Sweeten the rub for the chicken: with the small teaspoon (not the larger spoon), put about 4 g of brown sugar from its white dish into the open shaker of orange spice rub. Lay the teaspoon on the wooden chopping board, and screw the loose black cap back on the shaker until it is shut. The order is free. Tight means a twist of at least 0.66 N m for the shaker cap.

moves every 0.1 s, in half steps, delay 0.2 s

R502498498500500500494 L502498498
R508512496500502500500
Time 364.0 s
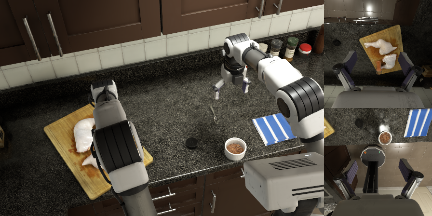C548 R551737482500600500596500527096e580669409 L451742439500600500404500473096e472659367

R514532495500506500483
R524558495500510500500
R532582496500512500486
R538596494500514500500
R540600492500516500486
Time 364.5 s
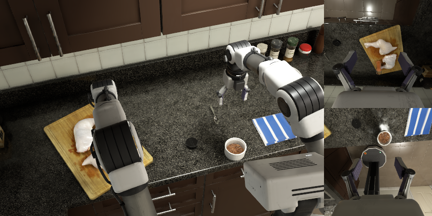C548 R555748482500600500598500521069e581669410 L450742438500600500404500473096e472659368

R538598492502516500500
R538598492502516500487
R538598494502516500500 L502498496
R538600494500516500487
R538600494500516500500
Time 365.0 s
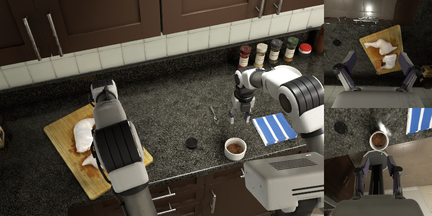C548 R565775480500600500600500507043e584675418 L451742438500600500404500473096e472659368

R536598494500516500493
R532586494502514500500
R526564493502510498500
R516538495502506498500
hold
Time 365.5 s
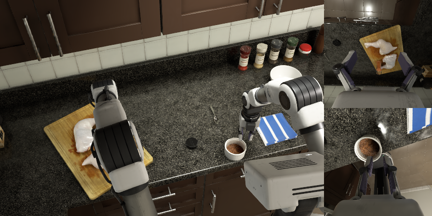C548 R573797480499600500600501494026e588684427 L451742439500600500404500473096e472659367

hold
R500496498500500500500
hold
R502504498
R502520496
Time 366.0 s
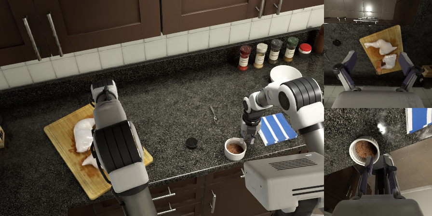C548 R574800479500600500600500493026e588686429 L451742438500600500404500473096e472659367

R504534496500500500497
R504540496
R502538496
R500534498
R500528498
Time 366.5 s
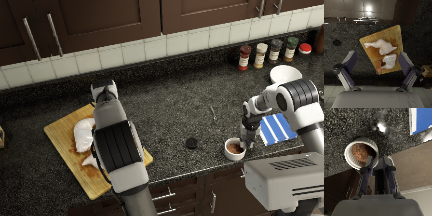C548 R574809479500600500600500493023e588692432 L451742439500600500404500473096e472659367

R502516498
hold
hold
R500496496500500500477
hold
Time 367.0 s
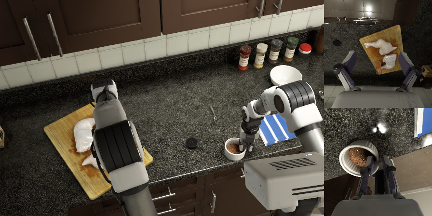C548 R574813479500600500600500493023e588695434 L451742439500600500404500473096e472659367

hold
R502500498
hold
hold
hold
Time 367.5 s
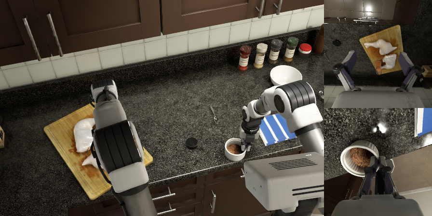C548 R574812479500600500600500493007e588694434 L451742438500600500404500473096e472659367

hold
R502490498
R504478498500500494500
R510464502499500478500
R516456507496500458500
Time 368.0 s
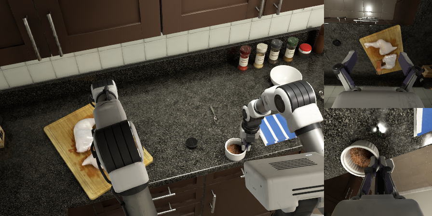C548 R575811479502600500600498493007e587693433 L451742439500600500404500473096e472659367

R522452511495500442500
R525452513495500432500
R525456513497500430500
R525460513497500432500
R523470513495500438500
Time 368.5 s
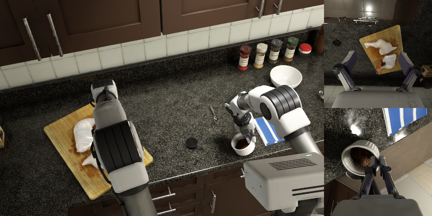C548 R580800482550587496587450494007e574698430 L450742439500600500404500473096e472659367

R524478511495500440500
R522486509495500440500
R520492509497498440500
R518494511497498444500
R518494509495500446500
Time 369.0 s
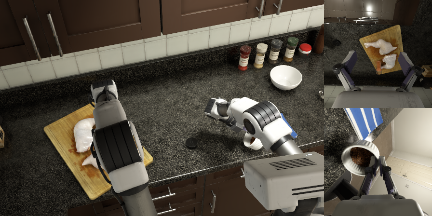C548 R585795486587548493548412496007e567720433 L451742439500600500404500473096e472658367

R516496505496500452500
R514496503498500464500
R508496498499500480500
R504498496498500494500
R500500494500498510500
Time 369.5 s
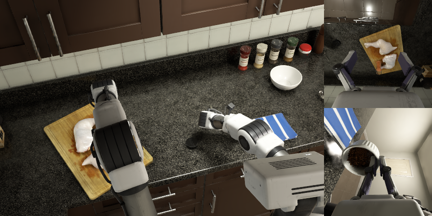C548 R588794488598516492516401499006e568740435 L451742439500600500404500473096e472658367

R498500490503500524500
R493500486504500542500
R485502483505500560500
R481504481505500570500
R479508481507502570500
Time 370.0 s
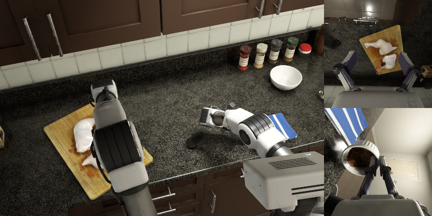C548 R586795486591541494541409497006e567724434 L450742439500600500404500473096e472658367

R479516483505502570500
R479522483505502570500
R479530483505500570500
R477536483505500572500
R475540483505500572500
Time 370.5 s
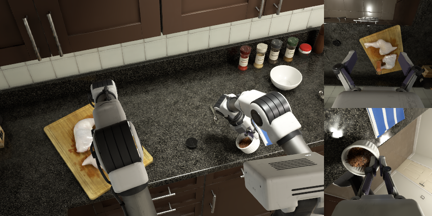C548 R580800482555584496583445494007e572702430 L450742438500600500404500473096e472659367

R477540485505500566500
R484534491506502548500
R492528496503502530500
R496520496501500516500
R500514496500498506517
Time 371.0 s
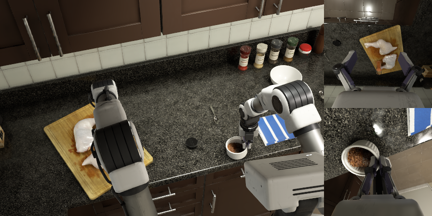C548 R575810479503600500600497492007e587693433 L451742439500600500404500473096e472659367

R500508496
R500502498500500500500
hold
R502498498
hold
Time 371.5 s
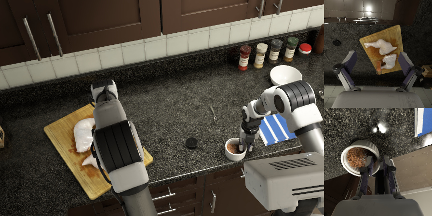C548 R574813479500600500600500492024e588694434 L451742439500600500404500473096e472659367

hold
hold
hold
R502498496
hold
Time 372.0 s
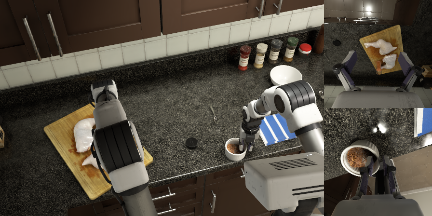C548 R574813479500600500600500492024e588694434 L451742439500600500404500473096e472659367

R502496496
hold
hold
hold
R500462498 L496508510500486490500
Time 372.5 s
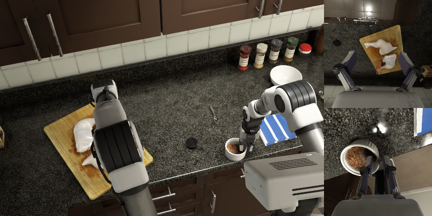C548 R575812479500600500600500492024e588694433 L451742439500600500404500473096e472659367

R500432502 L489520524501468476497
R489444520506498500500 L478534537502450462500
R476480539512494501500 L472544547502436452495
R463498568518490501500 L469548557503428446500
R454502590522488501500 L469548559503428446500
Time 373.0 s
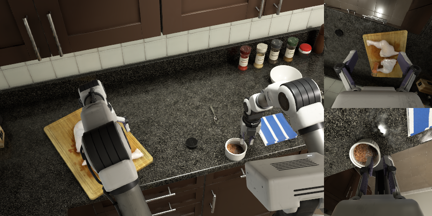C548 R572803483499600504600501494024e587689430 L447749446524597504421522443091e459668374

R451502598526488501500 L471548559503426446500
R451500600528486501500 L473546557503426444496
R451498600530486501500 L471544557503424444500
R449498600530486501500 L469544559503424446500
R449500602528486503500 L469544561503424446500
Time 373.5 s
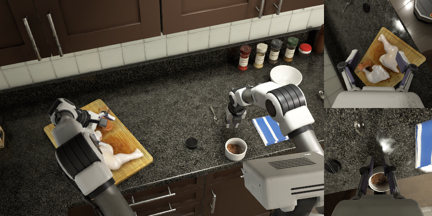C548 R559803508497597525600501506024e582702435 L438762462556576533489546412087e441687379

R451502600528486503500 L469544561505424446496
R460510586526488503500 L467544559505426446500
R469518567522490501500 L467546557503426446500
R482524535 L467546557503424446500
R496526510 L467546557502426448497
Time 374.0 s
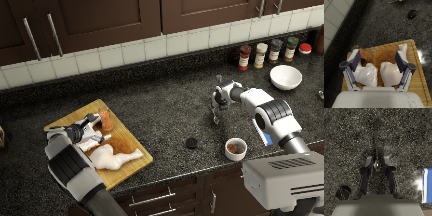C548 R547805530493590543599500516024e579720439 L430773476554550568559536428083e435699381

R504518498 L471548553502434454500
R504506496502500502500 L480552549502446462500
L490556544501464476500
L500558536501480488500
L507550526
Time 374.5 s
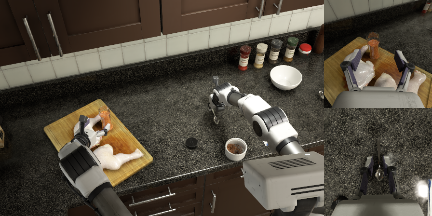C548 R545810533492588546598500518024e579730441 L422788492523532592597502475080e438715392

L509536518
L508518508
L506504500
hold
hold
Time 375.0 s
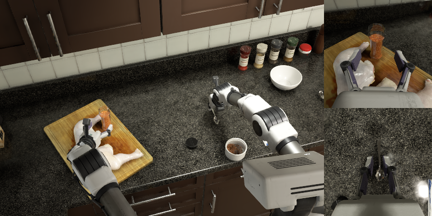C548 R545810534491588546598500518024e579730441 L422796496521531593598500478080e441724396

hold
hold
R504498494 L504496496
R506498494 L506494496
hold
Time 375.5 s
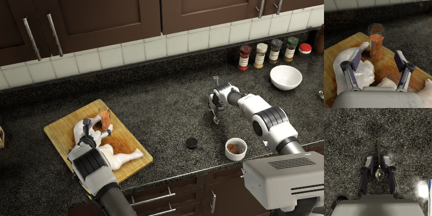C548 R545810533491588546598500518024e579730441 L422796496521531593598500478080e441724396

L504496496
hold
hold
R506520494500500500493 L506500510
R508540494500500500490 L507504526500500500495
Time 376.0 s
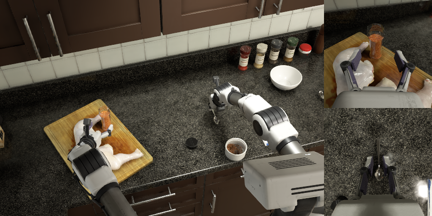C548 R546810533491588546598500518024e579730441 L423796496521531593598500478080e441724396

R508542494 L510512543
R504530496502500500486 L512514551502500500489
R502514496 L512514549
L512512543500498500497
L510510535
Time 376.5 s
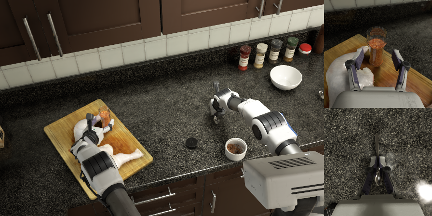C548 R546817533492588547598500518004e579736441 L424799507521531593597500478069e446737401

L511506525
hold
hold
hold
L504498496502500502460
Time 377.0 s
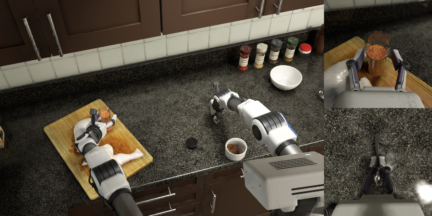C548 R546817533492588547598500518004e579736441 L425801513521531593598499479066e450747402

L504498496502500500460
L504498494500500500460
L504496494500500500460
L504496494500500500490
L504496496500500500490
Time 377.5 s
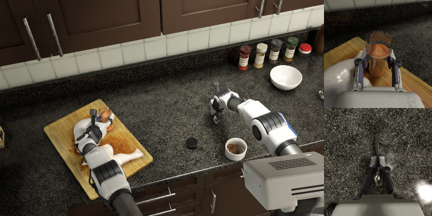C548 R546817533492588547598500518004e579736441 L425801513521531593598500479042e450747402

L504496496500500500490
L506496494
hold
hold
hold
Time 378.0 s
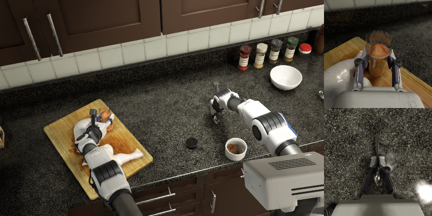C548 R546817533492588547598500518004e579736441 L425801513521531593598499479042e450747402

hold
hold
hold
hold
L506496492
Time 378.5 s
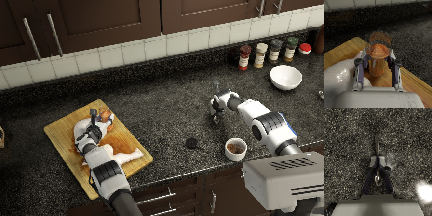C548 R546817533492588547598500518004e579736441 L425801513521531593598499478042e450747402

hold
hold
L504496494
hold
R504502494
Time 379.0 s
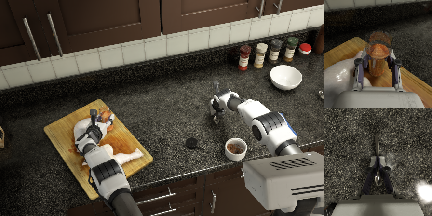C548 R546817533492588547598500518004e579736441 L426801513521531593598499478042e449746402

R504488494
R504470494
R504446492500504500500
R507436486500510500500
R511446476498526500500
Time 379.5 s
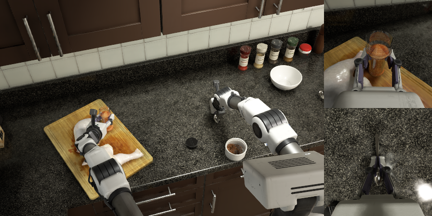C548 R547812533492588547599500517004e579730441 L425801513521531593598499478042e449746402

R518464467498546500500
R524484459500562500500
R526494451500574500500
R529498447500578498500
R529498445500580498500 L506492494
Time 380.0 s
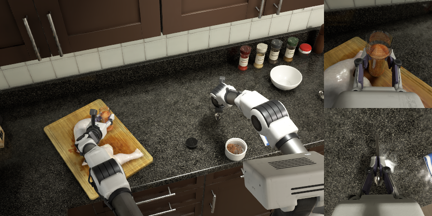C548 R550805526508588546598500482004e575719438 L425801513521531593598499478042e449746402

R531500447500580498500 L506480494
R529500447500578498500 L506464494
R529500447500578500500 L504444494
R527500447500574500500 L506432492
R522500455498560500500 L520434491500504502500
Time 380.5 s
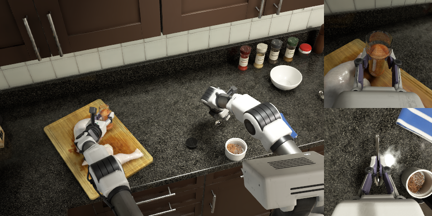C548 R557805512539588528557500418004e569719434 L425795513520531593598499479042e449739402

R516504465498544500500 L539444488500510502500
R511522480500526500500 L569464481500518500500
R506542490 L595482476500526500500
R504550496 L609494475500530500500
R504548496 L613494475500532500500
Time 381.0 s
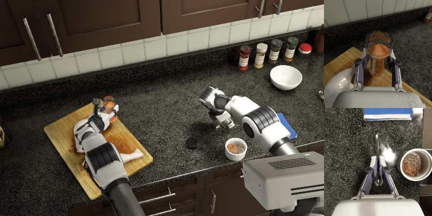C548 R560808506546588513527500404004e569724435 L435784511528531591596500471042e450724402

R504532496 L611494473500532500500
R504518496500498500512 L609494471500532500500
R502506496 L611494471500532498500
L611494473500532498500
L609498473498532500500
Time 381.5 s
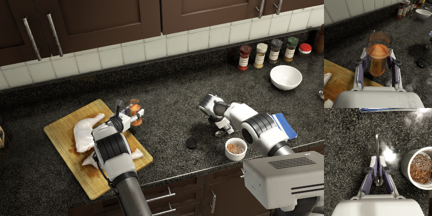C548 R561817506546588512527499404017e570733436 L466783504553531579583500444042e459714404

R504494496500500500506 L609502473500532500500
R504470496 L609506473500532500500
R504446496500500504500 L609510473500532500500
R506454496497500518500 L607510473500530500500
R510476496490500536500 L609512471500530500500
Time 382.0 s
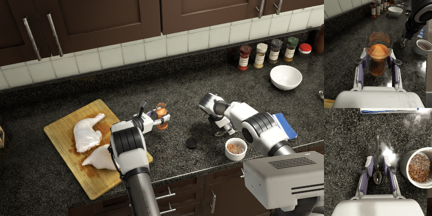C548 R561814506546588512527499404024e570732436 L491784499571531564567500426042e468712407

R516490499483500557500 L609512473500530500500
R518490501481500573500 L607512475500530498500
R520488503478502581500 L607512473500530498500
R520486503476502585500 L603514471500530500500
R520484503476500587500 L593518474500528500500
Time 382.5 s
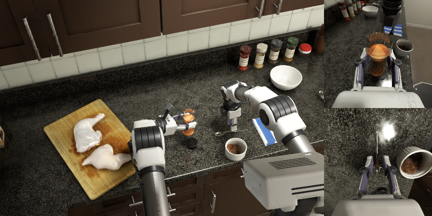C548 R564808506497600498527499404024e587714441 L521787493586531540543500409042e485717412

R518484503478500585497 L577528478500522500500
R516494503483500573500 L545544486500514498500
R512506501487500557500 L516558491
R504520496492500534500 L498560496
R500526494 L494550496
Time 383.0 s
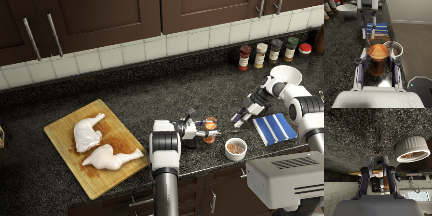C548 R568806508436575482527500404021e609727448 L538797489592531525526499404042e493728415

R498516494 L496530494
L500514494
R500498492
hold
hold
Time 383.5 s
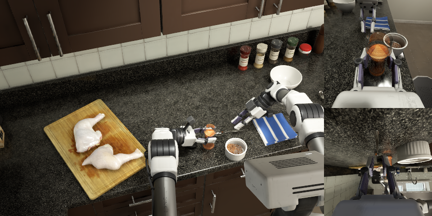C548 R568810508432571481527500404021e611733448 L538805489592531525527499404042e492736415

R498498496
hold
hold
hold
hold
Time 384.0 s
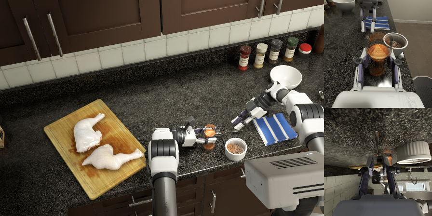C548 R569810508432571481527500404021e611733448 L538805489592531526527499404042e492736415

R498496494 L496498496
R494496494 L494498496
L494498496
hold
hold
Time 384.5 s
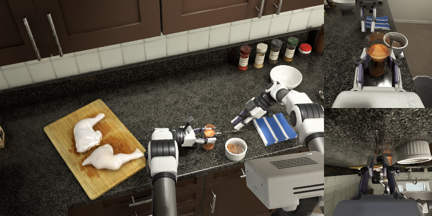C548 R568810508432571481527500404021e610733448 L537806489592531526527499404042e492736415

R502500494500502500496
R506516496500504500500
R510534496500506500493
R508538496
R502530496
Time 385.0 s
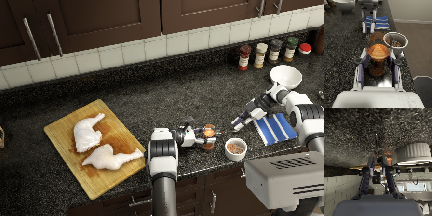C548 R569813508432571482525500403014e611734448 L537806489592531526527499404042e492736415

R500514494
hold
hold
R498496494502500500486
hold
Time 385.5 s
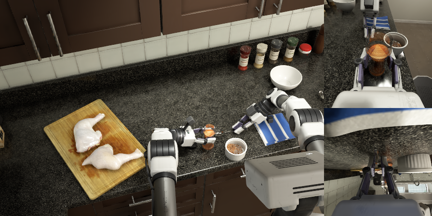C548 R570818508432571483524500403014e611739449 L537806489592531525527499404042e492736415

hold
hold
hold
hold
hold
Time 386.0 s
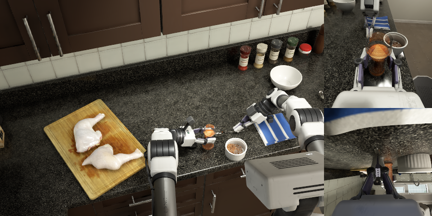C548 R570818508431571483524500403000e611739449 L537806489592531525527499404042e492736415

hold
R498498496500502500510
hold
R498500496500500500500
hold
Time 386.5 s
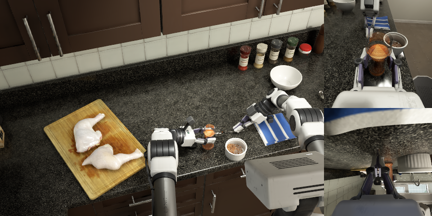C548 R570818508431571484524500403016e611739449 L537806489592531526527499404042e492736415

hold
R498496494
R498500494
hold
R500502496
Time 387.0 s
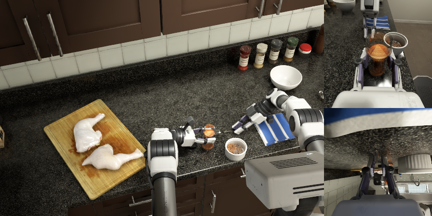C548 R570819508431571483524500403016e611740449 L537806489592531526527499404042e492736415

R500502496
R498496494
hold
hold
hold
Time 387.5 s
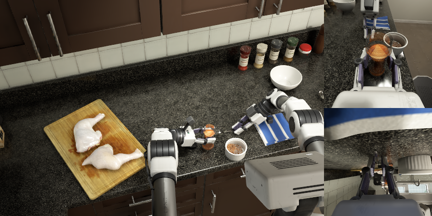C548 R570819508431571483524500403016e611740448 L537806489592531525527499404042e492736415

hold
hold
R500496494500500500484
hold
hold
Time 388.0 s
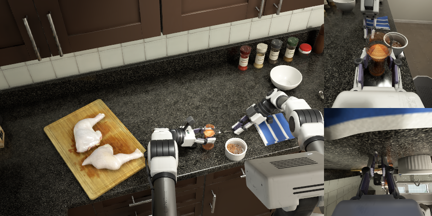C548 R570819508431571483524500403014e611740448 L537806489592531526527499404042e492736415

R498498496
hold
hold
R498494494
R498482494
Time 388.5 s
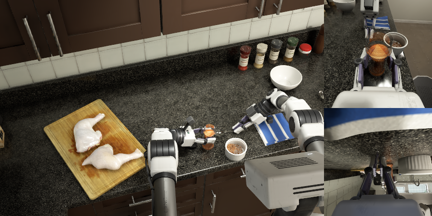C548 R570819508431571483524500403007e611741448 L537806489592531526527499404042e492736415

R500462494
R500434494
R500414494
R500414492500500498500
R503426486500502494500
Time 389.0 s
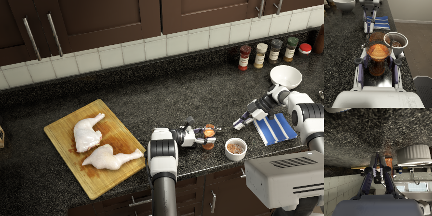C548 R570808508431571484524500403007e612728448 L537806489592531525527499404042e492736415

R511444469501508484500
R521460445501514472500
R532474423502520458500
R536480410502524450500
R538480408502524448500
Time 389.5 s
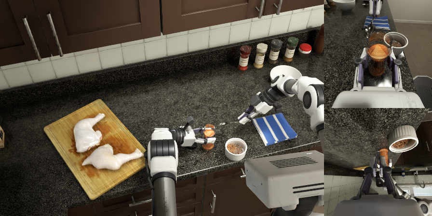C548 R574795498444583491513498401007e614700441 L537806489592531525527499404042e492736415

R536480414502522452500
R529484429502520460500
R523488447502516468500
R511492471499508482500
R505496488
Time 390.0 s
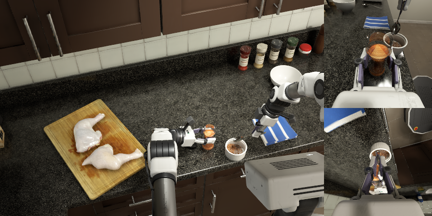C548 R583791479478597502493501400007e610678428 L537806489592531525527499404042e491736415

hold
hold
hold
hold
hold
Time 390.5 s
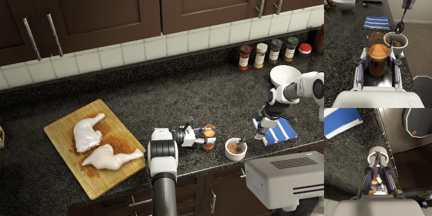C548 R584791478481598501492500400007e609677427 L537806489592531526527499404042e492736415

R496500498
hold
hold
hold
hold
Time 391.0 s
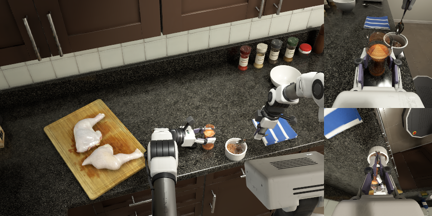C548 R584791478481598501493500400007e609677427 L537806489592531525527499404042e492736415

R498504504500488496500
R495512514500474490500
R493522526503458484500
R491528530503448482500
R489534524503456478500
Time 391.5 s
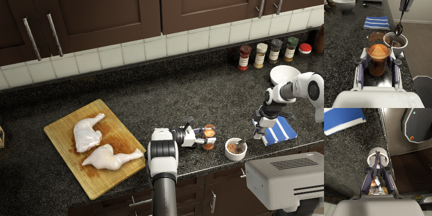C548 R583793480485599499505500400007e606679428 L537805489592531526527499404042e492736415

R487534511505472478500
R492530502504488492500
R496526498500496510500
R498524494493500524500
R492522494491500530500
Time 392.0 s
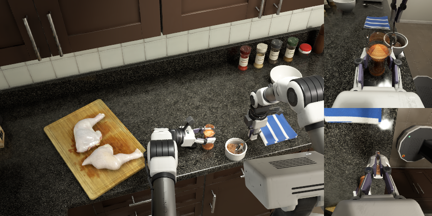C548 R581802485497600499533500405007e597689433 L537806489592531526527499404042e492736415

R486516493491500526500
R482510493493500520500
R490506494493500524500
R502504496491500532500
R512502501488502537500
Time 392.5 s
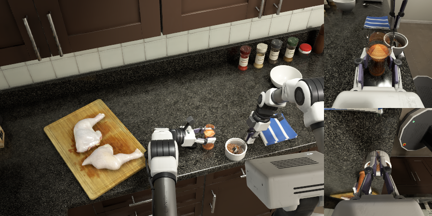C548 R578806484477597491533499406007e603693437 L537806489592531525527499404042e492736415

R514504503488500537500
R512506503488500537500
R508508500488500537500
R508506500488500537500
R508504500488500539500
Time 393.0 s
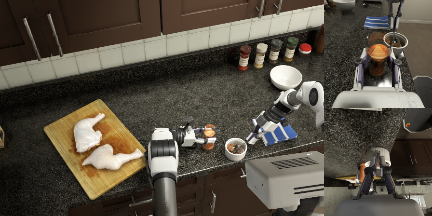C548 R581808485445581481533500406007e619705443 L537806489592531526527499404042e492736415

R508504498488500541500
R506504498486502543500
R504502498486502539500
R500502498491500530500
R498500496495500518500
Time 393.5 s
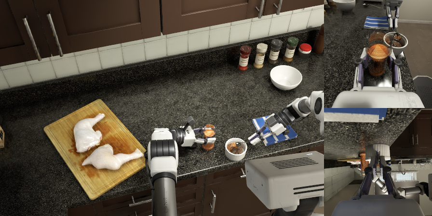C548 R583810486420553473532500405007e627722447 L537806489592531526527499404042e492736415

hold
hold
hold
hold
hold
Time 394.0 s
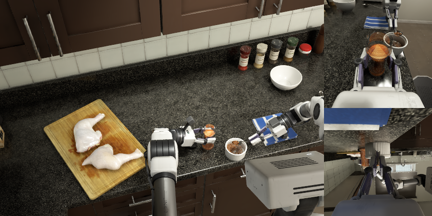C548 R583810486416546471532500405007e628726447 L537806489592531526527499404042e491736415

hold
hold
hold
R496478494
R494458494
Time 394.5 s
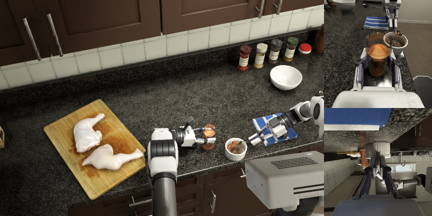C548 R583810486416546471532500405007e628726447 L537806489592531525527499404042e491736415

R490436492
R486424491502502498500
R484426491504510496500
R482438491508520496500
R480456489514532495500
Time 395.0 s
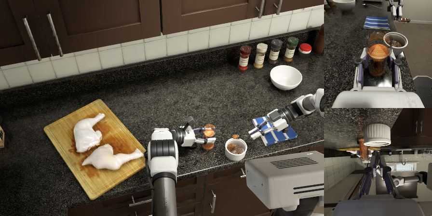C548 R581797485416548474531501405007e629715445 L537806489592531525527499404042e491736415

R480470491518538493500
R478476491519542489500
R476478491519542487500
R472482493515534485500
R466486494511528482500
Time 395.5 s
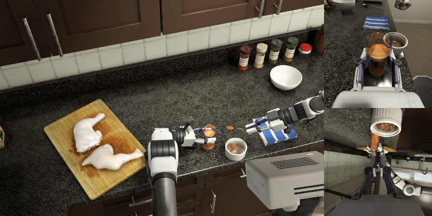C548 R576788483416554508500514401007e634694436 L537806489592531525527499404042e491736415

R458490500507518478500
R452492502503510476500
R446492505497506474500
R446490505495502470500
R456482504494500462500
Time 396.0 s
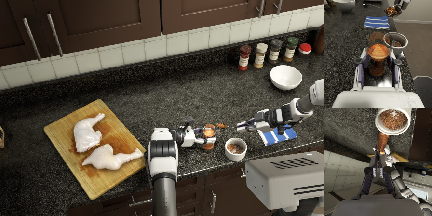C548 R566785483431568526485523404007e621681431 L537806489592531525527499404042e491736415

R468474500492498454500
R476466501492500450500
R480468501490502449500
R482472501482506455500
R486480501474514463500
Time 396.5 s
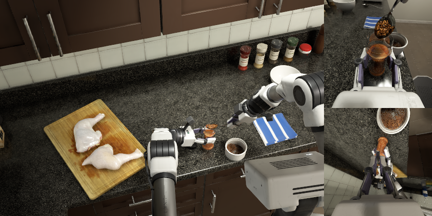C548 R556779485466592520495520402007e589673419 L537805489592531525527499404042e492736415

R490490502467522472500
R492496502461530482500
R496498500456534492500
R500498498456536500500
R502500496456538506500
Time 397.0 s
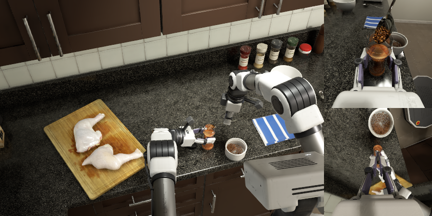C548 R552776486490599494477492403007e581683423 L537806489592531526527499404042e492736415

R502500496456540508500
R500500496456540508500
R500500496456540508500
R500500496458540508500
R500500496458540508500
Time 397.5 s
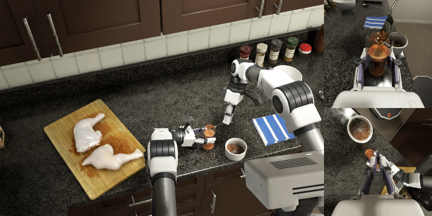C548 R553776486479591464450458424007e587695434 L537806489592531526527499404042e492736415

R500500496466532508500
R500500496476522507500
R498498496486512503500
R500494494496504500500
R502480494510492498500
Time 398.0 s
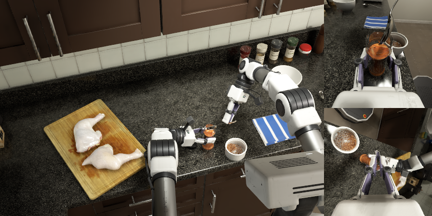C548 R553776486461575446436436458007e593710442 L537806489592531526527499404042e492736415

R504464494522482497500
R504454494526476495500
R504456494524478495500
R504472496514486497500
R502488498
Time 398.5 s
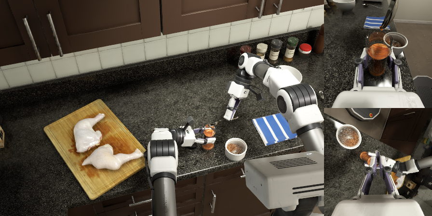C548 R554768486470584454441446440007e591699437 L537806489592531525527499404042e492736415

hold
hold
hold
hold
hold
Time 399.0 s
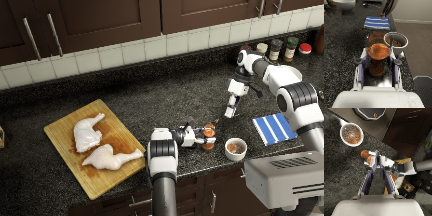C548 R554767486472585455443447437007e591698437 L537806489592531526527499404042e492736415

R500498494
hold
hold
hold
R517504485514492499500
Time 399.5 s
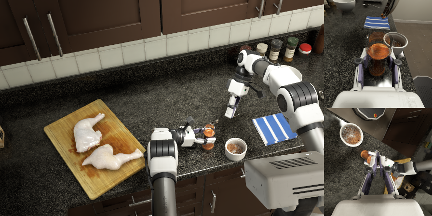C548 R554767486471585455443447437007e591698437 L537806489592531525527499404042e492736415

R535512474528484497500
R554518458544474494500
R568526451557466491500
R576536454561464489500
R578546462558464491500
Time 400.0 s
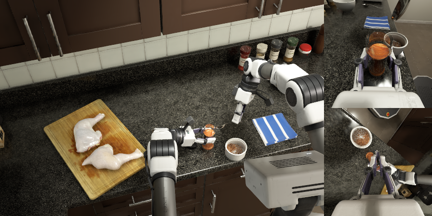C548 R565772479480595478454470416007e594679425 L537806489592531525527499404042e492736415

R577562476555466491500
R571572485549470488500
R546572494531480483500
R518568497513488481500
R496560502501494476500
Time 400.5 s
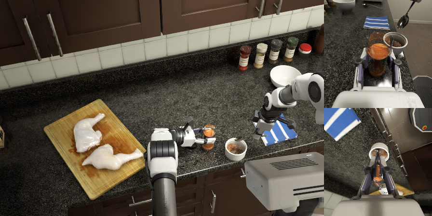C548 R583788474489598516479514403007e602671420 L537806489592531525527499404042e491736415

R486552501495498476500
R488540499
R496530498502500504500
R498526498507500520500
R496524498511500529500
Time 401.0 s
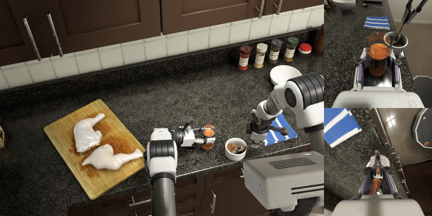C548 R581801474501599516484516403007e591680425 L537806489592531526527499404042e492736415

R490518502509500526500
R486512503509500522500
R486506503507500518500
R494504498507500516500
R500502494507500518500
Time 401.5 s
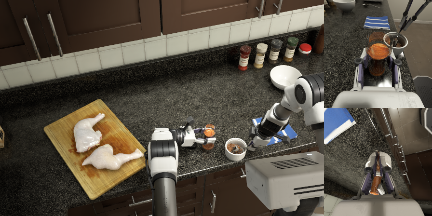C548 R579806475481596522480519404007e599683430 L537806489592531525527499404042e492736415

R504504492507500520500
R508504492509500522500
R508504492511500527500
R510506492512500533500
R510506494514500535500
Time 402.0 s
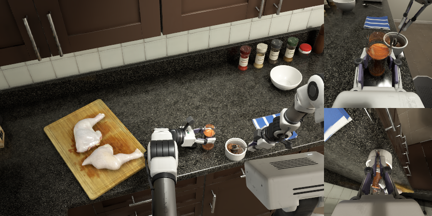C548 R580807475463588528476520405007e612685433 L537806489592531526527499404042e492736415

R510506494514500537500
R508506492514500537500
R508506490514500539500
R508504492514500537500
R506500494513500531500
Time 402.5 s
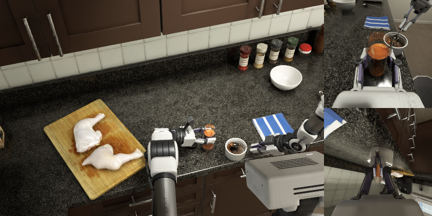C548 R583809474437568538468523408007e634697438 L537806489592531526527499404042e492736415

R504498494509500522500
hold
hold
hold
hold
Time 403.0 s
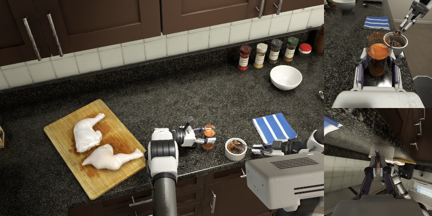C548 R584810473427554542464523409007e642704439 L537806489592531525527499404042e491736415

hold
R500498498
R498498500
R498498500
hold
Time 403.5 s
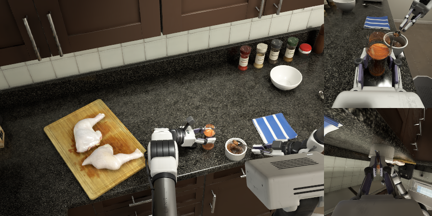C548 R584810474427554542464523409007e641704439 L537806489592531525527499404042e491736415

hold
R500490506500488492500
R499482514499474480500
R501472522498460468500
R503466528500454460500
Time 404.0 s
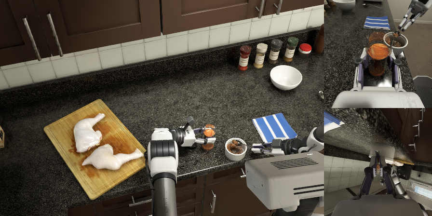C548 R584809475427557538471524407007e641703439 L537806489592531526527499404042e491736415

R504462532500450456500
R504462532500448456500
R505468528500454450500
R501474520505464444500
R492482508509478440500
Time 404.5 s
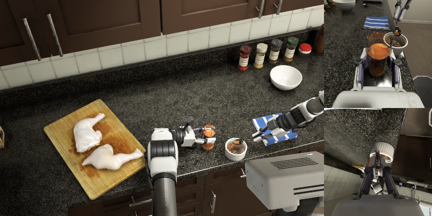C548 R586800484446584507526524406007e628690435 L537806489592531526527499404042e491736415

R482490495513490439500
R478504489515496447500
R481518487512500461500
R488528491505500482500
R496530496498500506500
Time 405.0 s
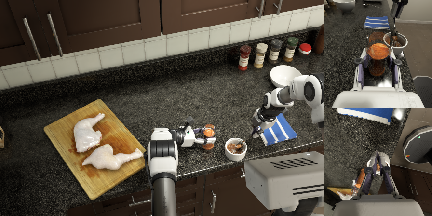C548 R582798485487598512545517412007e606683431 L537805489592531525527499404042e492736415

R498526496493500524500
R494522494491500530500
R488514491493500526500
R482506491495500518500
R488504493495500518500
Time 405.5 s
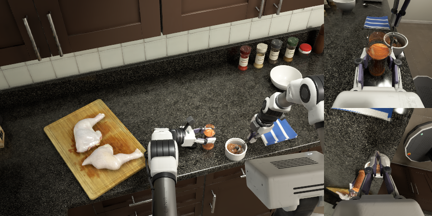C548 R580805485477597508543518411007e604688434 L537806489592531526527499404042e492736415

R498504496493500526500
R510506500490500536500
R514506503488500539500
R514506503488500539500
R510508500490500538500
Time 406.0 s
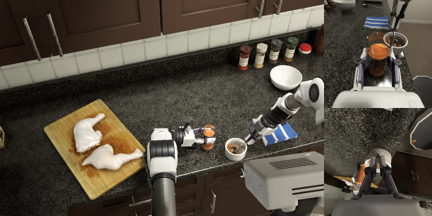C548 R580807484455589501538521410007e614693438 L537806489592531526527499404042e491736415

R508506498490500538500
R508504498488502537500
R506506500486500539500
R504506500486500545500
R504504498488500543500
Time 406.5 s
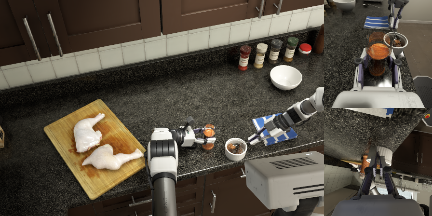C548 R583809485427568493530522407007e628706443 L537806489592531526527499404042e491736415

R504502496490500534500
R500500496495500522500
R498498496498502510500
hold
hold
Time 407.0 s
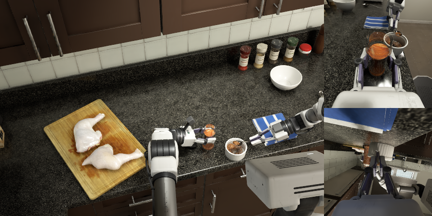C548 R584811485411543488524522405007e632722446 L537806489592531526527499404042e491736415

hold
hold
R494478496
R490456494
R488432491
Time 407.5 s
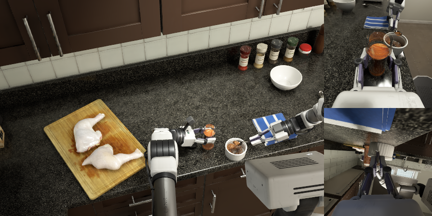C548 R584811485411543488523522405007e633722446 L537806489592531525527499404042e491736415

R486422491500504498500
R482426493500514496500
R478440491500524494500
R474458491500536492500
R472470491501544488500
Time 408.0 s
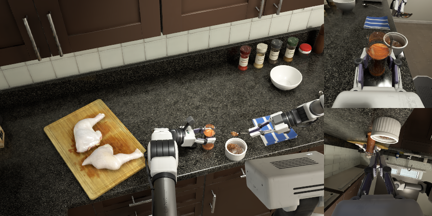C548 R580794484411545495517522404007e635707442 L537806489592531525527499404042e491736415

R468478491501544486500
R466480492499538482500
R460484496499530478500
R454488500497520476500
R446492503497510474500
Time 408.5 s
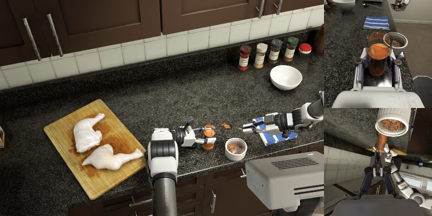C548 R571787483423558527483522404007e629686433 L537806489592531525527499404042e491736415

R444492505495504472500
R452486504494500464500
R464478500492498456500
R474470501492500452500
R478468501492500450500
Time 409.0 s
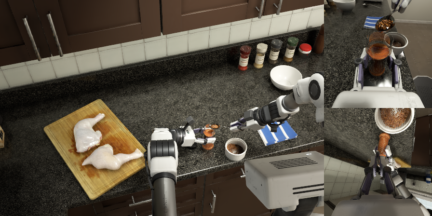C548 R559784484445580526487522403007e602676425 L537806489592531525527499404042e492736415

R482470501486504451500
R484474499480510455500
R488484499470518467500
R492492500461528478500
R496496500456534490500
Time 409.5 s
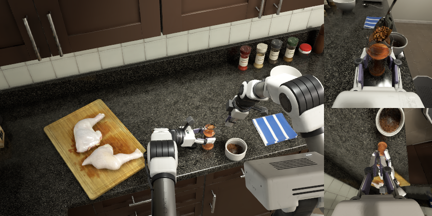C548 R554778485482598513488512401007e582676417 L537806489592531526527499404042e492736415

R498498498454538496500
R500498496454538502500
R500498494456540506500
R500500494455542510500
R500500494453542510500
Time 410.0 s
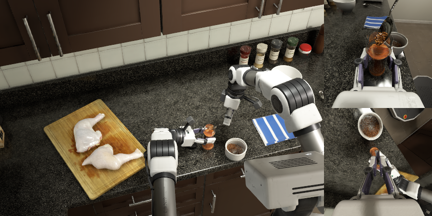C548 R553777485485596478457474414007e584689429 L537806489592531526527499404042e492736415

R500500494453542510500
R498498496456540508500
R498498496464534506500
R498498494472526507500
R498498494484514505500
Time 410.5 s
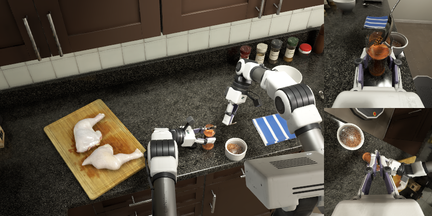C548 R553777485468582453436445447007e590701438 L537806489592531526527499404042e492736415

R500496494496504502500
R502482496510492498500
R504466496520484497500
R506456496524478495500
R506456496524478495500
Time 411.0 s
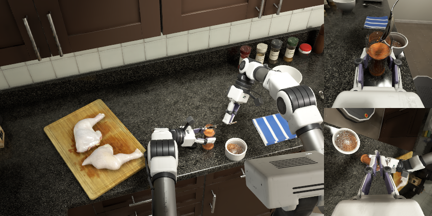C548 R553774485465580452435442451007e592702439 L537806489592531525527499404042e492736415

R504470496516486497500
R502488496506494498500
hold
hold
hold
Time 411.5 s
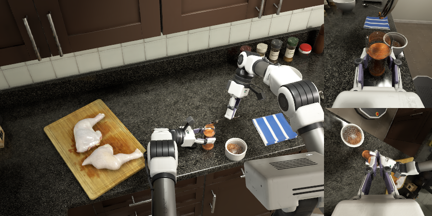C548 R554768485472586458440450437007e591695435 L537806489592531526527499404042e492736415

hold
hold
R500498492
hold
hold
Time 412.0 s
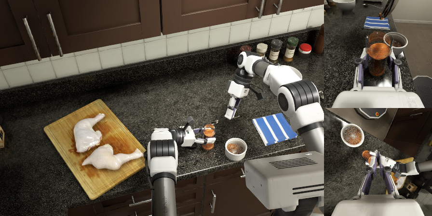C548 R554768485472586458440450438007e591695435 L537806489592531526527499404042e492736415

hold
R509500484508492508500
R519502471517482519500 L500494496
R532502457529472527500 L500482494
R538504448534464534500 L498468494
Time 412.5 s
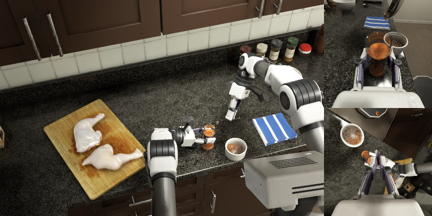C548 R556769482469587461447450431007e593689433 L537806489592531525527499404042e492736415

R533510447536462536500 L484460489500498500500
R518518453534462536500 L467460486500496500500
R492536466533466532500 L437474479500494500500
R463550480529470527500 L411490474500492500500
R440562489525472525500 L399498469500490500500
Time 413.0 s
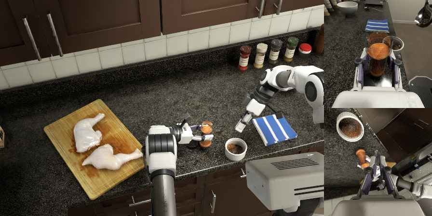C548 R562774471451584475487465407007e604676426 L530797486591531528530500405042e488725414

R430566493523474525500 L399498469500490500500
R428570493525476525500 L401498467500492500500
R430568493525476525500 L405500468500492500500
R432568493523478523500 L415512470500494500500
R436570495521480523500 L429524475500496500500
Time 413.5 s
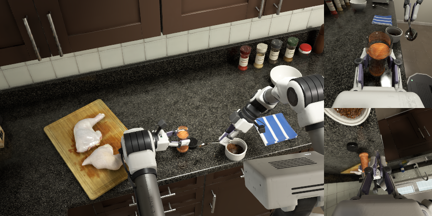C548 R547790469441578479513484402007e595685430 L507797480588531536538500407042e474720411

R448566496515484517500 L451532484
R460564496510490510500 L468532491
R472562499 L486522493
R478560497 L498512496
R486550495
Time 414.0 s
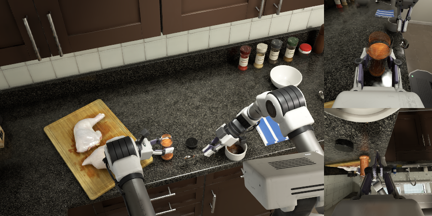C548 R532809469433571480528500404007e583705436 L492805475587530538540500408042e462726408

R490540496
R494526498
R498512498500500500511 L500498496
hold
R502500498
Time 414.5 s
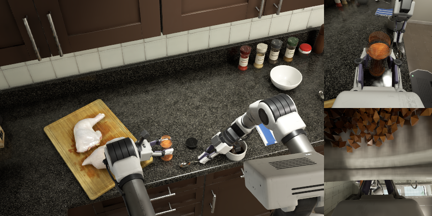C548 R530819468433571480528500404008e580713438 L492806475587531538540500408042e462726408

hold
hold
hold
hold
L502496498
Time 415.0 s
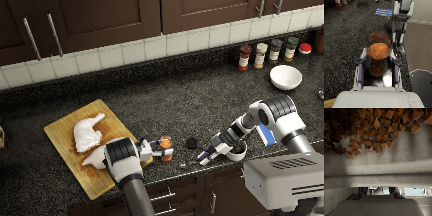C548 R530819469433571480528499404018e580714438 L492806475587531538540500408042e462726408

R502498498 L504496498
R504498500 L504498500
hold
R502498498 L502498498
hold
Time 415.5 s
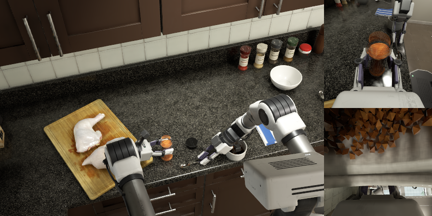C548 R530819469433571480528499404018e581714439 L493806475587531538540500408042e462727408

R500494496502500500503
R500476496
R502456498500500502504
R502446498
R500448498502496500500
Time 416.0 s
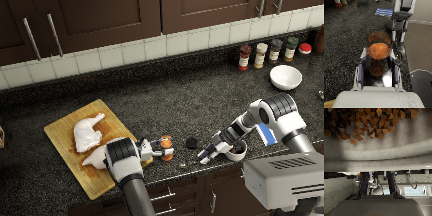C548 R530815469433571480528500404024e581710437 L493806475587531538540500408042e462726408

R496466498512482501503
R492488500526462503508
R488500503542438504500
R486502507552420504505 L502498498
R486502509556410507500
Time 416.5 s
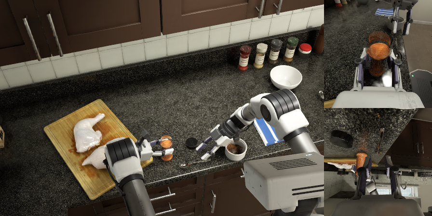C548 R528808469437574476551517416032e579706435 L493806475587531538540500408042e462726408

R486502509556408507506
R487500511556406507500
R489498514554404507506
R491498520552404504500
R491498522550404502505
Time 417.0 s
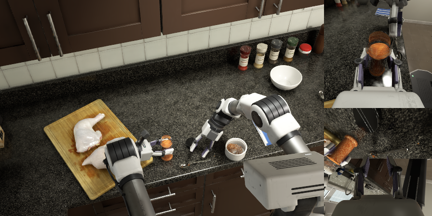C548 R524808473454583470589545487047e574710434 L493806475587531538540500408042e462726408

R493494526548400500500
R493492528544398498506
R493488530542400496500
R490482534540398494506
R490478536538398492500
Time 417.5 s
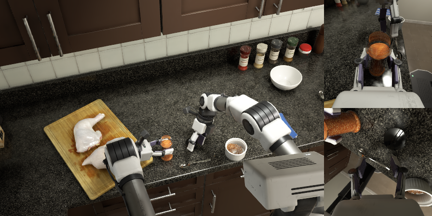C548 R522807481480596479549528582061e566716431 L493806475587531538540500408042e462726408

R490478536535402488503
R493492532529420487500
R495510522520442491500
R500528510510470494500
R504530502504490498500
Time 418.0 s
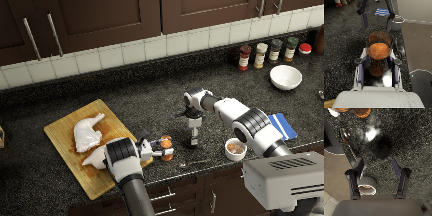C548 R518805490499600498476502597070e560722429 L492806475587531538540500408042e462726408

R504522496
hold
hold
hold
hold
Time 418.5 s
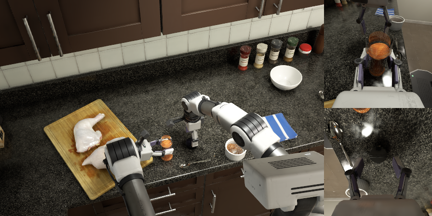C548 R518810490500600500471500596070e560725429 L493806475587531538540500408042e462726408

hold
R506498496
R508498494
hold
hold
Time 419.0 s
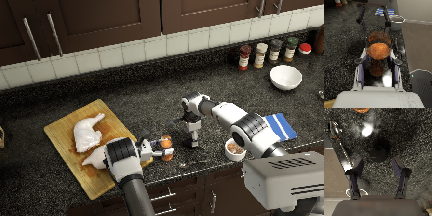C548 R519810490500600500471500596070e560725429 L492806475587531538540500408042e462726408

hold
R504522496500502500497
R506544496500504500494
R506552494
R504540496
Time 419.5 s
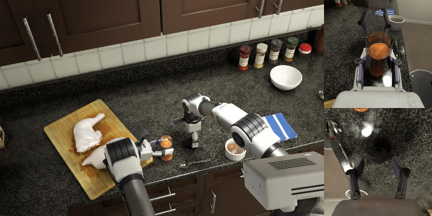C548 R519814490500600499473501596064e560728430 L492806475587531538540500408042e462726408

R504522496
R504506496
hold
R504498494500500500460
R504498496500500500460
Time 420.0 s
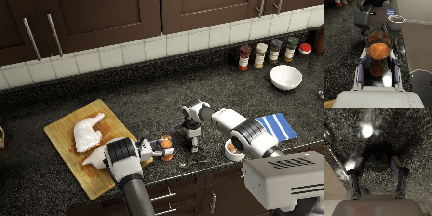C548 R519820490500600499473501596064e561733430 L492806475587531538540500408042e462726408

R504498496500500500460
R504496496502500502460
R504496496502500502490
R504498494500500500490
R502498494500500500490
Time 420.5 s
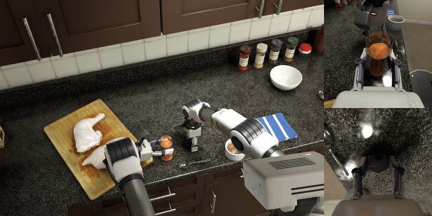C548 R519820490500600500473500596051e560733430 L492806475587531538540500408042e462726408

hold
hold
hold
hold
hold
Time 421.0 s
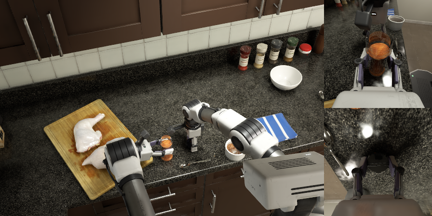C548 R519820490500600500473500596050e560733430 L492806475587531538540500408042e462726408

R506478496500488500500
R508454498500472500500
R510428498500456500500
R514412497500444500500 L504494496
R520404497500434500500 L508486498
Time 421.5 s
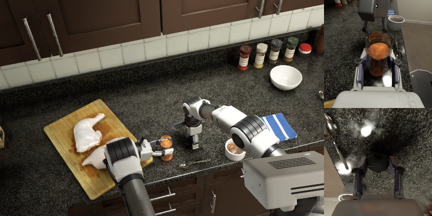C548 R520812490500600500456500590050e560725430 L492806475587531538540500408042e462726408

R528404497498426500500 L516478503
R538404498498416500500 L543480512500502502500
R546410500498412500500 L571486523502506502500
R552432500500416500500 L589492530502508500500
R554454501500424500500 L593496532500508500500
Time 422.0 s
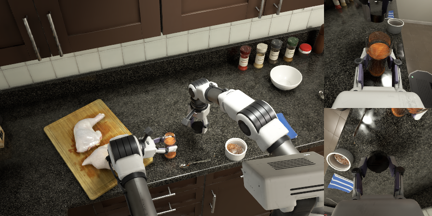C548 R526790491500600500412500548050e563708427 L498802477588531537539500408042e465724409

R546476500500440498500 L592498534500508500500
R534492500500458498500 L593498532500508500500
R520506499500476498500 L593498532500508498500
R508512496 L591498530502508498500
R502514496 L575506524502506500500
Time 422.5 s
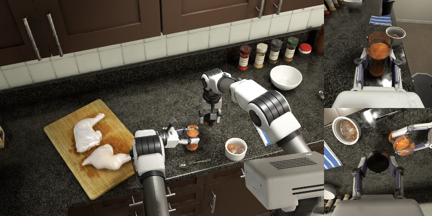C548 R537782492500600500400500494050e569697425 L525802488591531528530500405042e484731414

R500514496 L555514515
R500514496 L530516505
R500512496 L510510500
R500506496
hold
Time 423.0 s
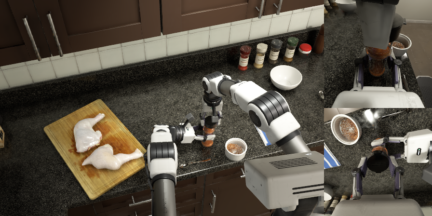C548 R537787492501600500400501493050e569699426 L537805492591531526527500404042e491740415

hold
hold
hold
L500498496
R498498498 L498498494
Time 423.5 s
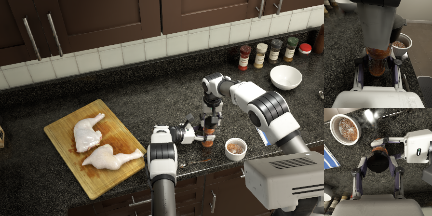C548 R537787492501600500400501494050e569699426 L537806492591531526527500404042e491740415

hold
R498498496
hold
hold
R500504498
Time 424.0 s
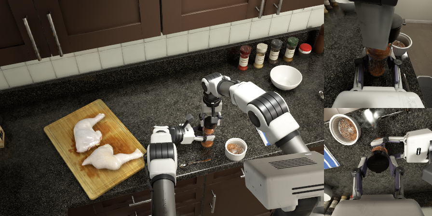C548 R537787492501600500400501494050e568699426 L536806492591531526527500404042e491740415

R498510498
R498510498
R500506496
R502502496
hold
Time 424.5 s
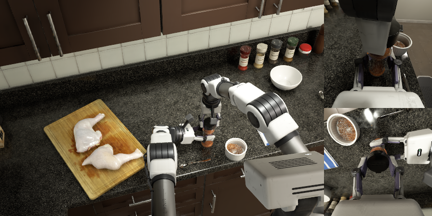C548 R536789492501600500400501494050e568700427 L536806492591531526527500404042e491740415

hold
R500500498500504500500
R500500498500510500500
R500500498500514500500
R500500498500516500500
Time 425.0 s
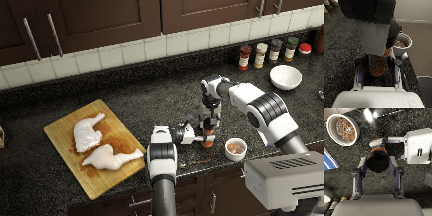C548 R536789492500600500400500497050e568701427 L537806492591531526527500404042e491740415

R502502496500516500500
R502500496500516500500
R502500496500516500500
R502500496500516500500
R500502496500516500500
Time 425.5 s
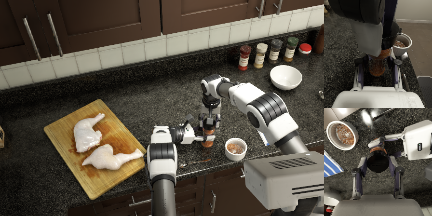C548 R536789492500600500401500511050e568701427 L537806492591531526527500404042e491740415

R500502496500516500500
R500500498500516500500
R502498498500516500500
R502498498500516500500
R502500496502516500500
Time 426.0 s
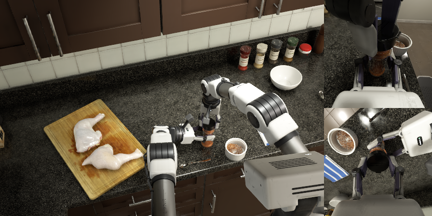C548 R536790492500600499403500524050e568701427 L536806492591531526528500404042e491740415

R502500496502514500500
R502502496500514500500
R500502496500516500500
R500502496500516500500
R500500496500516500500
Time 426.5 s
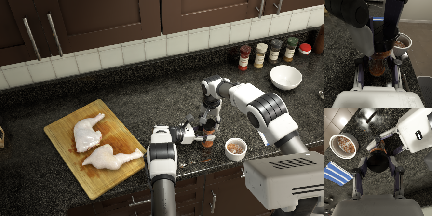C548 R536790492500600500408500539050e568701427 L537806492591531526527500404042e491740415

R500500498500516500500
R502498496500496500500 L500498496500498500500
hold
hold
hold
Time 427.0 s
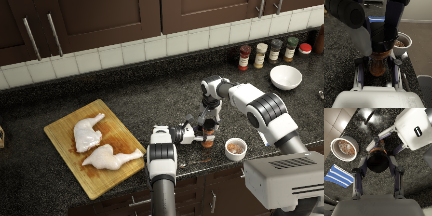C548 R536791492500600500409500542050e568702428 L536806492592531526527500404042e491740415

hold
R500498496500496500500
R500498496500482500500 L500496496
R500500496500476500500
R500504496500484500500
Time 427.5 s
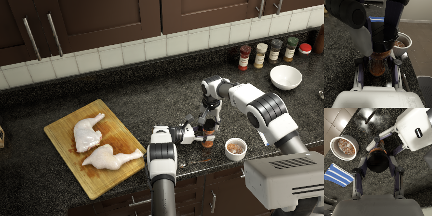C548 R536791492500600500408500539050e568701427 L537806492591531526527500404041e491740415

R502508496
R502510496
R502508496
hold
hold
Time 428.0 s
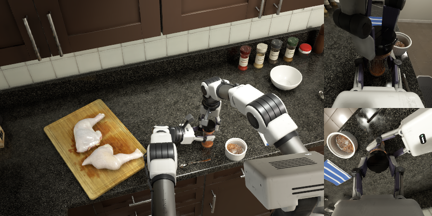C548 R536792492500600500405500530051e568702428 L537806492591531526527500404041e491740415

R500504496500542500500
R500504496500584500500
R502504496500602500500
R502504496500604500500
R502504496500604500500
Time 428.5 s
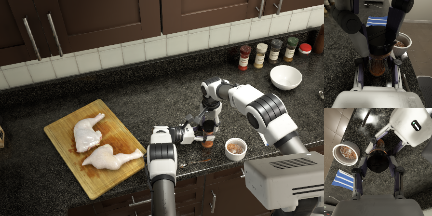C548 R536792492500600500422500563051e568702428 L536806492592531526527500404041e491740415

R500504496500604500500
R500504496500606500500
R500504496502604500500
R502504496502606500500
R502504496500606500500
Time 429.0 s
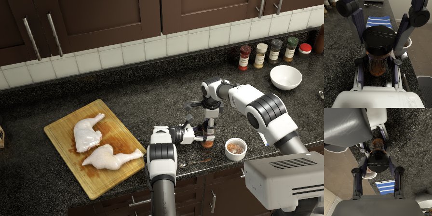C548 R536792492500600500504501600051e568702428 L536806492592531526527500404041e491740415

R502504498500606500500
R500504498500604498500
R500504496502606498500
R500504496502604498500
R502504496500604498500
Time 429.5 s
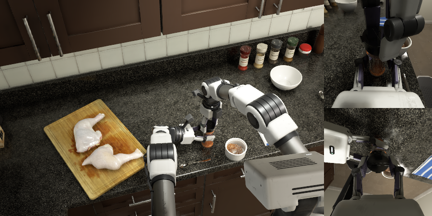C548 R536792492499600500588501548051e568702428 L536806492592530526527500404041e491740415

R502504496500604498500
R502504496500606498500
R502504496500604498500
R502504496500604498500
R502504496500604498500
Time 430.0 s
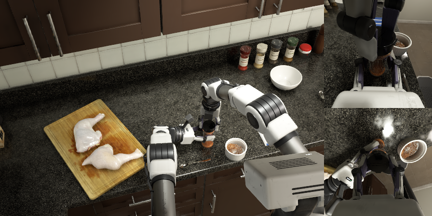C548 R536793492499600500594501466051e568702428 L537806492592531526527500404041e491740415

R502504496500604498500
R502504496500606498500
R502504496500604498500
R502504496498604500500
R502504496498604500500
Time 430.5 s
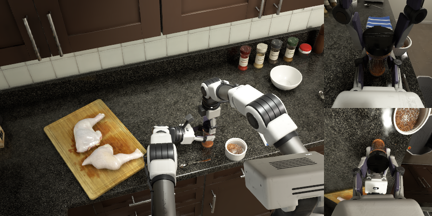C548 R536793492500600500529500404051e568702428 L537806492592531526527500404041e491740415

R502504496498606500500
R502504496500606500500
R502504496500598500500
R500504496500564500500
R500504496498526500500
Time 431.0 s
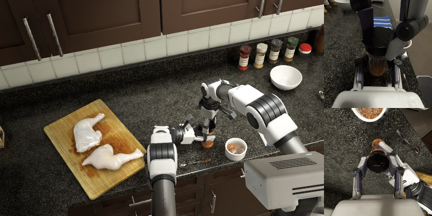C548 R536793492500600500434500424051e568702428 L537806492591531526527500404041e491740415

hold
hold
R502504496500500500511
hold
hold
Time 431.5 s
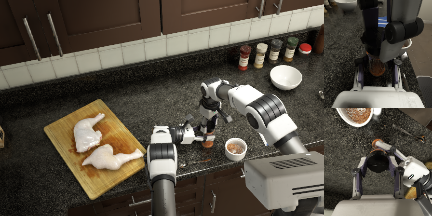C548 R536793492500600500427500432051e568703428 L537806492591531526527500404041e491740415

hold
hold
hold
R500498496500494500500
R500498496500458500500
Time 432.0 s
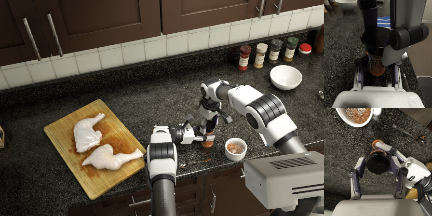C548 R536794492500600500427500432062e568703428 L536806492591531526527500404041e491740415

R500498496500418500500
R502498498500396500500
R502498498500392500500
R502498496500392500500
R500498496500390500500
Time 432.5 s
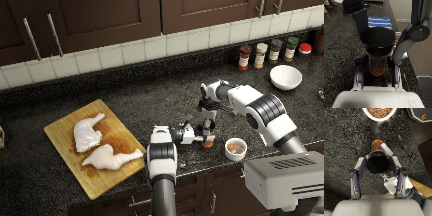C548 R536794492501600500486500401062e568703428 L536806492591531526527500404041e491740415

R500498496500392500500
R500498496500392500500
R502498496500392500500
R502498496500392500500
R502498498500392500500
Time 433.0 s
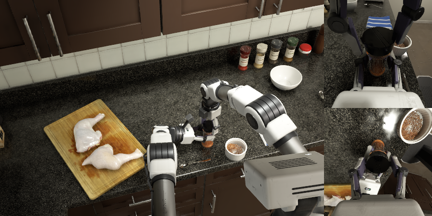C548 R536794492501600500575500433062e568703428 L536806492591531526527500404041e491740415

R500498498500392500500
R500498496500392500500
R500498496500392500500
R502498496500392500500
R502498496500400500460
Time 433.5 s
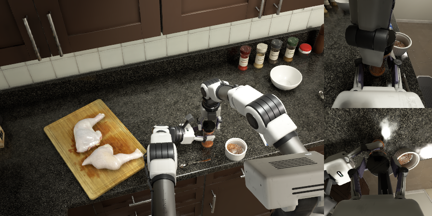C548 R536794492500600501597500526062e568703428 L536806492591531526527500404041e491740415

R500498496500436500460
R500498496500476500460
R500498496500496500460
R502498496500500500490
R502498496500500500490
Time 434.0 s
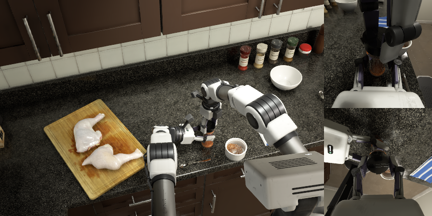C548 R536793492500600500574500568051e568703428 L536806492591531526527500404041e491740415

R502498496500500500490
hold
hold
hold
R500498496500530500500
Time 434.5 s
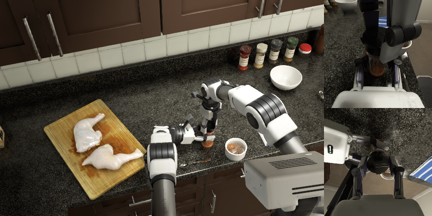C548 R536793492500600500574500568050e568703428 L537806492591531526527500404041e491740415

R500498496500556500500
R500498496500558500500
R502498498500550500500
R502498498500544500500
R502498496500542500500
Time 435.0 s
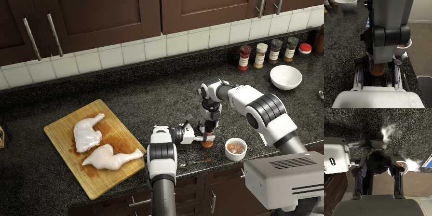C548 R536793492500600500594500535050e568703428 L536806492591531526527500404041e491740415

R502500496500542500500
R500498496500542500500
R500498496500542500500
R502498498500542500500
R502500498500534500500
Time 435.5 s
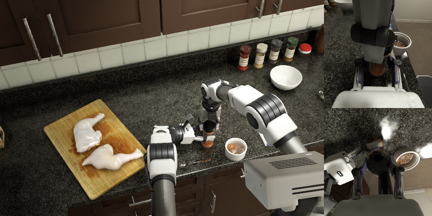C548 R536793492500600500600500502050e568703428 L537806492592531525526500404041e491740415

R502498496500484500500 L498496496500500500500
L498496494
hold
hold
hold
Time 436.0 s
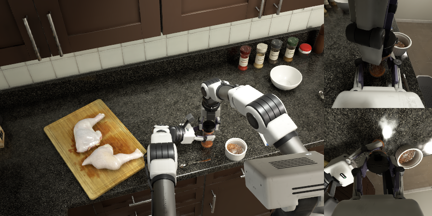C548 R536793492499600500600501497050e568703428 L537806492592531525527500404041e491740415

R502498498500502498500
R504498498500508498500
R504498498502512500500
R502498498502516500500
R502498498500516498500
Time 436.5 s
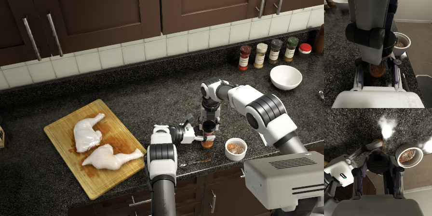C548 R536793492499600500600501492050e568703428 L537806492592531524525500403041e491741415

R502498498500516498500
R502500498502516500500
R504500498502516500500
R504498498502518498500
R504498498500516498500
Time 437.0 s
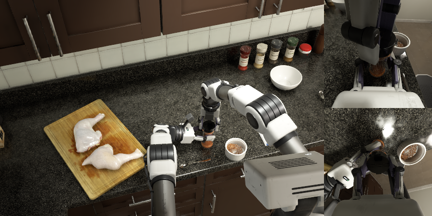C548 R536793492499600500598501480050e568703428 L537806492592531523525500403041e491741415

hold
R502500498502506498500
hold
R504498498
hold
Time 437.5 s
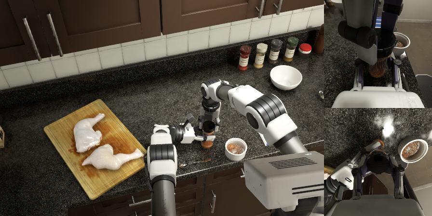C548 R536793492499600500597500474050e568703428 L537806492592531523524500403040e491742415

R504498498500510498500
R504498498500516498500
hold
L496498498
hold
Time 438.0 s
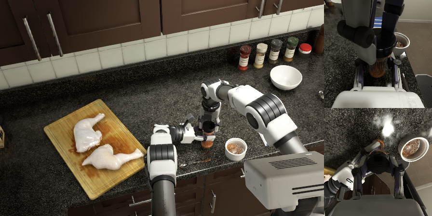C548 R536793491500600500595500469050e568703428 L537805492592531522524499403040e491742415

hold
R504498498502512498500
R504498498502518498500
hold
R504498498500508500500
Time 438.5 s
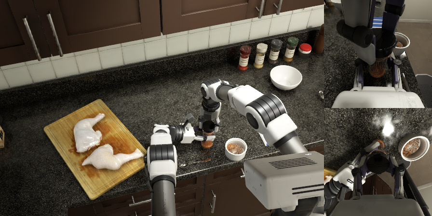C548 R536793492500600500594500465051e568702428 L537805492592531522523500403041e491742415

hold
hold
R502498496500500500500
hold
hold
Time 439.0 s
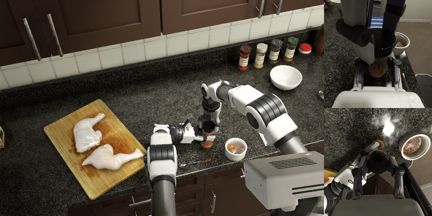C548 R536793492499600500593501464050e568702428 L537806492592532522523499403040e491742415

R502498496
R502498496500500500500
hold
R502498496
hold
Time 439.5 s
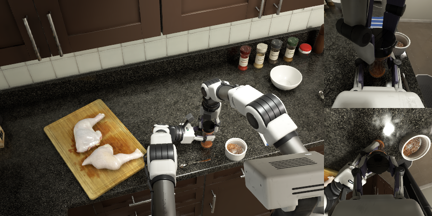C548 R536793492499600500594501465050e568702428 L537806492592532523525500403040e491741415

R502498496500502500511
hold
hold
hold
hold
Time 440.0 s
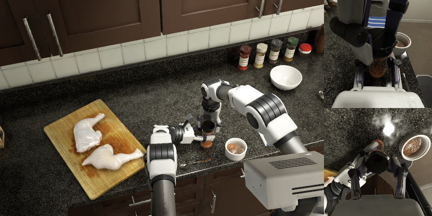C548 R536793492499600500593501464062e568702428 L536806492592531525526500403040e491740415

hold
hold
R502476498500504498500
R504442498500506498500
R522432501
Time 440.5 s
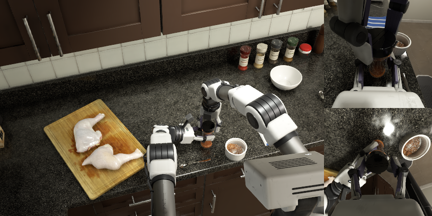C548 R536792492500600500593500463062e568702427 L536806492592531525526500403040e491740415

R550450504500502500500
R580472512
R599488517
R609498519 L502488496
R611498519 L500472496
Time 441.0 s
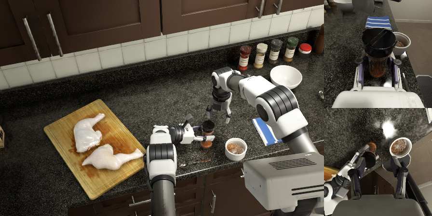C548 R547781494500600500592501461062e574693427 L536805492592531525526500403040e491740415

R606492505 L500452496
R601482487 L500434494
R597474475 L500422494
R593472470 L496422496
R567480477 L472438503500492500500
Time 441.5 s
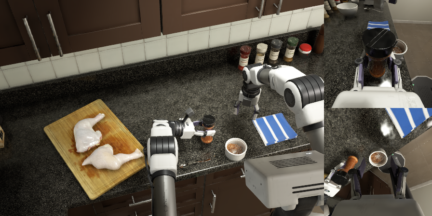C548 R575779496499600500592501461062e592685430 L537795492592531525526500404040e492731415

R531492489 L437462511500482500500
R504498496 L407482516500476498500
L391492519500472498500
L387494519502470500500
L393494517502470502500
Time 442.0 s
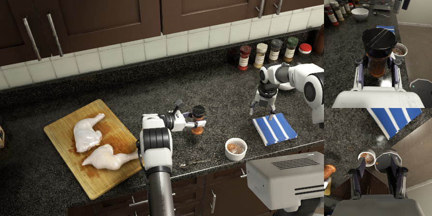C548 R586777493500600500592500461062e603679428 L520784495587531539541500409040e483718412

L395492517500468502500
L393492519500468500500
L393494519500468500500
L391496521500468500500
R500498498 L391498519500468502500
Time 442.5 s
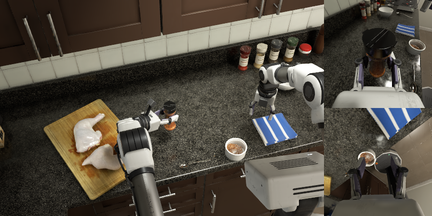C548 R587776493500600500592500461062e603679427 L494783500574531559562500422040e472715409

L389500519500468500500
L391500519500468500500
L391500519500468500500
L391500519500468502500
L391502519500468502500
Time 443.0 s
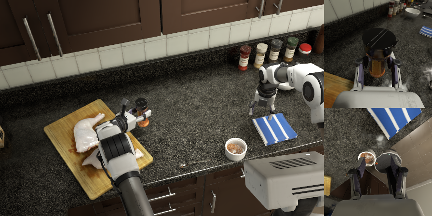C548 R586776493500600500592500461062e603679427 L465783506555531577581500442040e459717405

L393502519500468500500
L393502519502468500500
L399506517502470502500
L409512514500472502500
L438530509500480500500
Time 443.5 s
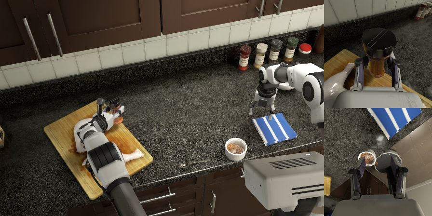C548 R586776493500600500592500461062e603679427 L434785511530531590595500468040e449727402

L472552503502488500500
L496562500
L504558498
L506542494
L504522494500500500537
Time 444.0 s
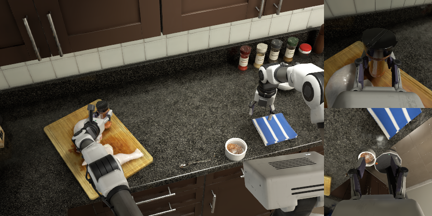C548 R586776493500600500592500461062e603679427 L424798513521531593597500478040e449744402

L504506494
hold
L506498492
hold
hold
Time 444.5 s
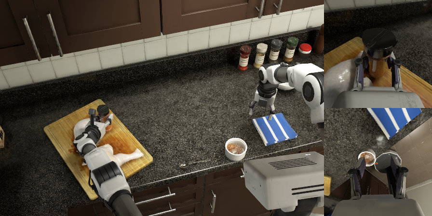C548 R586776493500600500592500461062e603679427 L424801513521531593597500478040e449749401

hold
hold
hold
hold
hold
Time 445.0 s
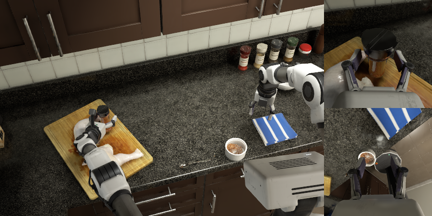C548 R586776493500600500592500461062e603679427 L425801513521531593597500478078e449749402

hold
L506496492
R502498500
L506494492
R502500498
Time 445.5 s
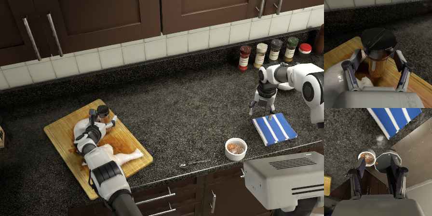C548 R586776493500600500592500461062e603679428 L425801513521531593597500478078e449748402

hold
hold
L496484462
L487468429
L486450415
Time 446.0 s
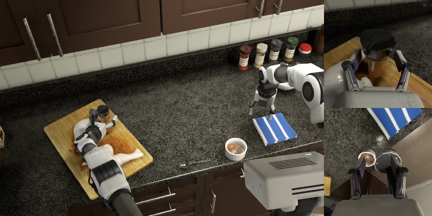C548 R586777493500600500592500461062e603679428 L425801511521531593597500478078e448743402

L488444421
L489430433
L496424448498502500497
L521448473498508502500
L554482495496516504493
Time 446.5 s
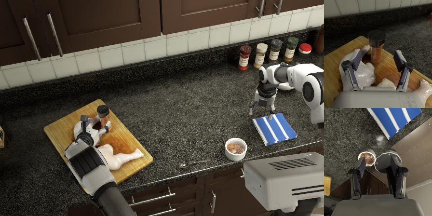C548 R586776493500600500592500461062e603679428 L421786493521531593598500478076e439714392

L590504506494524506500
L614510507492530508494
L626512504492532510500
L630512496492534510493
L631514488490536510500
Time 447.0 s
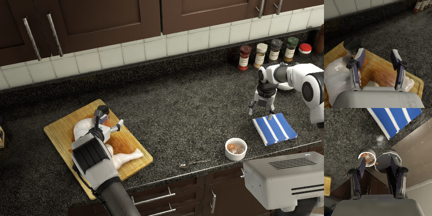C548 R586777493500600500592500461062e603679428 L444786494537538585591504458063e447709396

L629516482490536510494
L627520476489536512500
L626522470489536512493
L624522462487538511500
L620524454487538511492
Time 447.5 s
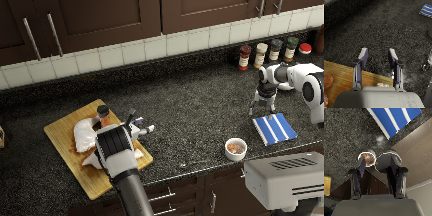C548 R586777493500600500592500461062e603679428 L477791490556550566573507432043e463705403

L615526447487538511500
L611530439485540513493
L607532431485542513500
L599534429485540513495
L581538432487534513500
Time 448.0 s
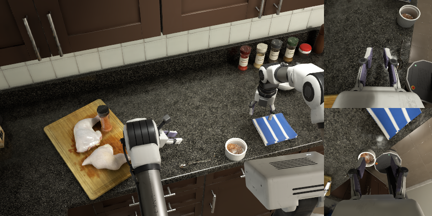C548 R587777493500600500592500461062e603679428 L504798478567562540548505413028e478703407

L563540441489528512500
L534538464494518506500
L511532486
L498520496
hold
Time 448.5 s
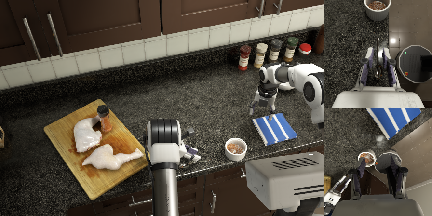C548 R587777493500600500592500461062e603679428 L521809466568571518526500403022e493706410

hold
hold
hold
hold
L498500500
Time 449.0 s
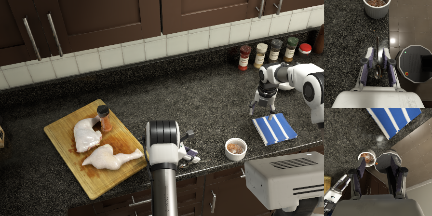C548 R587777493500600500592500461062e603679428 L521810466568571518526500403022e493706410

L496500500
L496500500
hold
hold
hold
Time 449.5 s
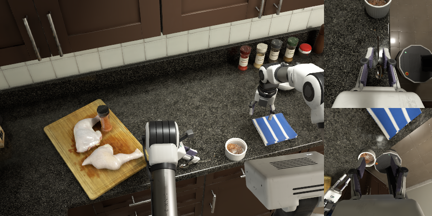C548 R587777493500600500592500461062e603679428 L520810466568571518526500403022e492707410

L498520492500494500494
L498540490500488500492
L498542492500490500500
L498530496
L498516496
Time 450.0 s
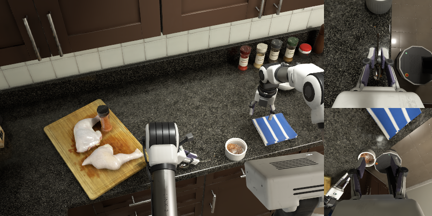C548 R587777493500600500592500461062e603679428 L520815465567571521531499405014e492709411

hold
hold
L500498498500500500486
L500498498
hold
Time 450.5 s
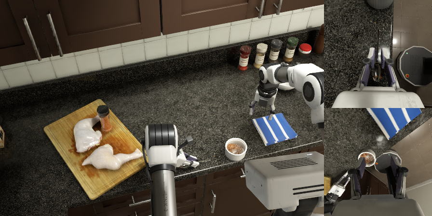C548 R587777493500600500592500461062e603679428 L520819465567571522531500405014e491712412

hold
hold
hold
hold
hold
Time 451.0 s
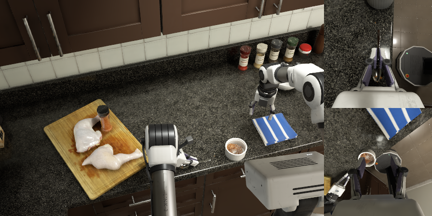C548 R587777493500600500592500461062e603679428 L520819465567571522531499405005e491713412

L500480496
L498460496
L492440496
L480434495500498500500
L450448492500496500500
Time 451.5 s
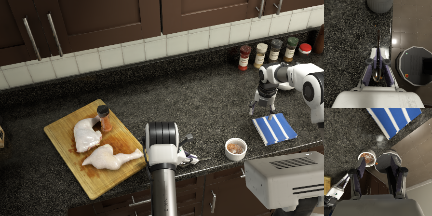C548 R587777493500600500592500461062e603679428 L519812465567571522532500405005e492706410

L418468488500494498500
L395484485500492498500
L385492483500492500500
L383494482498492502500
L383494482498490502500
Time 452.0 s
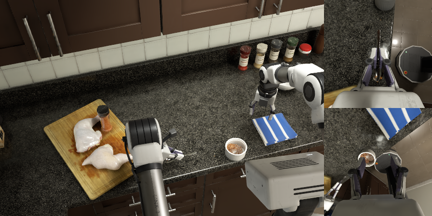C548 R586777493500600500592500461062e603679428 L498804462566570526537500407005e474700405

L387494485500490502500
L387494485500490502500
L385494485500490502500
L387494483498490502500
L409496486498492502500
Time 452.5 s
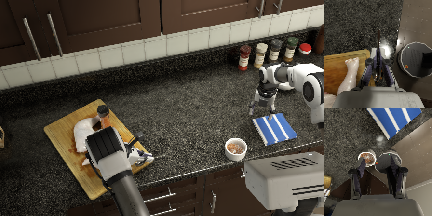C548 R587777493500600500592500461062e603679428 L468802458564571531545499411005e450701395

L434500491500494502500
L466520494
L490540498
L502550500
L502548498
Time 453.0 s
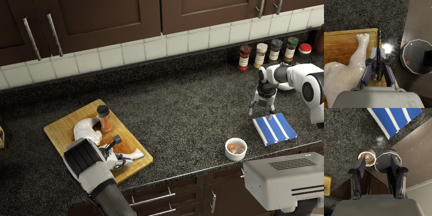C548 R586776493500600500592500461062e603679428 L453806456562571534549499413005e441707391

L502534498
L500520496500500500512
hold
L502500498
hold
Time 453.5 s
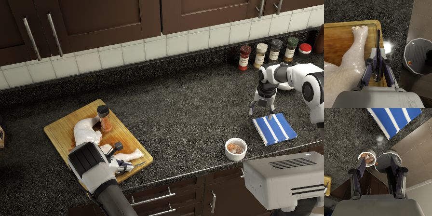C548 R586777493500600500592500461062e603679428 L453814456562571533549499413011e441713393

L502498498
hold
hold
hold
hold
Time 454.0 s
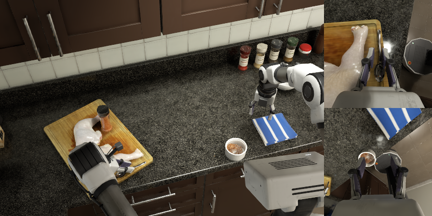C548 R586777493500600500592500461062e603679428 L453814456562571533549499413018e441713393

L504498498
hold
hold
hold
L502470498500500500503
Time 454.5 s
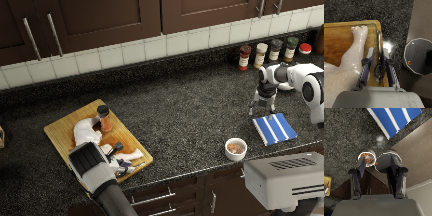C548 R586777493500600500592500461062e603679428 L453814456562571533549499413018e441713394

L502442498500500500504
L502428496
L502430496
L502430498
L502436500500500500500
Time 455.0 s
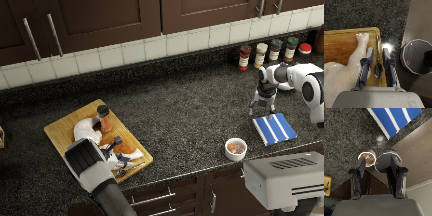C548 R586776493500600500592500461062e603679428 L453801456562571534549499413022e441703389

L502460498
L502482498500500500503
L502496498500500500503
hold
hold
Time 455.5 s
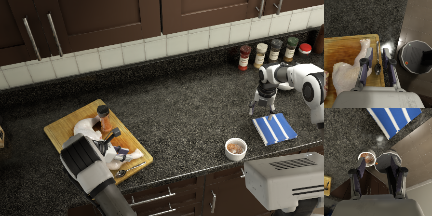C548 R586777493500600500592500461062e603679428 L453793456561571534549499413025e441697386

hold
hold
hold
hold
hold
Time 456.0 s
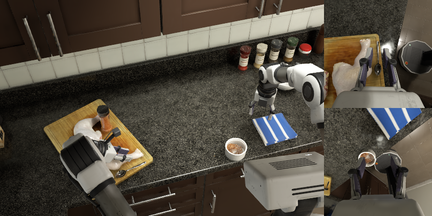C548 R586776493500600500592500461062e603679428 L454793456562571534549499413025e441697386

hold
hold
hold
hold
hold
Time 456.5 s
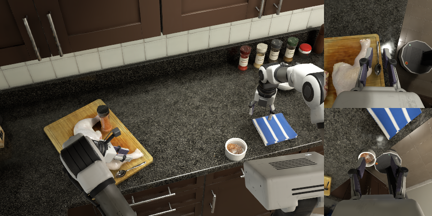C548 R586777493500600500592500461062e603679428 L453793456562571534549499413025e441697386

hold
hold
hold
hold
hold
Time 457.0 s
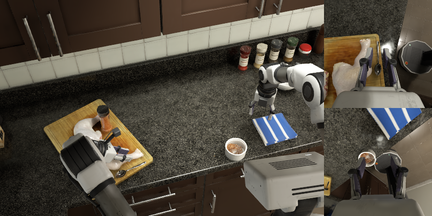C548 R586777493500600500592500461062e603679428 L453793456562571534549499413025e441697386

done
